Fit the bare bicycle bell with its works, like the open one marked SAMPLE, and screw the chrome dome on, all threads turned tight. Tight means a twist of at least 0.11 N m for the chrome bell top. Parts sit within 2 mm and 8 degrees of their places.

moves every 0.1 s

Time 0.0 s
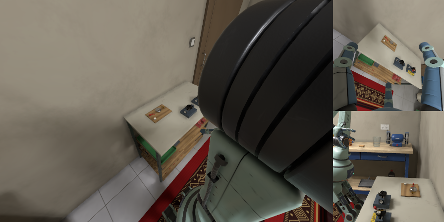C544 R555590330439550562565487575142t500418647i571541647m429541647e527510263

Rt500501500i499500500m501500500
Rt500512500i490494500m510494500
R499500501
Rt500510499i491495499m509495499
Rt500507499i491495499m509495499
Rt500506500i490495500m510495500
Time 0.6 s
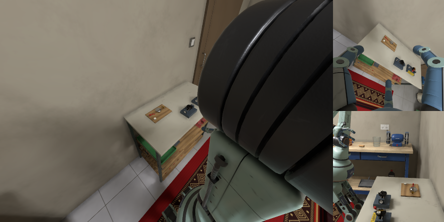C544 R555590331439550562565487575118t500432646i558533647m442533647e527510263

Rt500505500i490494500m510494500
Rt500506500i489494500m511494500
Rt500507500i490494500m510494500
Rt500508500i490494500m510494500
Rt500508500i490494500m510494500
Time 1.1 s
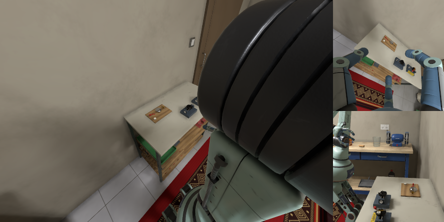C544 R555590330439550562565486575088t500443647i542525647m458525647e527510263

Rt500509500i490494500m510494500
Rt500509500i490494500m510494500 B501498501
Rt500511500i490494500m510494500 B505493504
Rt500512500i490494500m510494500 B510486508
Rt500512500i489494500m511494500 B515479512
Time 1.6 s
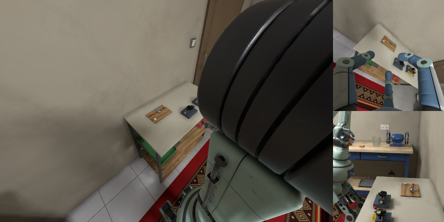C544 R555590331439550562565486575055t500458647i528516647m472516647e527510264

Rt500512500i491495500m509495500 B518473515
Rt500512500i495497500m505497500 B520470517
Rt500512500i497498500m503498500 B522467519
Rt500503499i494497498m506497498 B523468519
Rt500509496i484491493m516491493 B522469518
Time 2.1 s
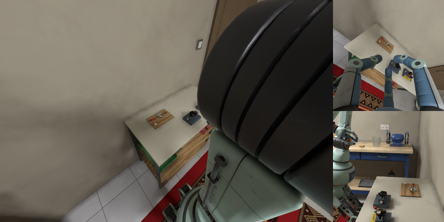C544 R555590331439550562565486575029t500475646i518511646m482511646e526510263

Rt500504499i495497498m505497498 B519472516
Rt500510497i491495495m509495495 B516476514
Rt500497502i506503503m494504503 B512482510
Rt500498502i509505504m491505504 B507489506
hold
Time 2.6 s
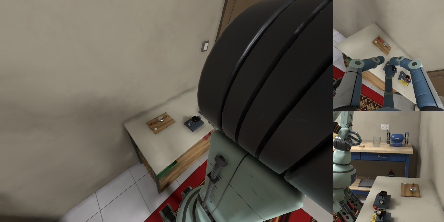C544 R555590330439550561565487575014t500480645i511506644m489507644e526510263

hold
hold
hold
hold
R498508501492501501500
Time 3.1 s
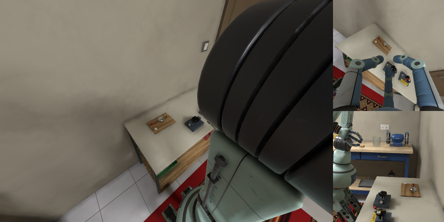C544 R555590330439550562565487575027t500479646i518511647m482511647e527510263

R495518502484502503500
R493526504476504503500
R492533505470506502500
R491539507465510498500
R491544512462515493500
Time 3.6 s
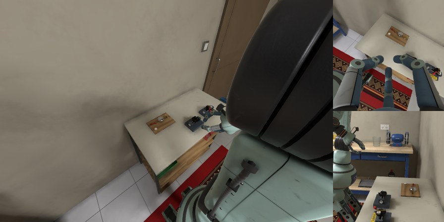C544 R552604332441569542570519569027t500479646i518511647m482511647e533509264

R489546521464521487500
R485543531471524482500
R475534542483526481500
R466525550494525483500
R455515549504522489500
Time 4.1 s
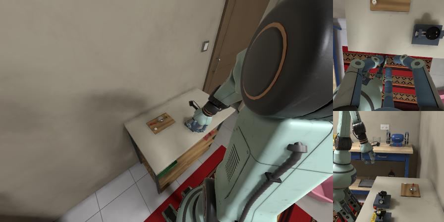C544 R543626347476596517595520522027t500479646i518511647m481511647e539510275

R447508545510519495500
R441502538512515501500
R440498531512512505500
R446496522511509507500
R455496514509506507500
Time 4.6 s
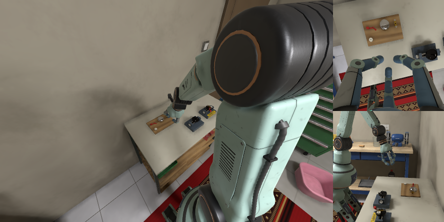C544 R511629370486591539598517495027t500479646i519511647m481511647e535512284

R467496508506504506500
R477497505504502505500
R487498503502501503500
hold
hold
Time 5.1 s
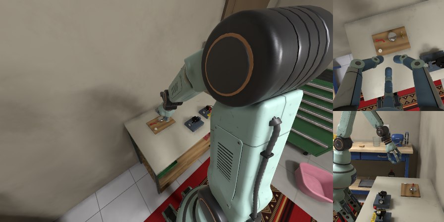C544 R500628373482587546597524492027t500479646i519511647m481511647e532513285

hold
hold
R499502501501493497500
R497504502502485492500
R495507504503477488500
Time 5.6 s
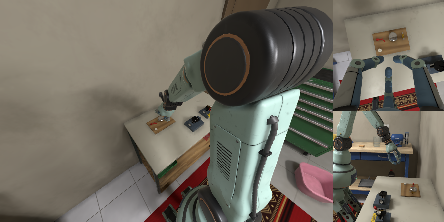C544 R500628374481587545598521500027t500479646i519511647m481511647e532513286

R493508505503471485500
R492510506503465481500
R490511507504459479500
R490511507504457480500
R490512507503456480500
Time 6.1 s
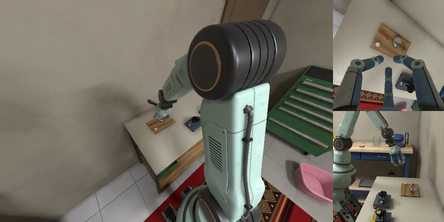C544 R495634377484591539574485565027t500479646i519511647m481511647e528517294

R490512507503455481500
R490512507503455482500
R491511507503455482500
R490511508502455483500
R490512508502455484500
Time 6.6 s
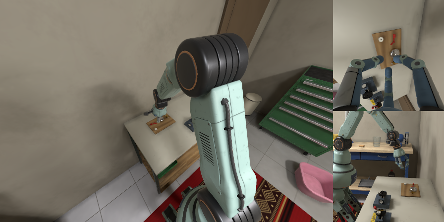C544 R490640381487594530492469595027t500479646i519511647m481511647e523522303

R491512507502454484500
R491512506502453485500
R490511507501454486500
R490511507501454487500
R490512507500453487500
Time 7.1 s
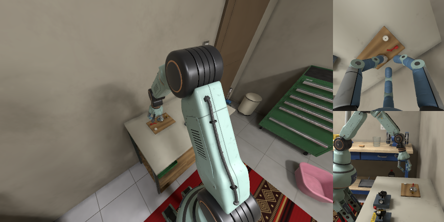C544 R485647384490597523416480550027t500479646i519511647m481511647e518529311

R490512507500453488500
R490512507500453489500
R491512507500453490500
R491512507499452491500
R490512507499452491500
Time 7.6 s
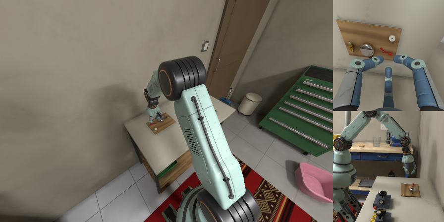C544 R479654388494599514406499465027t500479646i519511647m481511647e513537318

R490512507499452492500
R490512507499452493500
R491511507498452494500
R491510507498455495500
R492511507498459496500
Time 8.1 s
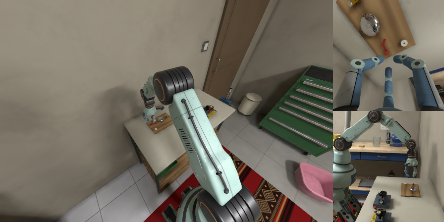C544 R475659391497600507461506408027t500479646i519511647m481511647e509546325

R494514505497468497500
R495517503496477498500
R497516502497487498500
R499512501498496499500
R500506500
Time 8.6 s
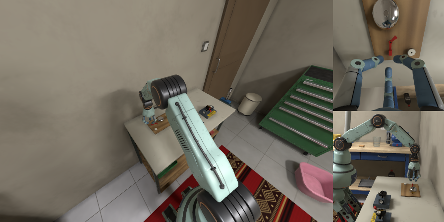C544 R472668393501600500506500400027t500479646i518511647m481511647e506555329

hold
hold
hold
R510500498500499500500
R520501495
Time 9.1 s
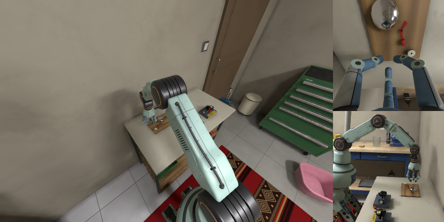C544 R474668393500600500506500400027t500479646i519511647m481511647e506555329

R526501494500499500500
R527501494500498500500
R521501495
R513501496
R506501498
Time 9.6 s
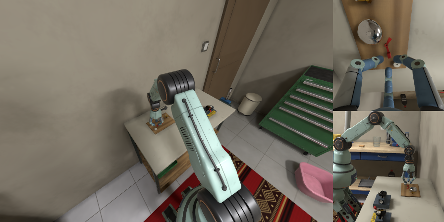C544 R485669390500600500508500400027t500479646i519511647m481511647e511549329

hold
hold
hold
R501497500500499500500
R501495501
R501496501499499500500
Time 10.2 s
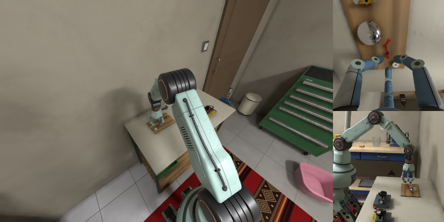C544 R486668390500600500509500400027t500479646i518511647m481511647e512549328

hold
R500500500500500500500
hold
hold
R500504499
R499508499
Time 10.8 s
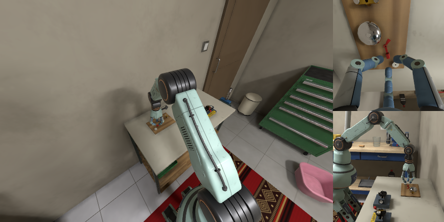C544 R486668390500600500509500400027t500479646i519511647m481511647e512549329

R499512499
R499513500
R499513500
R500511500
R500508500
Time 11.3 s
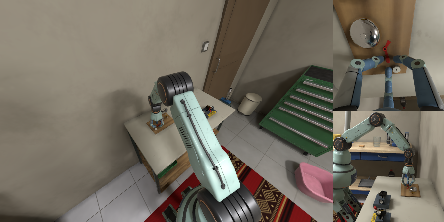C544 R486675389500600500509500400027t500479646i519511647m481511647e511553331

R500505500
hold
hold
Rt500504500i496497500m504497500
hold
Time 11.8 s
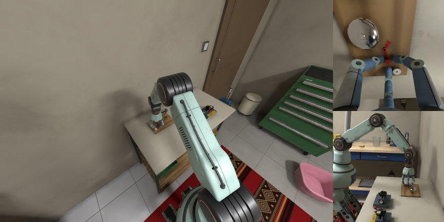C544 R486676390500600500509500400023t500481646i517510647m483510647e511553331

Rt500504500i495497500m505497500
Rt500504500i495498500m505497500
Rt500504500i495498500m505498500
Rt500504500i495498500m505498500
Rt500505500i495497500m505497500
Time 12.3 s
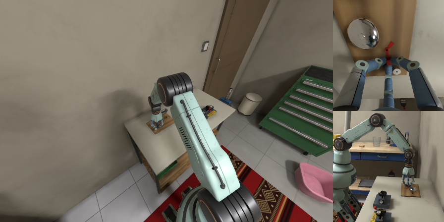C544 R486676390500600500509500400011t500486647i511507647m489506647e511553331

Rt500499500i500499500m505497500
Rt500502499i497498498m503498498
Rt500505497i493495496m506497496
R500498500t500507497i491495495
R500491500i492495496
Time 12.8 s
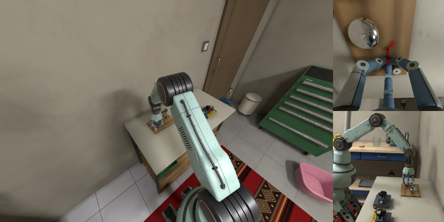C544 R486675389500600500509500400007t500487646i510506647m492504646e511553331

R501481500501504500500t500505498i494496497m504499498
R502472500501511501500t500503498i495496497m503499498
R505466499503522502500
R510465498506534504500i495495497
R515468497509543507500
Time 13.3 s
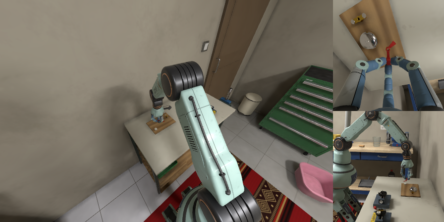C544 R489659389497600508469507405007t500487646i510507647m491505646e515542324

R519474497510546510500t500505499m504499498
R522478497510547513500t500505498i494494496m505498498
R523483497509547514500
R525486497508547515500
R526489497506546517500t500505498
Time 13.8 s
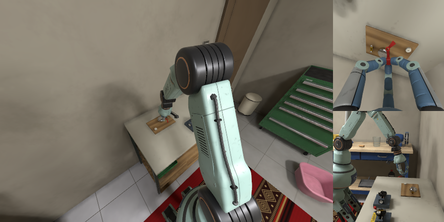C544 R501648388489594532406501466007t500487646i510506646m492504646e524527311

R527492497503546518500
R527495497501546518500
R528497497499546517500
R528498498496545517500
R529499498495546518500
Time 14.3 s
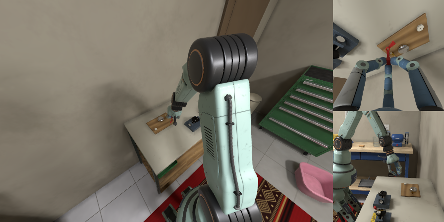C544 R516646387491591541419470549007t500487646i510506646m492504646e530522306

R530500498495546518500
R530500498496546518500
R529501497496546517500
R529501497496546517500
R529500498496546517500
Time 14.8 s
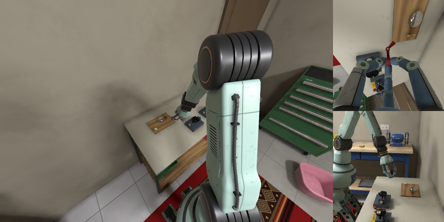C544 R532646386495592540498460592007t500487646i510506646m492504646e535521305

R529500498495547516500
R529501498493547516500t500506497i494493496m504499498
R528501498492547515500
R527501499492548514500
R526502499491548513500
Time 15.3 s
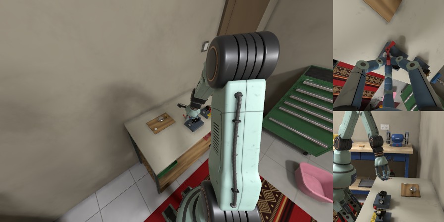C544 R546646385500595531573479565007t500487646i510506646m492505646e540522307

R526502499490548512500
R525503499490549510500
R523503500490548508500
R520504500490547507500
R517505500491544506500
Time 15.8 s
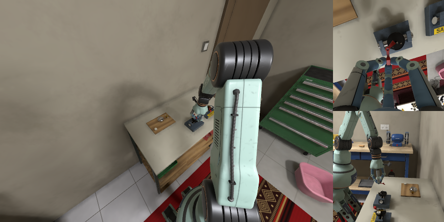C544 R560648384501600510597502475007t500487646i510506646m492505646e545526314

R512506499493538504500
R507508499496531502500
R503510500498521501500
R502511500499511500500m504500499
R501509500500503500500t500504498i496495497m502501499
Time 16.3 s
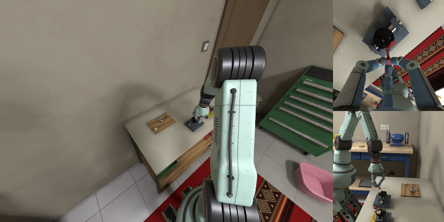C544 R563653383500600504578502438007t500487646i511506646m492505646e548530319

hold
hold
Ri494494497m501500500
hold
R498500500500499500500
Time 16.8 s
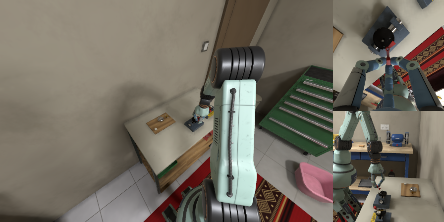C544 R563653383500600504579502438008t500487646i510506647m491506646e548530320

R496501500500496501500
R496503500500495501500
R496505499499495500500m502498499
R497507499499496500500
R498508500i494494496
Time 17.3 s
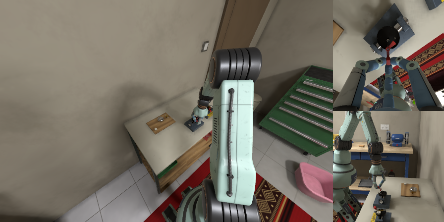C544 R561656383499600503583502445007t500487646i510506647m492505646e547531321

R500508500t500505498
R500507500
R500504500
hold
hold
R501500500501499500500
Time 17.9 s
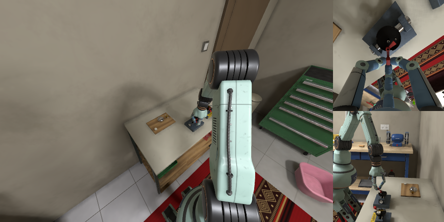C544 R561658383499600503583502445007t500487646i510506647m491505646e547533322

R501501500502496501500
R502501500502494501500
R502502500501496501500
R501502500
R500503500
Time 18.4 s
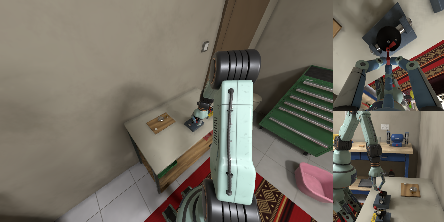C544 R562659383497600505586505450007t500487646i510506647m491505646e548533322

hold
R500502500
R500503500
R500503500
R500503500t500504498i496495497m501499499
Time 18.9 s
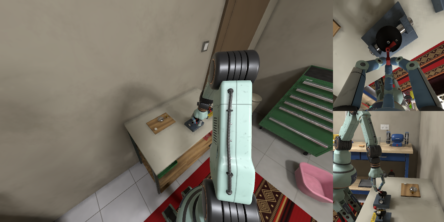C544 R562661383497600505586505450007t500487646i510506646m491505647e548533323

R500503500
R500503500
hold
hold
hold
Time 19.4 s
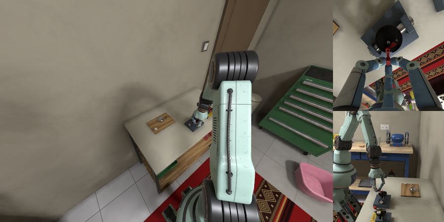C544 R562661383497600505586505450008t500487646i510506646m491505646e548534323

Rt500502499i498497499m501499500
Rt500501500i499500500m500500501
Rt500498500i502501500m498501500
Rt500496500i504502500m496503500
Rt500489500i510505500m489506500
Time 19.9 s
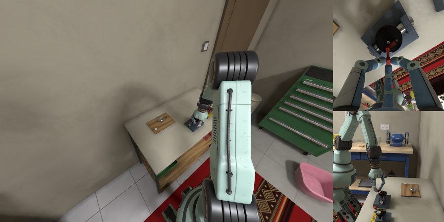C544 R562662383497600505586505450010t500485647i511507647m490506647e548534324

Rt500489500i510506500m489506500
Rt500494500i507504500
hold
hold
Rm499501500
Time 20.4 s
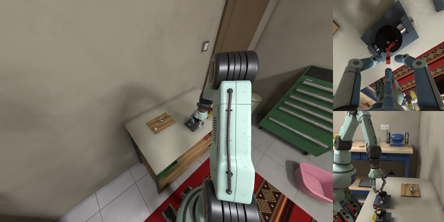C544 R562662383497600505586505450033t500475647i521513647m479512647e548534324

R500494500
R500484500
R495475500503497499500
R486470499509492498500
R471473497515488496500
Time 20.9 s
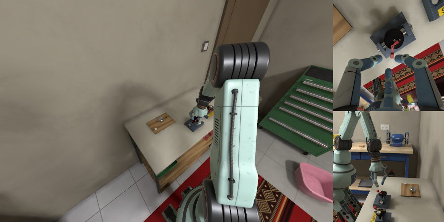C544 R557650383499599514590507457034t500475647i521513647m478513647e546527316

R456480497521485496500
R445487498521483497500
R442493498514483498500
R440498499508483499500
R438499499504483500500
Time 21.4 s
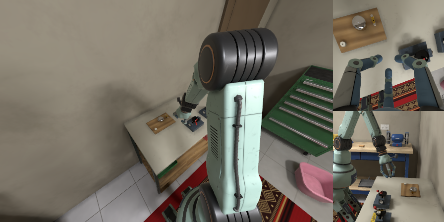C544 R527645382494592540599511490034t500475647i521513647m478513647e535520303

R438500499499484499500
R437502500495483498500
R438507501490483496500
R440515501483483493500
R449525502480484491500
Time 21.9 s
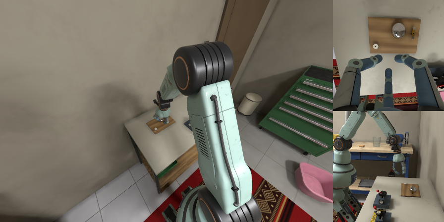C544 R494650382493598519598503520034t500475647i521513647m478513647e523526309

R459533502481486492500
R472537502485489494500
R486534501492493497500
R494527500497495499500
R499518500499498500500
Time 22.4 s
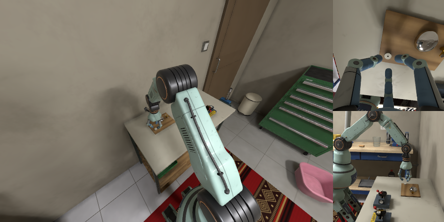C544 R484666382500600500594500535034t500475647i521513647m478513647e511544324

R500510500
R501504500
hold
hold
hold
R499503500
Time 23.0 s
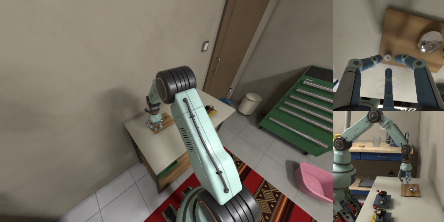C544 R484669382500600500594500535034t500475647i521513647m478513647e511545325

R499507500
R499511500
R500512500
R500511499
R500508500
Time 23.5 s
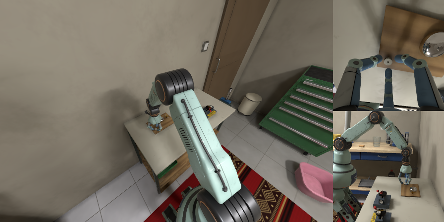C544 R484674382500600500594500535034t500475647i521513647m478513647e510549327

R500504500
hold
hold
hold
Rt500505500i495497500m504497500
hold
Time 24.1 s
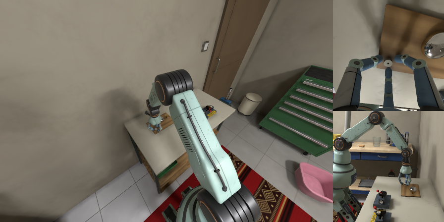C544 R484675382500600500594500535029t500478647i519512647m480512647e509549327

Rt500505500i495497500m504497500
Rt500505500i495497500m504498500
Rt500505500i495497500m504498500
Rt500505500i495497500m505498500
Rt500505500i495497500m505498500
Rt500503498i495497497m504498498
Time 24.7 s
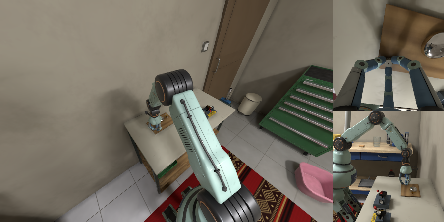C544 R484675382500600500594500535017t500484647i514508648m485509647e509549327

Rt500506496i490494494m509495495
Rt500510494i485491490m514492491
R500497500
R500490500i487492492
R501481500501500500500m513493493
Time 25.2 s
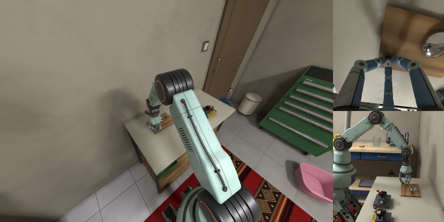C544 R484673382500600500594500535014t500485646i512507646m486508646e510548327

R502472500502498500500
R508464501505495502500
R518457502511492505500
R530458503518489505500
R541465504522487504500
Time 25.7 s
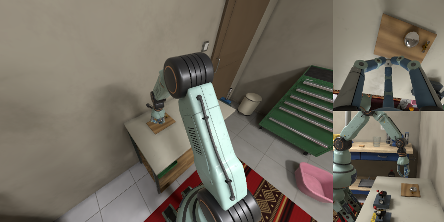C544 R491654383493598517589498545014t500485646i512507646m486508646e519531314

R549475506522486502500
R556483509519485497500
R558491510513486492500
R559497510507486489500
R560500511502486487500
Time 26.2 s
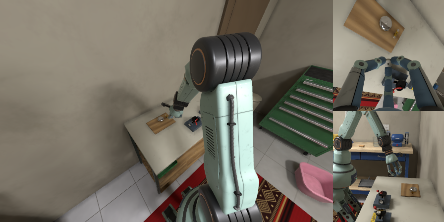C544 R521645388491590542573477564014t500485646i512507646m486508646e532522306

R560501511499486487500
R559502511494485488500
R560503512487485489500
R556504512482485491500
R549506511479485494500
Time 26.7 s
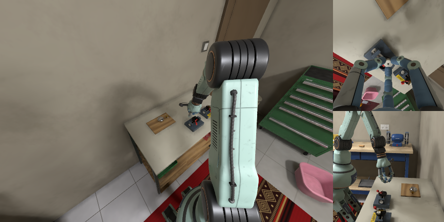C544 R553646394499597525547478586014t500485646i512507646m486508646e543526315

R538509508480487497500
R526513506484489499500
R515514504490492500500
R506513502496496499500
R501509500m512492493
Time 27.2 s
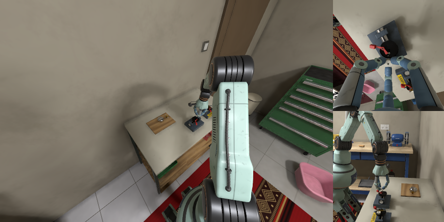C544 R566652396500600500530500595014t500485646i512507646m486508646e550538327

hold
hold
hold
R499500500
R498501500
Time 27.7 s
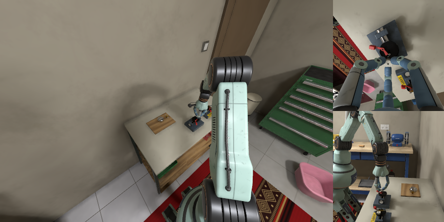C544 R566653396500600501530499595014t500485646i512507646m485507646e550538328

R498502500
R499504500499500501500
R500506500
R500506501500500500500
R500506501
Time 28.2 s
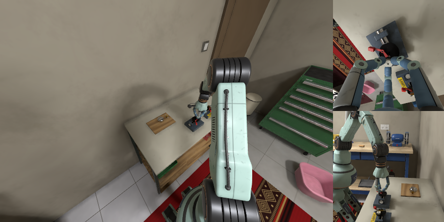C544 R565656396499600500530500595014t500485646i512507646m485507646e550540329

R500506500
R500505500
R500504500
R500503500
R500503500
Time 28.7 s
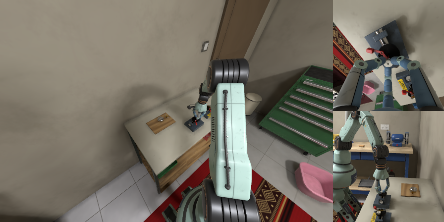C544 R565658396500600500530500595014t500485646i512507646m485507646e550541330

R500503500
R500503500
R500503500t500511495i488492493m513494493
R500503500
hold
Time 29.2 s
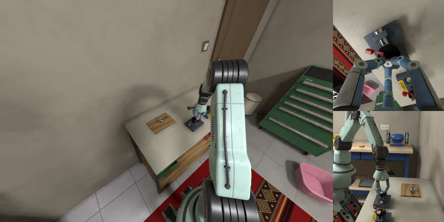C544 R565660396500600500530500595014t500485646i512507646m485507646e550542331

hold
hold
Rt500505498i494496497m507496497
Rt500499500i499500500m501500500
Rt500498500i502501500m498501500
Rt500496500i503502500m496502500
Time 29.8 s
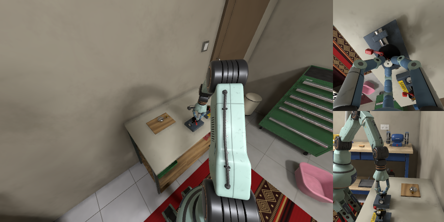C544 R565660396500600500530500595019t500482646i514508647m484509647e550542331

hold
Ri503502500m498501500
Ri503502500m500501500
Rt500499500
R499495500
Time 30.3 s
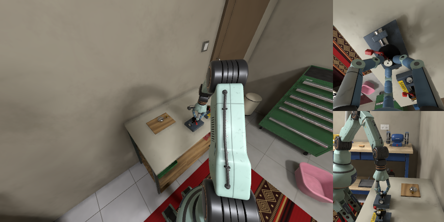C544 R565660396500600500530500595025t500480646i518510647m482510646e550542331

R499485500
R496478500504498499500
R491475502511496498500
R483477505518495498500
R476483507523494498500
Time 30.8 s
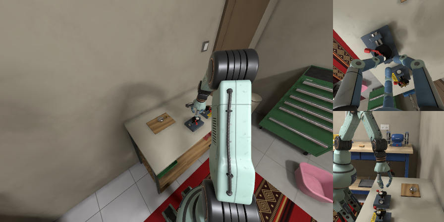C544 R560648399501598520524480595026t500479646i518511647m482510646e547532322

R468489510524493498500
R458493514523491499500
R451496518517490500500
R448498520509490500500
R445501522500490500500
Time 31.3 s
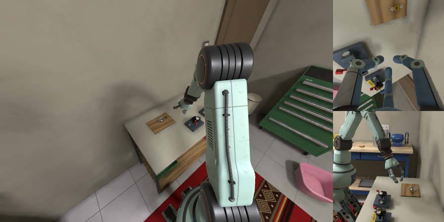C544 R535646408496588547508453588026t500479646i518511647m482510646e537528316

R444504523492490499500
R450510521484490498500
R459516518478491497500
R468523515476493496500
R475531512477494495500
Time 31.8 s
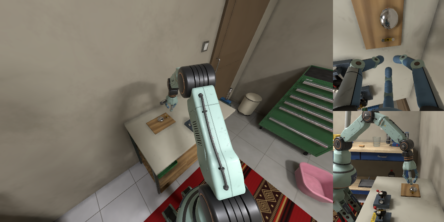C544 R512654417497599513491486599026t500479646i518511647m482510646e528546332

R483534508483495496500
R491532504491496498500
R497526502496498500500
R499517501
R500510500
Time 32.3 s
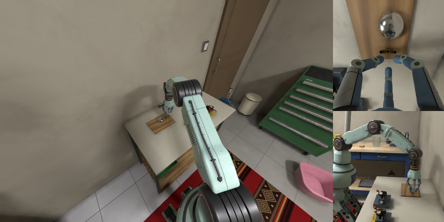C544 R509668418500600500487500599026t500479646i518511647m482510646e524565342

hold
hold
hold
hold
R498501498
R495502496500499500500
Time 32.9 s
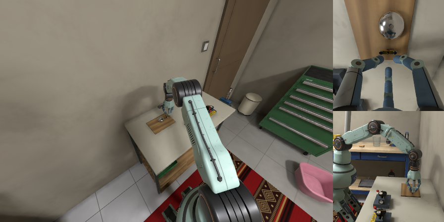C544 R509669418499600500487500599026t500479646i518511647m482510646e524565342

R493503495
R492504494500499499500
R493506494
R494507495500499500500
R497508497
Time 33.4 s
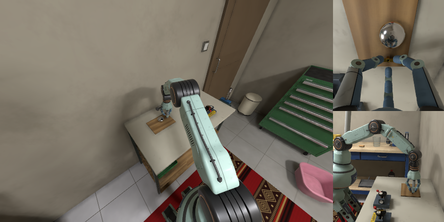C544 R505672415500600500485500599026t500479646i518511647m482510646e522565342

R499508499
R500507500
R500504500
hold
hold
hold
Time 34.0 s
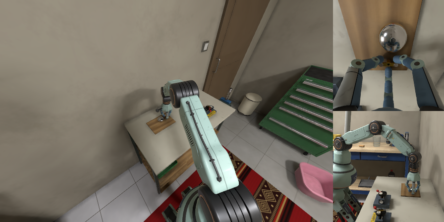C544 R504675415500600500485500599026t500479646i518511647m482510646e521566342

Rm503498501
hold
hold
Rm504498500
Rm504498499
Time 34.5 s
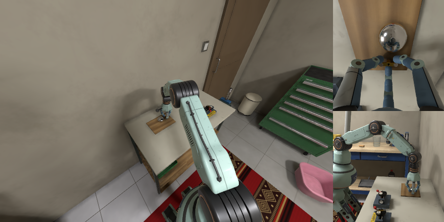C544 R504675415500600500485500599023t500479646i518511647m485509647e521566342

Rm505497499
Rm505497499
hold
Rm505497498
hold
hold
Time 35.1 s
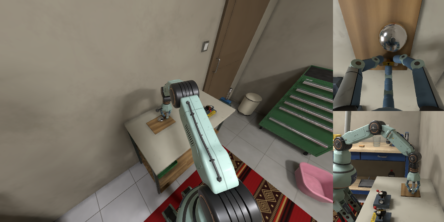C544 R504675415500600500485500599021t500479647i519510647m488507648e521566342

R499496500
R499491500
R500482500501501500500
R502474499502503500500
R506465497506508502500
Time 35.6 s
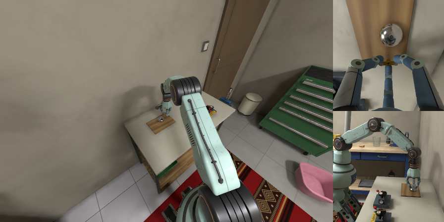C544 R505665414500600503488497599021t500479647i519510647m489507647e522561340

R510459495512514504500
R517462493518518507500
R524469490521520509500
R531476487522524511500
R539481485520528512500
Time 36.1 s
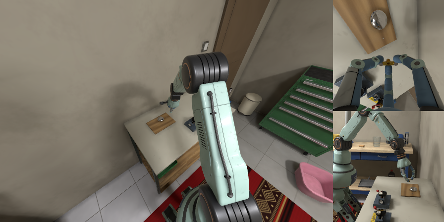C544 R517648411492591540529464589021t500479647i519510647m489507647e529535322

R548489483511531512500
R554495482502534512500
R556499483494535511500
R554501484488535510500
R547502486482533507500
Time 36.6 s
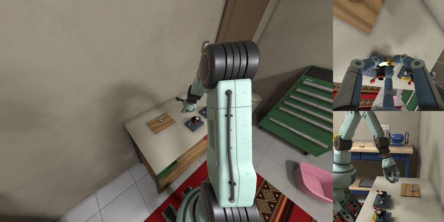C544 R543645402499591541579476557021t500479647i519510647m489507647e539527315

R541502489477529505500
R533503493476525503500
R526505495478522501500
R518508496482519500500
R512511497487516500500
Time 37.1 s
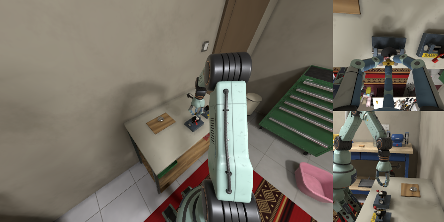C544 R560648397504600502598496520021t500479647i519510647m489507647e546535325

R506512498493510500500
R502511500497504500500
R500506500
hold
R500500500
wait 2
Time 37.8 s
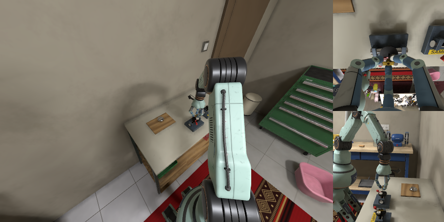C544 R561652396504600495599497511021t500479647i519510647m489507647e547539329

R501500500502500499500
R501501500502501499500
R501502500
R500503500
R500503500
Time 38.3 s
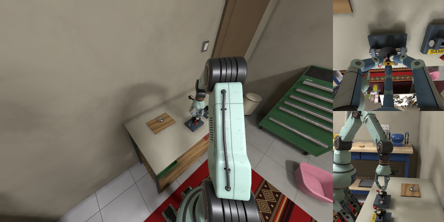C544 R562653396504600497599496510021t500479647i519510647m489507647e547539329

R500502500
R500502500501500500500
R500503500
R500503500
R500503500
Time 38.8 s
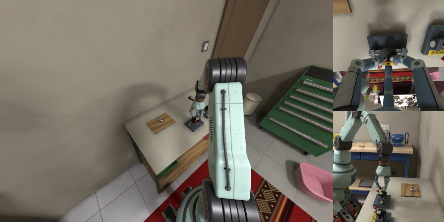C544 R562654396504600497599496510021t500479647i519510647m489507647e547539329

R500503500
R500504500
R500505500
R500505500
R500505500
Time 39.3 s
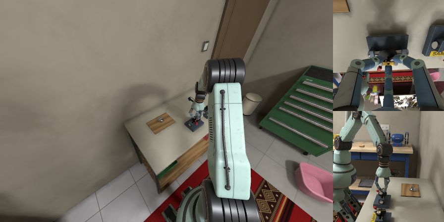C544 R562656396504600497599496510021t500479647i519510647m489507647e547540330

R500504500
R500502500
R500501500
hold
hold
hold
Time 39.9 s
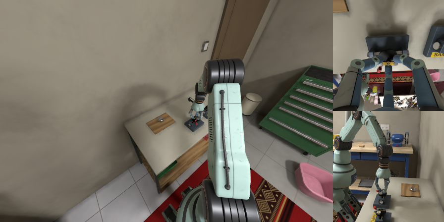C544 R562658396504600497599496510021t500479647i519510647m489507647e547541330

Rm503498499
Ri499500500m501499500
R500499500t500499500i501501500m499501500
Rt500496500i503502500m497502500
Rt500494500i505503500m496503499
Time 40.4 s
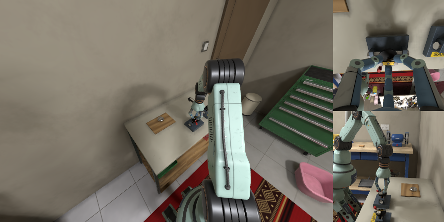C544 R562658396504600497599496510026t500476647i521511647m487508648e547541330

Rt500484500i513508500m481511499
Rt500479500i518511500m475514499
Rt500485500i514509500
Rm489506499
hold
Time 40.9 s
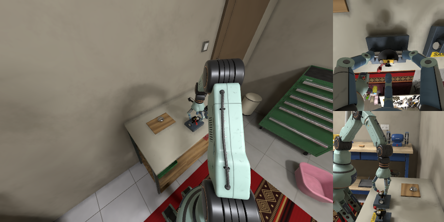C544 R562658396504600497599496510071t500456647i538522647m462522646e547541330

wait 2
R500499500
hold
R500499500
R500497500
R500494500
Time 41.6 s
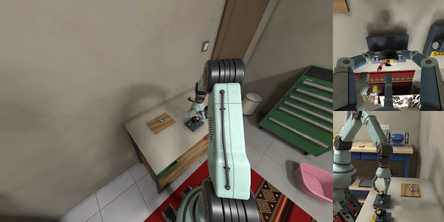C544 R562657396504600497599496510072t500456647i538522647m462522646e547540330

R500491500
R500490500
R500491500
R500493500
R500496500
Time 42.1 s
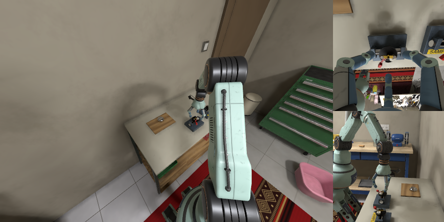C544 R562652396504600497599496510072t500456647i538522647m462522646e547538328

hold
hold
R499490500501497500500
R497481500503493500500
R491484500509486499500
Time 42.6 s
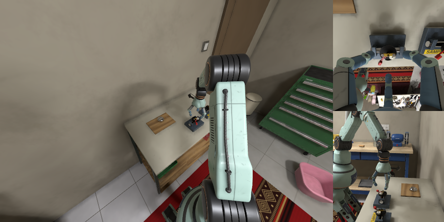C544 R561648396504600500599496515072t500456647i538522647m462522646e546536325

R483493501515479498500
R474497502521473497500
R465499503524469496500
R457499505522465494500
R450499507518463491500
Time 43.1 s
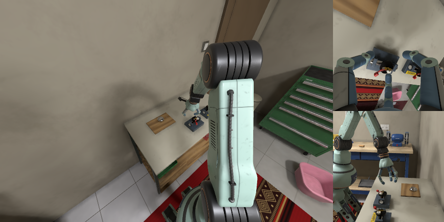C544 R545645399501593537578476558072t500456647i538522647m462522646e539526314

R445499509512461489500
R441500510506459487500
R439502510500458486500
R438503511495458485500
R443509511487460485500
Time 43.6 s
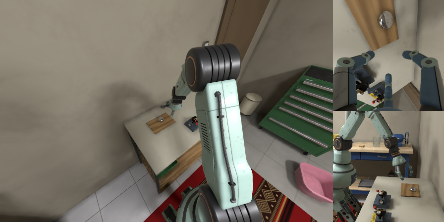C544 R513646404491591541509460591072t500456647i538522647m462522646e529529316

R450516511480462485500
R460525510479466487500
R469532507480471490500
R480533504485477494500
R490531502492485497500
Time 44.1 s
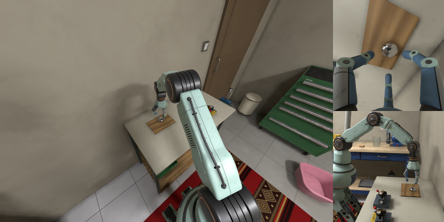C544 R493660407499600503448497586072t500456647i538522647m462522646e517553334

R497524501497492499500
R499516501500497500500
R500508500
hold
hold
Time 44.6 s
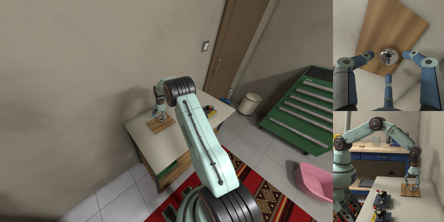C544 R492668408500600500442500582072t500456647i538522647m462522646e516559337

R500503500
R500508500
R500511500
R500512500
R500511500
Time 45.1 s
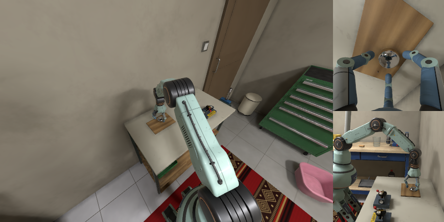C544 R492672407500600500442500582072t500456647i538522647m462522646e515562338

R500508500
R500505500
hold
hold
hold
Rt500512500i489494500m510494501
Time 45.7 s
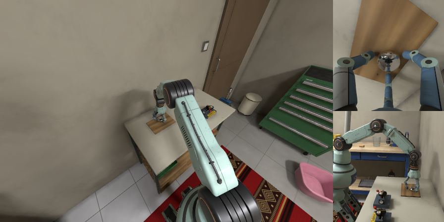C544 R492675407500600500442500582072t500456647i538522647m462522646e515563339

hold
Rt500513500i489494500m510494500
Rt500512499i488493499m512493499
Rt500505498i493496497m507496497
Rt500510496i486491494m514492494
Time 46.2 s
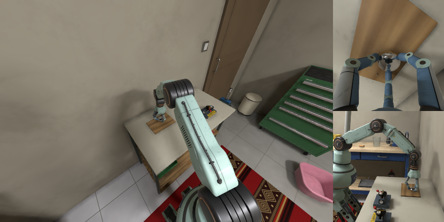C544 R492675408500600500442500582050t500468647i529517647m471517647e515563339

Rt500515493i480487490m520488490
Ri480488491
R500496500m519489492
R500490500t500515495i481489492
R500482499500499500500
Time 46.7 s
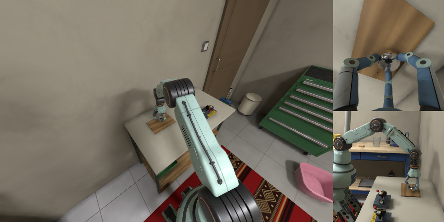C544 R492672407500600500442500582048t500468646i528516647m472516646e515562338

R501473499501496501500
R506464499506491502500
R514459497513483503500
R522461494519477502500
R529468492523475500500
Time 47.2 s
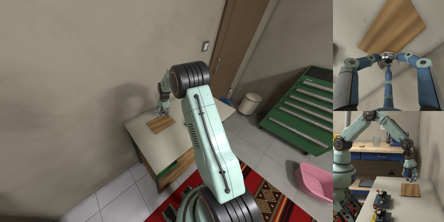C544 R499652406493597522422481559048t500468646i528516647m472516646e521542327

R533476492523475497500
R535484493519475493500
R536490493515476490500
R542494493511473486500
R552497491506468480500
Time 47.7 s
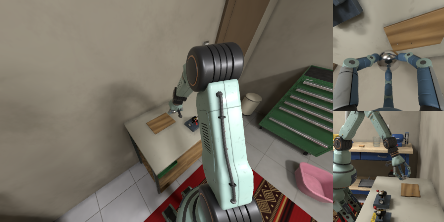C544 R521645403492589546401486508048t500468646i528516647m472516646e531527314

R557499491501465477500
R557500491497465476500
R556502492490464478500
R554503493482463481500
R547504495478465486500
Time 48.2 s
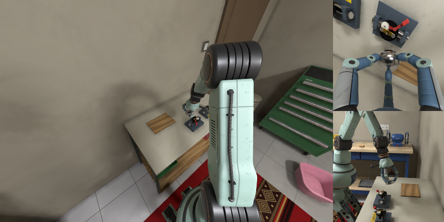C544 R551646398500596526419516443048t500468646i528516647m472516646e541527315

R538505496477469491500
R527508497481474496500
R519512499486477498500
R510513500492484499500
R504512500
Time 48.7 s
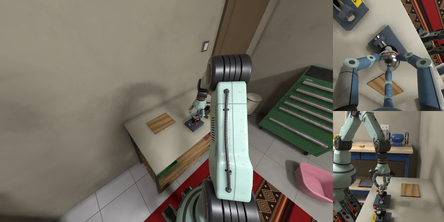C544 R562651396501600500450500413048t500468646i528516647m472516646e548537326

R501508499499499500500
hold
Ri480490492m518489493
hold
hold
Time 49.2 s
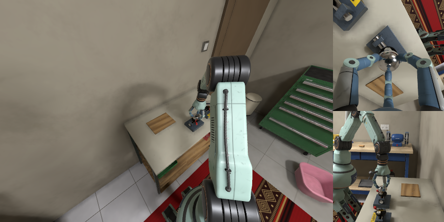C544 R562653396500600500450500413048t500468646i528517647m472516646e548538328

R500500501
R500501501
R500502501501500500500
R499504500
R500505500
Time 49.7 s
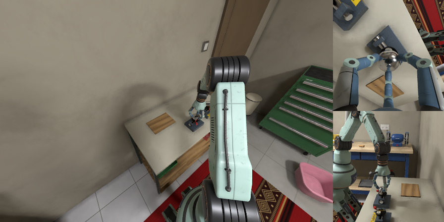C544 R562654396501600500450501413048t500468646i528517647m472516646e548538328

R500506500
R500506500
R500505500
R500504500
R500503500i481488491m519490492
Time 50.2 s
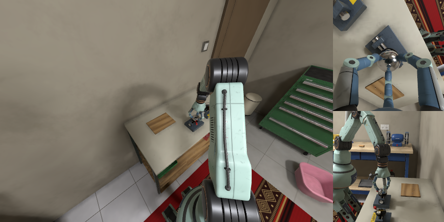C544 R562657396500600500450501413048t500468646i528517647m472516646e548539329

R500502500
R500501500
R500502500
R500502500
hold
hold
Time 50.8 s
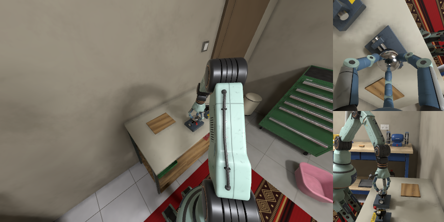C544 R562658396501600500450501413048t500468646i528516646m472516646e548540330

R500501501499507501500
R500501501499516501500
R500501500500527500500
R500501500500536500500
R500501500500546500500
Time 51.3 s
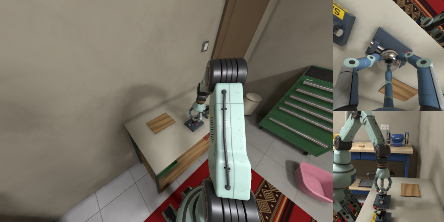C544 R562658396500600500426500432048t500468646i529516646m472516646e548540330

R500501500500554500500
R500501500500557501500
R500501501500558501500
R499501501499558500500t500514495i480490492m517489493
R499501501499559500500
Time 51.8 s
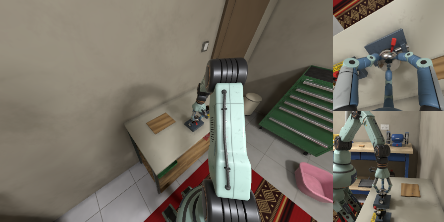C544 R562658396500600500407500538048t500468646i529516646m473516646e548540330

R500501501500559501500
R500501500501558500500
R500501501500559500500
R500501501500559501500
R500501501500559500500
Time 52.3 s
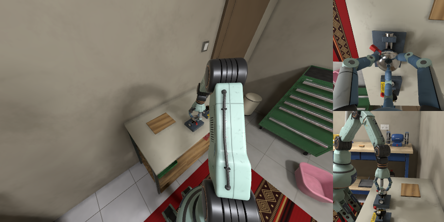C544 R562658396500600500493500600048t500468646i528516646m472516646e548540330

R500501501500558500500
R500501501500558500500
R500501501500558500500
R500501501500558500500
R500501501500558500500
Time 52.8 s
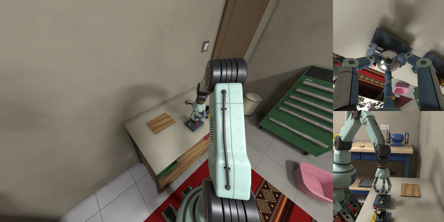C544 R562658396501600500579500561048t500468646i528516646m472515646e548540330

R500501501500558500500
R500501501500559500500
R500501500500559500500
R500501500500558500500
R500501500500558500500
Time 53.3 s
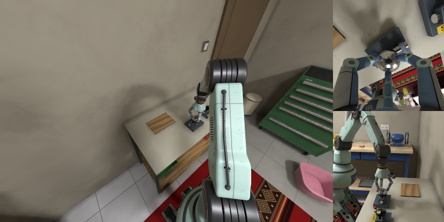C544 R562658396500600499591500458048t500468646i528516646m471516646e548540330

R500501500500557500500
R500501501500550500500
R500502501500542500500
R500502500500532500500
R500501500499521500500m519490492
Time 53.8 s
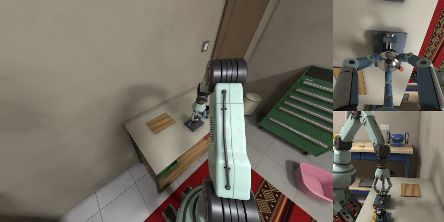C544 R562658396500600500517500401048t500468646i528517646m471516646e548540330

R500501501499511500500
hold
hold
R500502500501498500500t500511497i486491495m515492495
R500502500501495499500t500504499i495497499m505497499
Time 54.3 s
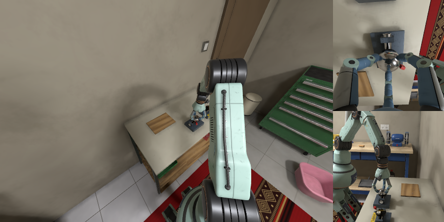C544 R562658396500600500508500400048t500469646i528517646m471516646e548540330

R500501500500490499500t500499500i501500500m499501500
R500502500500484500500t500497500i503501500m498502500
R500502500500474500500t500496500i503502500m497502500
R500501500500464500500
R500500500500453500500
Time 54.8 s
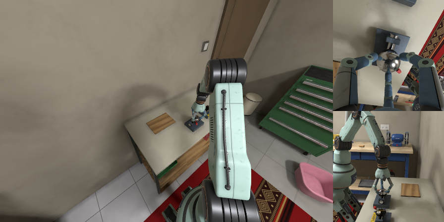C544 R562658396500600500545500411057t500464646i531519646m468518647e548540330

R500500500500445500500i501500500
R500500500500442500500t500499500m499501500
R500500500500442500500i501500500
R500500500500441500500t500499500i501500500
R500500500500442501500t500499500
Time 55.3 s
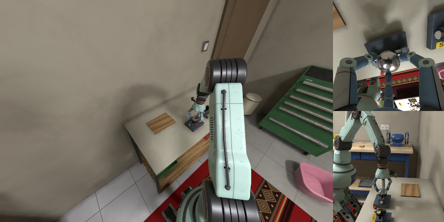C544 R562658396500600500599500486059t500463646i532519646m467519647e548540330

R500500500500442501500i501500500
R500500500501442500500
R500500500501442500500
R500500500500442500500
R500500500500441500500
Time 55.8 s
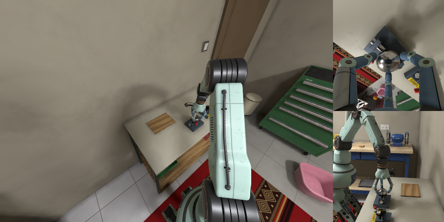C544 R562658396500600500549500587060t500462646i533519646m467519647e548540330

R500500500500442500500
R500500500500441500500
R500500500500441500500
R500500500500442500500
R500500500501443500500
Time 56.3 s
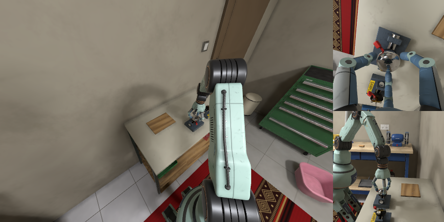C544 R562658396500600499444500583060t500462646i533519646m467519647e548541330

R500500500501442500500
R500500500500442499500
R500500500500441499500
R500500500500442500500
R500500500500442500500
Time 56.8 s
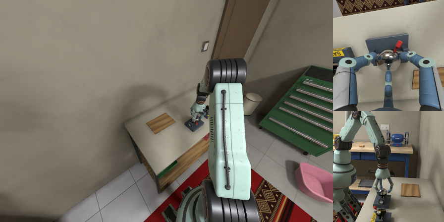C544 R562658396500600500401500488060t500462646i533519646m467519647e548540330

R500500500500443500500
R500500500500450500500
R500500500501459500500
R500500500501470500500
R500500500500478500500
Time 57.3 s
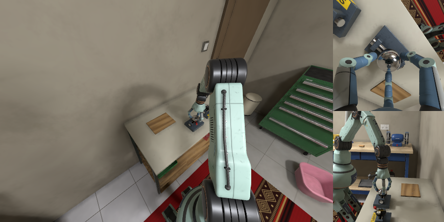C544 R562658396500600500443501418060t500462646i533519646m467519647e548540330

R500500500500488500500
hold
hold
R500500500500502500500t500505500i495497500m505497500
R500500500499504500500t500511500i490494500m510494500
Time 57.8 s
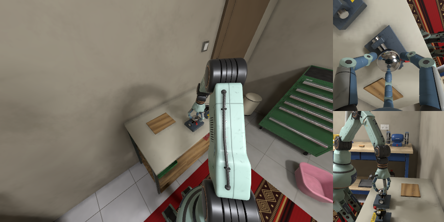C544 R562658396500600500452500412060t500462646i533519646m467519647e548540330

R500500500499507500500t500511500i490494500m510494500
R500500500500510500500t500500499i497499499m502499499
R500501500500516500500t500503497i491496496m508495496
R500501500500524500500t500508496i486492494m513492494
R500501500500534500500t500510497
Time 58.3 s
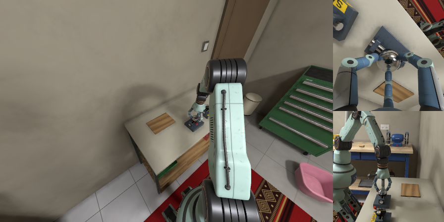C544 R562658396500600500431500428051t500467645i530517646m471517646e548540330

R500500501500543500500t500509498
R500500501500550500500
R500500500500554500500
R500500500500556500500
R500500501500556501500
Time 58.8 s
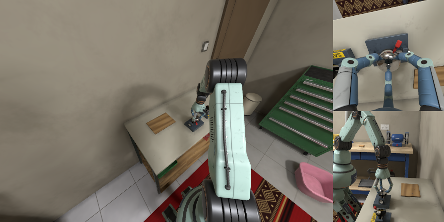C544 R562658396500600500401500513051t500467646i530516646m471516646e548540330

R500500501500557501500
R500500500500557500500
R500500500500556500500
R500500500500556500500
R500500500500556501500
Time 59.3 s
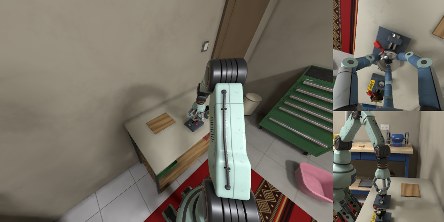C544 R562658396500600500453500588051t500466646i530516646m471516646e548540330

R500500501500556501500
R500500501500556500500
R500500500500556500500
R500500500500556500500
R500500501500557500500
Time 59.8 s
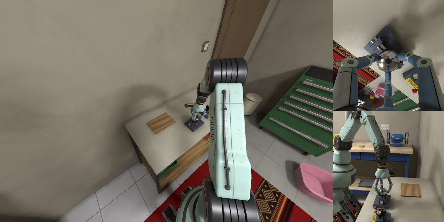C544 R562658396500600500563500578050t500466646i529516646m471516646e548540330

R500500501500556500500
R499500500500556501500
R499500500500556500500
R500500501500557500500
R500500501500557500500
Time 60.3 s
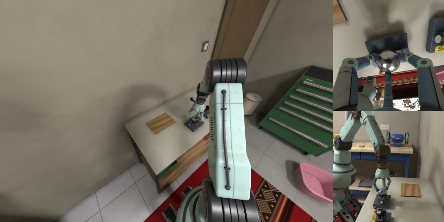C544 R562658396500600500599500484050t500467646i528516646m470516646e548540330

R500500501500557500500
R500500501500556500500
R500500500500554500500
R500500500500548500500
R500500501500541500500
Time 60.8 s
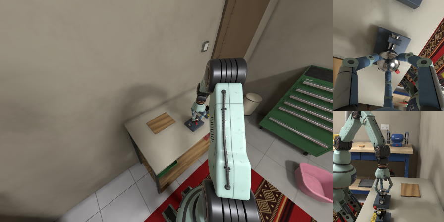C544 R562658396500600500546500411050t500467646i528516646m471516646e548540330

R500500501500530500500
R500500501500520500500
R500500501500510500500
R500500500500503500500
hold
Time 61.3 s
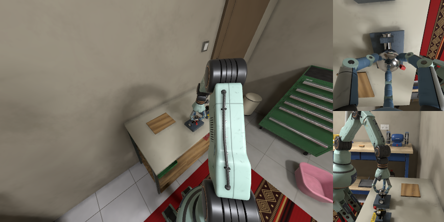C544 R562658396500600500506500400050t500467646i529517646m471516646e548540330

hold
R500500501500498500500t500504499i494496498m507497498
R500500501500495500500t500500501i499500500m501500500
R500500500500491500500t500498500i502501500m498501500
R500500500500485500500t500496500i503501500m497501500
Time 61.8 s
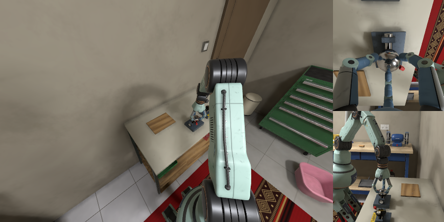C544 R562658396500600500513500401053t500466647i530518646m469517646e548540330

R500501500500475500500m498501500
R500500500500464500500
R500500500500453500500t500499500i501501500
R500500500500445500500t500499500i501501500m499501500
R500500500500442500500
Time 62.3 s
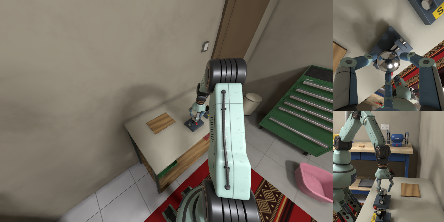C544 R562658396500600500583500444059t500462646i532519646m467518646e548540330

R500500500500441501500i501500500
R500500500500442501500
R500500500500442500500
R500500500501441500500
R500500500501441500500
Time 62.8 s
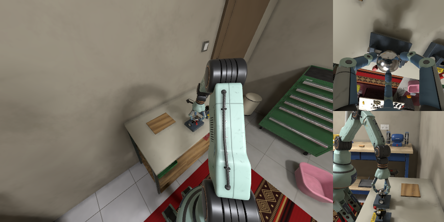C544 R562658396500600500587500549060t500462646i533519646m467519646e548540330

R500500500500442500500
R500500500500442500500
R500500500500441500500
R500500500500442500500
R500500500500442500500
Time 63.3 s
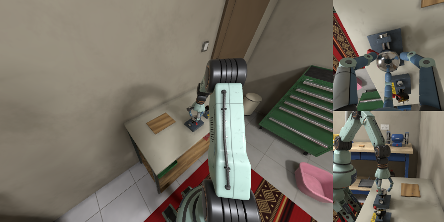C544 R562658396500600500496500600060t500462646i533519646m467519646e548540330

R500500500500442500500
R500500500500441500500
R500500500501442500500
R500500500501441500500
R500500500500441500500
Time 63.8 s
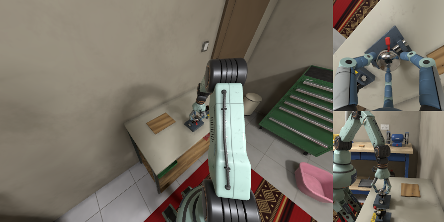C544 R562658396500600500409500541060t500462646i533519646m467519646e548540330

R500500500500441499500
R500500500501442500500
R500500500500441500500
R500500500500443500500
R500500500500449500500
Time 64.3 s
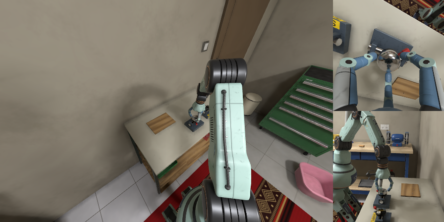C544 R562658396500600500415500447060t500462646i533519646m467519646e548541330

R500500500501459500500
R500500500501469500500
R500500500500479500500
R500500500500489500500
hold
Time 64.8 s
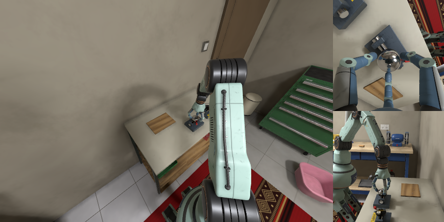C544 R562658396500600500453500412060t500462646i533519646m467519646e548540330

hold
R500500500500502499500t500505500i495497500m505498500
R500500500500504499500t500511500i490494500m510495500
R500500500500506500500t500511500i490494500m510495500
R500500500500509500500t500500499i497499499m502499499
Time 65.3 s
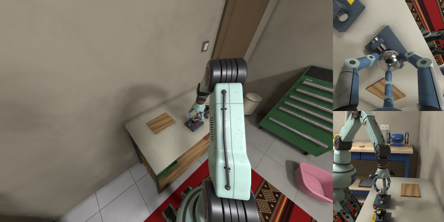C544 R562658396500600500448500414052t500467647i531517648m470517647e548540330

R500501500499517500500t500504498i491496497m507496497
R500501500499525500500t500508496i486493494m513492495
R500501500500534500500t500510497
R500500500500543500500i486493495
R500500500500549500500
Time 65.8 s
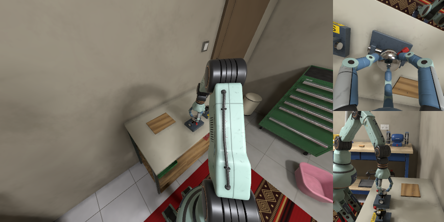C544 R562658396500600499408500462051t500467646i530517646m471516646e548541330

R500500500500553500500
R500500500500556500500m513494496
R500500500500557500500
R499500501500556500500
R499500501500557500500
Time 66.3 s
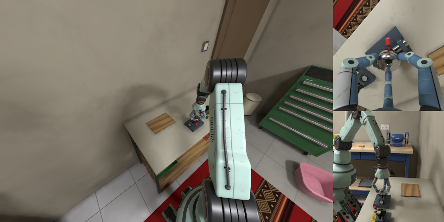C544 R562658396500600500421500561051t500467646i530516646m471516646e548540330

R500500500500557501500
R500500500500556501500
R499500501500556500500
R499500501500557500500
R500500501500556500500
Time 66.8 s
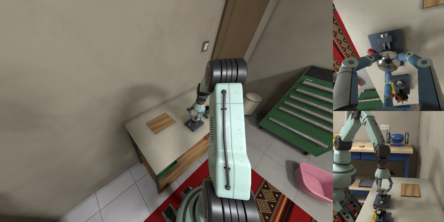C544 R562658396500600500515500599051t500467646i529516646m471516646e548540330

R500500501500556501500
R500500501500556501500
R500500501500556500500
R500500501500556500500
R500500501500556500500
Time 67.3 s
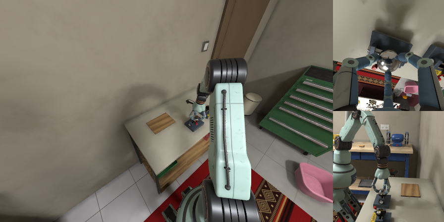C544 R562658396500600500589500545051t500467646i529516646m470516646e548540330

R500500501500557500500
R500500501500557500500
R500500501500556500500
R500500501500556500500i488493496m514495495
R500500501500556500500
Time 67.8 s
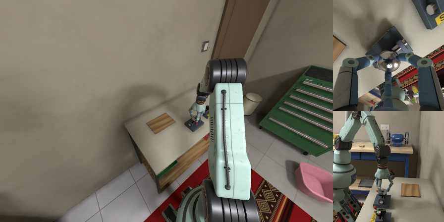C544 R562658396500600500577500436051t500467646i529517646m470516646e548540330

R500500501500555500500
R500500500500549500500
R500500500500540500500
R500500500500530500500
R500500500500521500500
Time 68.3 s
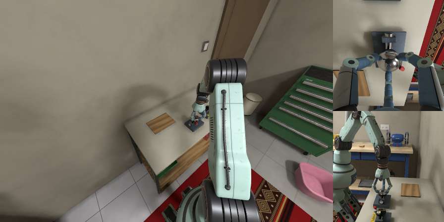C544 R562658396500600500515500401051t500467646i530516646m471517646e548540330

R500500500500511500500
hold
hold
R500500500500498500500t500506498i490495497m510495497
R500500500500495500500t500502499i497498499m503498499
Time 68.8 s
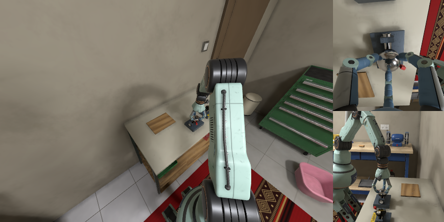C544 R562658396500600500507500400051t500467646i530517646m471517646e548540330

R500500500500490500500t500499500i501500500m499501500
R500500500500485500500t500497500i503501500m498502500
R500500500500475500500t500497500i503501500m498502500
R500500500500464500500
R500500500500453500500t500498500i501501500
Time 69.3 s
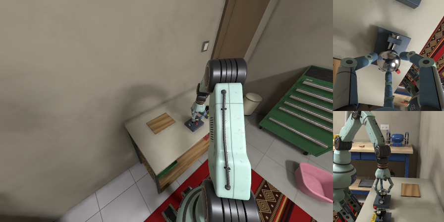C544 R562658396500600500552500415058t500463646i533518646m468519646e548540330

R500500500500446500500m499501500
R501500500500443500500
R501500500500442500500t500499500i500501500
R500500500500441500500
R500500500500441500500
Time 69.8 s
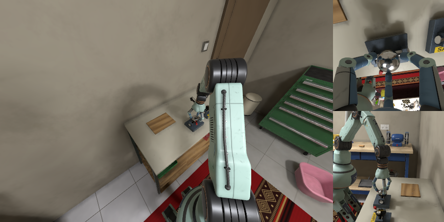C544 R562658396500600500600500507060t500462646i533519646m467519646e548540330

R500500500500442500500
R500500500500442500500
R500500500500442500500
R500500500500442500500
R500500500500441500500
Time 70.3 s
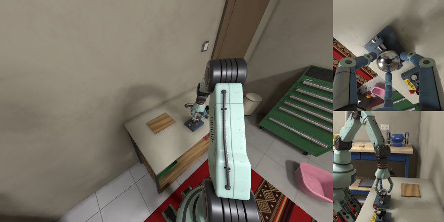C544 R562658396500600500549500587060t500462646i533519646m467519646e548540330

R500500500500442500500
R500500500500442500500
R500500500500441500500
R500500500500441500500
R500500500500441500500
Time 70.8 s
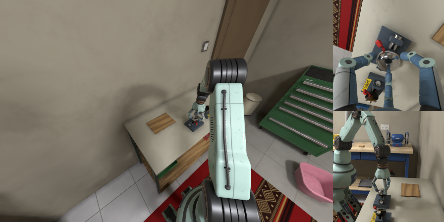C544 R562658396500600500436500577060t500462646i533519646m467519646e548540330

R500500500500442500500
R500500500500441500500
R500500500501441500500
R500500500501442500500
R500500500500441500500
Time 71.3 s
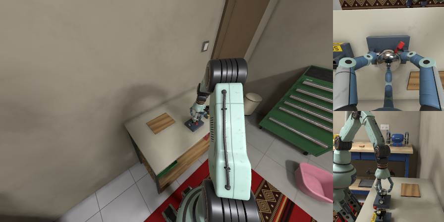C544 R562658396500600500403500477060t500462646i533519646m467519646e548540330

R500500500500442500500
R500500500500449500500
R500500500501459500500
R500500500501469500500
R500500500500479500500
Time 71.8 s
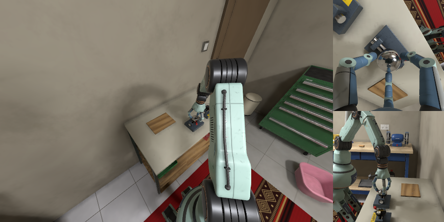C544 R562658396500600500448500415060t500462646i533519646m467519646e548540330

R500500500500489500500
hold
R500500500
hold
Rt500505500i495497500m504497500
R500500500500502499500t500511500i490494500m509494500
R500500500500504499500t500511500i490494500m509494500
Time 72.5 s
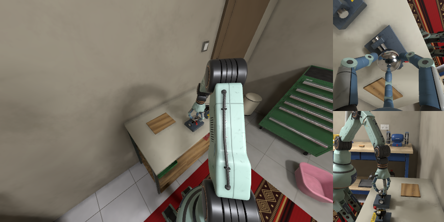C544 R562658396500600500453500412055t500464646i531518646m469518646e548540330

R500500500500506500500t500499500i498499499m501499500
R500501500500509500500t500503498i492496497m506496497
R500501500500516500500t500508496i487493494m511493495
R500501501500524500500t500510497i486493495m513492495
R500500501500534500500t500509497m512493496
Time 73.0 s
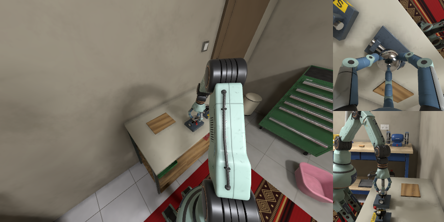C544 R562658396500600500431500427050t500467646i529516646m472517646e548540330

R500500500500543500500
R500500500500550500500
R500500501499554500500
R500500501499556500500t500508498
R500500500500556500500
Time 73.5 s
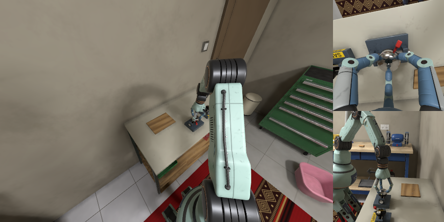C544 R562658396500600499401500512050t500467646i529516646m472517646e548541330

R500500500500557500500
R500500500500556500500
R500500501500556500500
R500500501500557500500
R500500500500556500500
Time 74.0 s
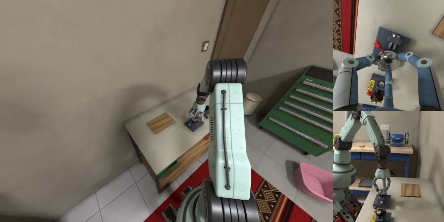C544 R562658396500600500463500593050t500467646i529516646m472516646e548541330

R500500500500556500500
R500500500500556500500
R500500500500557500500
R500500501500556500500t500509497i487495496m510493496
R500500501500556500500
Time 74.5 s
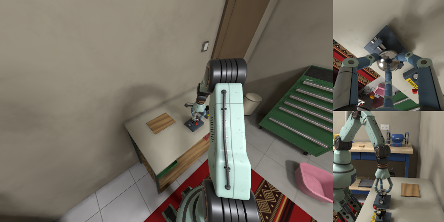C544 R562658396500600500562500578050t500467646i528516646m472516646e548540330

R500500500500557500500
R500500500500557500500
R500500500500557500500
R500500500500556500500i489494496m512494496
R500500500500556500500
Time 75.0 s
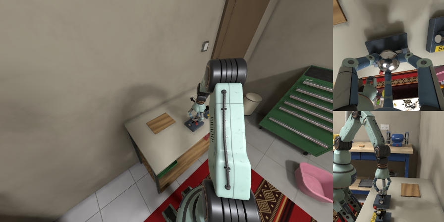C544 R562658396500600500599500483050t500467646i528517646m471516646e548540330

R500500500500556500500
R499500501500557500500
R499500501500556500500
R500500500500549500500
R500500500500540500500
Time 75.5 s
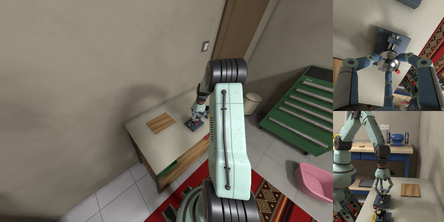C544 R562658396500600500538500407049t500468646i528516646m471517646e548540330

R500500501500530500500
R500500501500520500500
R500500501500510500500
hold
hold
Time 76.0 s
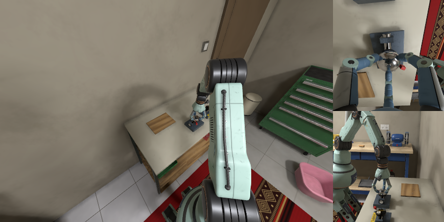C544 R562658396500600500505500400049t500468645i528517646m471517646e548540330

R500500500500498500500t500506498i491495497m509494497
R500500500500495500500t500502499i497498499m503498499
R500500501500491500500t500499500i501501500m499501500
R500500501500485500500t500497500i503501500m497502500
R500500500500475500500t500497500i503501500
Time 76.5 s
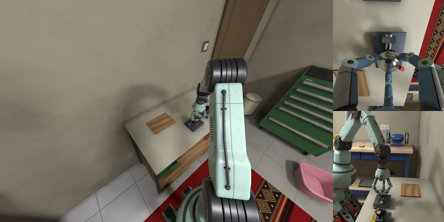C544 R562658396500600500519500402053t500466645i530518646m469518646e548540330

R500501500500465500500
R500501500500454500500
R500500500500446500500t500499500i501501500
R500500500500443500500t500498501m499501501
R500500500500442500500
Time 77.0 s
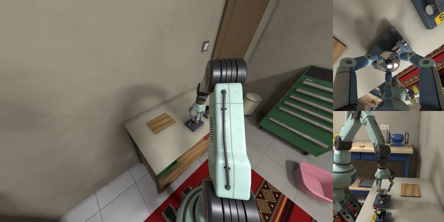C544 R562658396500600500588500452058t500463646i532519646m468519646e548540330

R500500499500442500500
R500500500500442500500t500499500i501500500
R500500500500442500500
R500500500500442500500
R500500500500442500500
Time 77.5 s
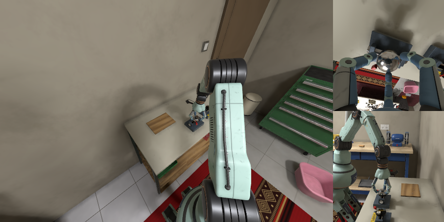C544 R562658396500600500589500546061t500462646i533519646m467520647e548540330

R500500500500442500500
R500500500500443500500
R500500500500444500500
R500500500500451500500
R500501500500459500500
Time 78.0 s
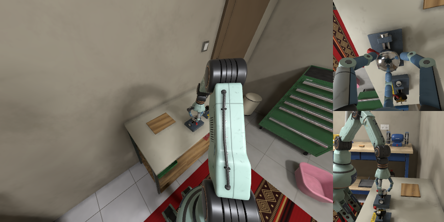C544 R562658396500600500495500600061t500462646i533519646m467520647e548540330

R500501500500469500500
R500500500500478500500
R500500500500489500500
R500500500500497500500
hold
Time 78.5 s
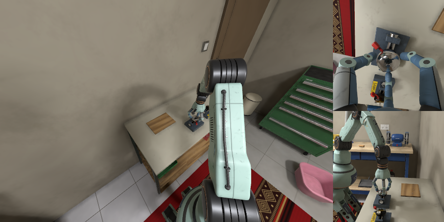C544 R562659396500600500461500592061t500462646i533519646m467520647e548541330

hold
R500500500500502500500t500511500i490494500m511493499
R500500500500504500500
R500500500500506500500t500508500i491495500
R500500500500508500500t500503498i497498498m504497498
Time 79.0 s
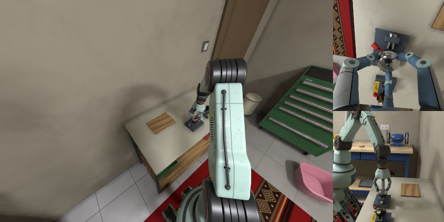C544 R562658396500600500467500594052t500466648i529517647m471517648e548540330

R500501500500514500500t500507497i491495496m509494496
R500501500500522500500t500511496i487492494m513492494
R500500500500531500500
R500500500500539500500i488493496
R500500500500545500500
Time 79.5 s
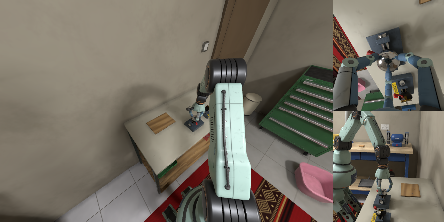C544 R562659396500600500513500599050t500466646i529516646m472516646e548541330

R500500500500548500500
R499500500500550500500
R499500500500551500500
R500500500500551500500
R500500501500549500500
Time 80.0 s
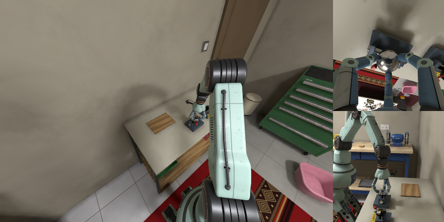C544 R562659396500600500592500540050t500466646i528517646m472517646e548541330

R500500501500544500500
R499500501500536500500
R499500501500528500500i489492496
R500500501500522500500
R500499501500518500500
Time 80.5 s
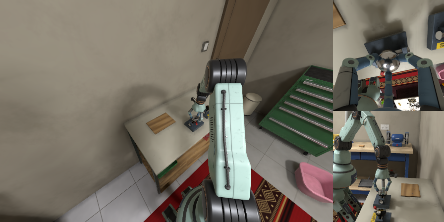C544 R562659396500600500599500487050t500467646i528517646m471517646e548541330

R500499501500515500500
R500500501500514500500
R500500501500514500500
R500500501500513500500
R500500501501513500500
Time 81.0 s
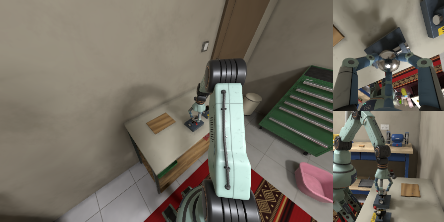C544 R562659396500600500591500458050t500467646i528517646m472517646e548541330

R500500501501514500500
R500500501500514500500
R500500501500514500500
R500500501500513500500
R500500501500510500500m511490496
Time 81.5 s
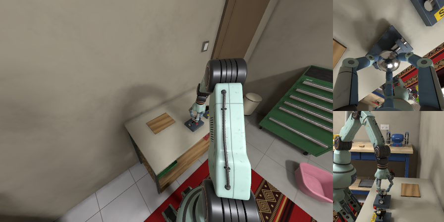C544 R562659396500600500578500437050t500467646i529516646m473518646e548540330

R500500501500507500500
R500500501500505500500
R500500501500505500500
R500500501500505500500
R500500500500499500500i487494496m510488496
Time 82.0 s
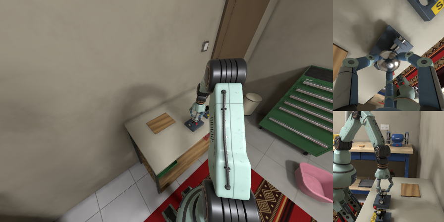C544 R562659396500600500572500431050t500467646i530515646m473518646e548540330

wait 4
Rt500508498i489496497m508492497
Rt500503499i496498499m503496499
Rt500499500i501500500m499500500
Rt500498500i502501500m498501500
hold
R500497500
R500493500
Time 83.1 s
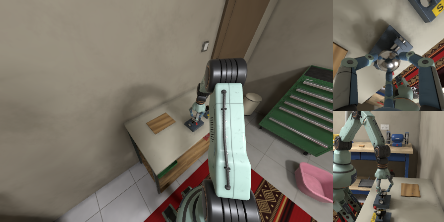C544 R562658396500600500574500433055t500464646i532517646m471519646e548540330

R500490500500496500500m499500500
R500489500500491500500i500501500m498500500
R500490500500485500500
R500492500500480500500t500499500
R500494499500475500500
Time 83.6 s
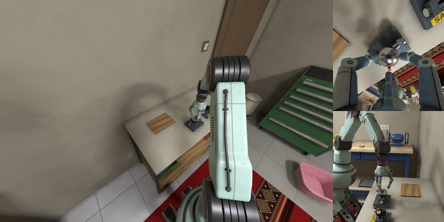C544 R562653396500600500586500450056t500464646i532517646m469519646e548538328

R500496497500472500500i500501500
R500498494500468500500
R500500493500465500500
R500500491500461500500
R500501490500458500500
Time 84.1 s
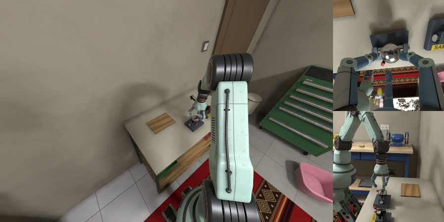C544 R562652393500600500600500502057t500463646i531518646m469519646e548535325

R499501490500455500500
R499500490500455500500
R499500490500458500500
R500501491500461500500
R500501492500465500500
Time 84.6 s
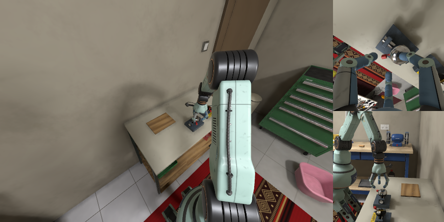C544 R561652387500600500562500579057t500463646i531518646m469519646e547533322

R500500493500468500500
R500500494500472500500
R500501495500476500500
R499501496500480500500
R499500496500483500500
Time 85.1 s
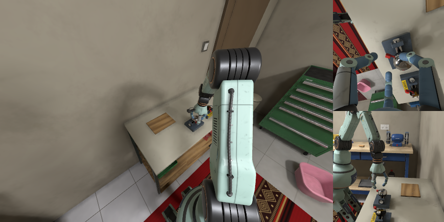C544 R561653384500600500519500598057t500463646i531518646m469519646e547531321

R500500497500487500500
R500500498500491500500
R500500499500495500500
hold
hold
Rt500510500i491495500m509494500
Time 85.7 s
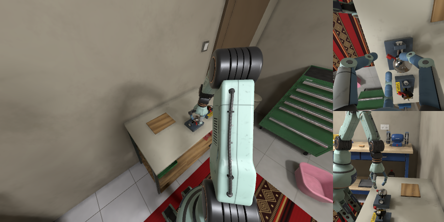C544 R561653383500600500501500600057t500463646i531518646m469519646e547531320

Rt500511500i490494500m510494500
Rt500512500i490494500m510494500
Rt500502500i499499500m501499500
Rt500504499i495497498m506496498
Rt500505500i496498500m504497500
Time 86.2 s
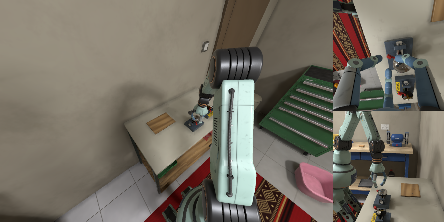C544 R561653383500600500501500600034t500475646i522513646m478513646e547531320

Rt500504500i497498500m504498500
Rt500503501i498499501m502499501
Rt500502499i497498499m504498499
Rt500501500i498499500m501500500
R500501500500499500500
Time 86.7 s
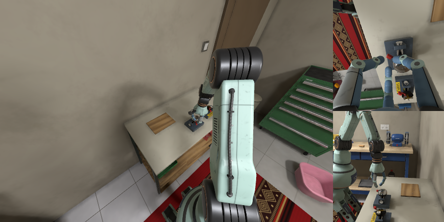C544 R561653383500600500501500600023t500481646i517510646m484510646e547531320

R500504499500497500500i500500501
R501507499499496500500
R501510499499496500500
R501511500500496500500
R500512500
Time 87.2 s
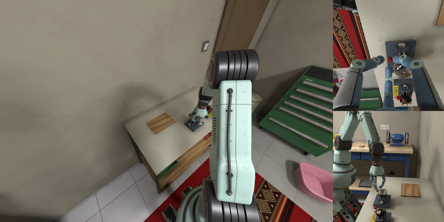C544 R562657383500600500494500600024t500480646i517510647m483510646e547533322

R500511500
R500510500
R500508500
R500506500
R500504500
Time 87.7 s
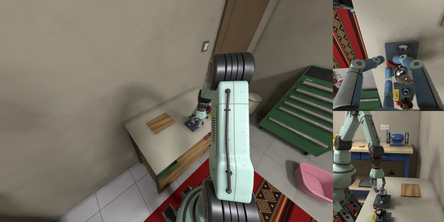C544 R562662383500600500494500600024t500480646i517510647m483510646e548535325

hold
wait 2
Rt500505500i495497500m504497500
hold
Rt500505500i495497500
Rt500505500i495497500m504498500
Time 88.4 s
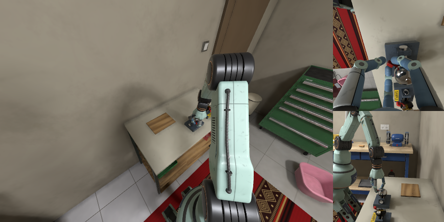C544 R562662383500600500494500600014t500485646i513507647m486508646e548535325

Rt500505500i495497500m504498500
Rt500505500i495497499m504498500
Rt500505500i499500499m500500499
Rt500501499i496498498m503498498
Rt500504497i491495495m508496496
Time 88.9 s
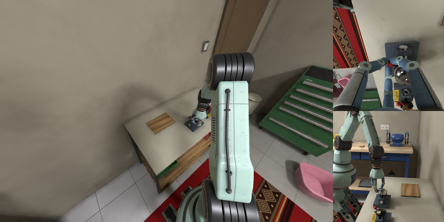C544 R562662383500600500494500600008t500490647i511506647m487507647e548535325

Rt500505496i488493494m511494495
R500500500499501499500i489495494m510495495
R500500500498501497500
R499500499498502496500t500505498i490496495
R499499499498502495500
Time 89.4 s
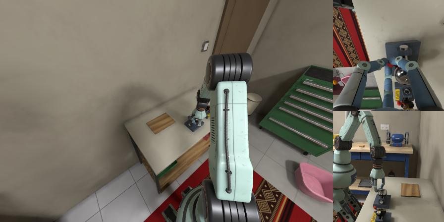C544 R562662383504600498496502600006t500491645i510505647m489506646e547536325

R500499500498502496500
R500500500
hold
hold
Rt500502499i494498498m505498498
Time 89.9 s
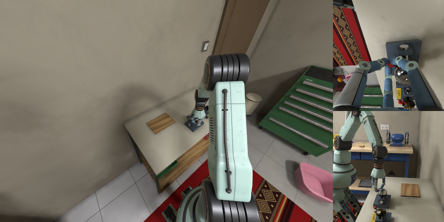C544 R562662383507600496498504600006t500491646i510505647m489506646e546536326

Rt500501500i499500500m501500500
Rt500498500i502501500m498501500
Rt500496500i503502500m497502500
Rt500491500i507505499m493504499
Rt500492500
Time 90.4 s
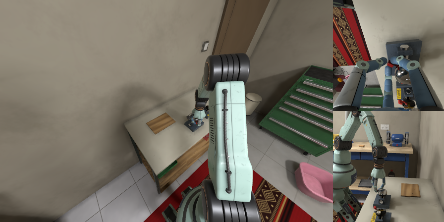C544 R562662383507600496498504600012t500488646i513506647m486508647e546536326

Rt500494500i504503499m497502500
hold
R500498500
R500495500
R500488499501500502500m501500500
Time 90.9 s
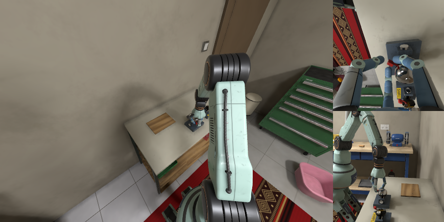C544 R562661383507600496498504600024t500480646i518510646m482510647e546536325

R501480499502500504500
R501472498506499504500
R499466493511499502500
R498464487516500501500
R498465483521500499500
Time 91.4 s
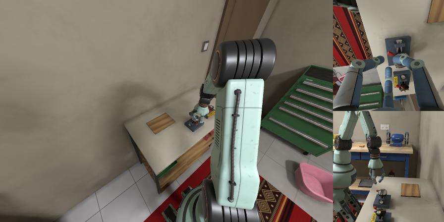C544 R561645380502599512497488599024t500480646i518510646m483510646e545523310

R498469482522500498500
R498473484519500498500
R498479488515500498500
R499484491512500498500
R500490494508500499500
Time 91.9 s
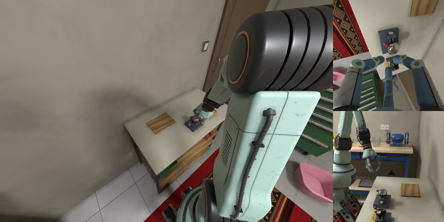C544 R560631373505590544496456590024t500480646i518510646m483510646e541513287

R500495497
R500499500
hold
hold
hold
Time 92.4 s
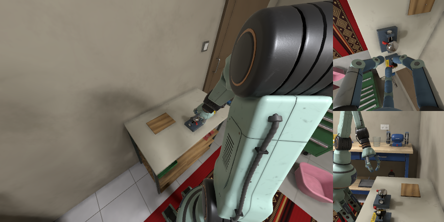C544 R560630373506588547496454588024t500480646i518510646m483510646e541512285

hold
hold
hold
hold
hold
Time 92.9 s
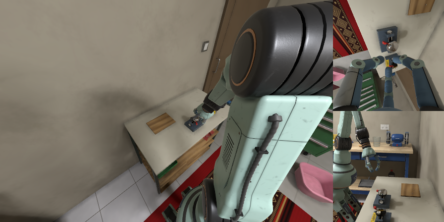C544 R560630373506588547496454588024t500480646i518510646m483510646e541512285

done
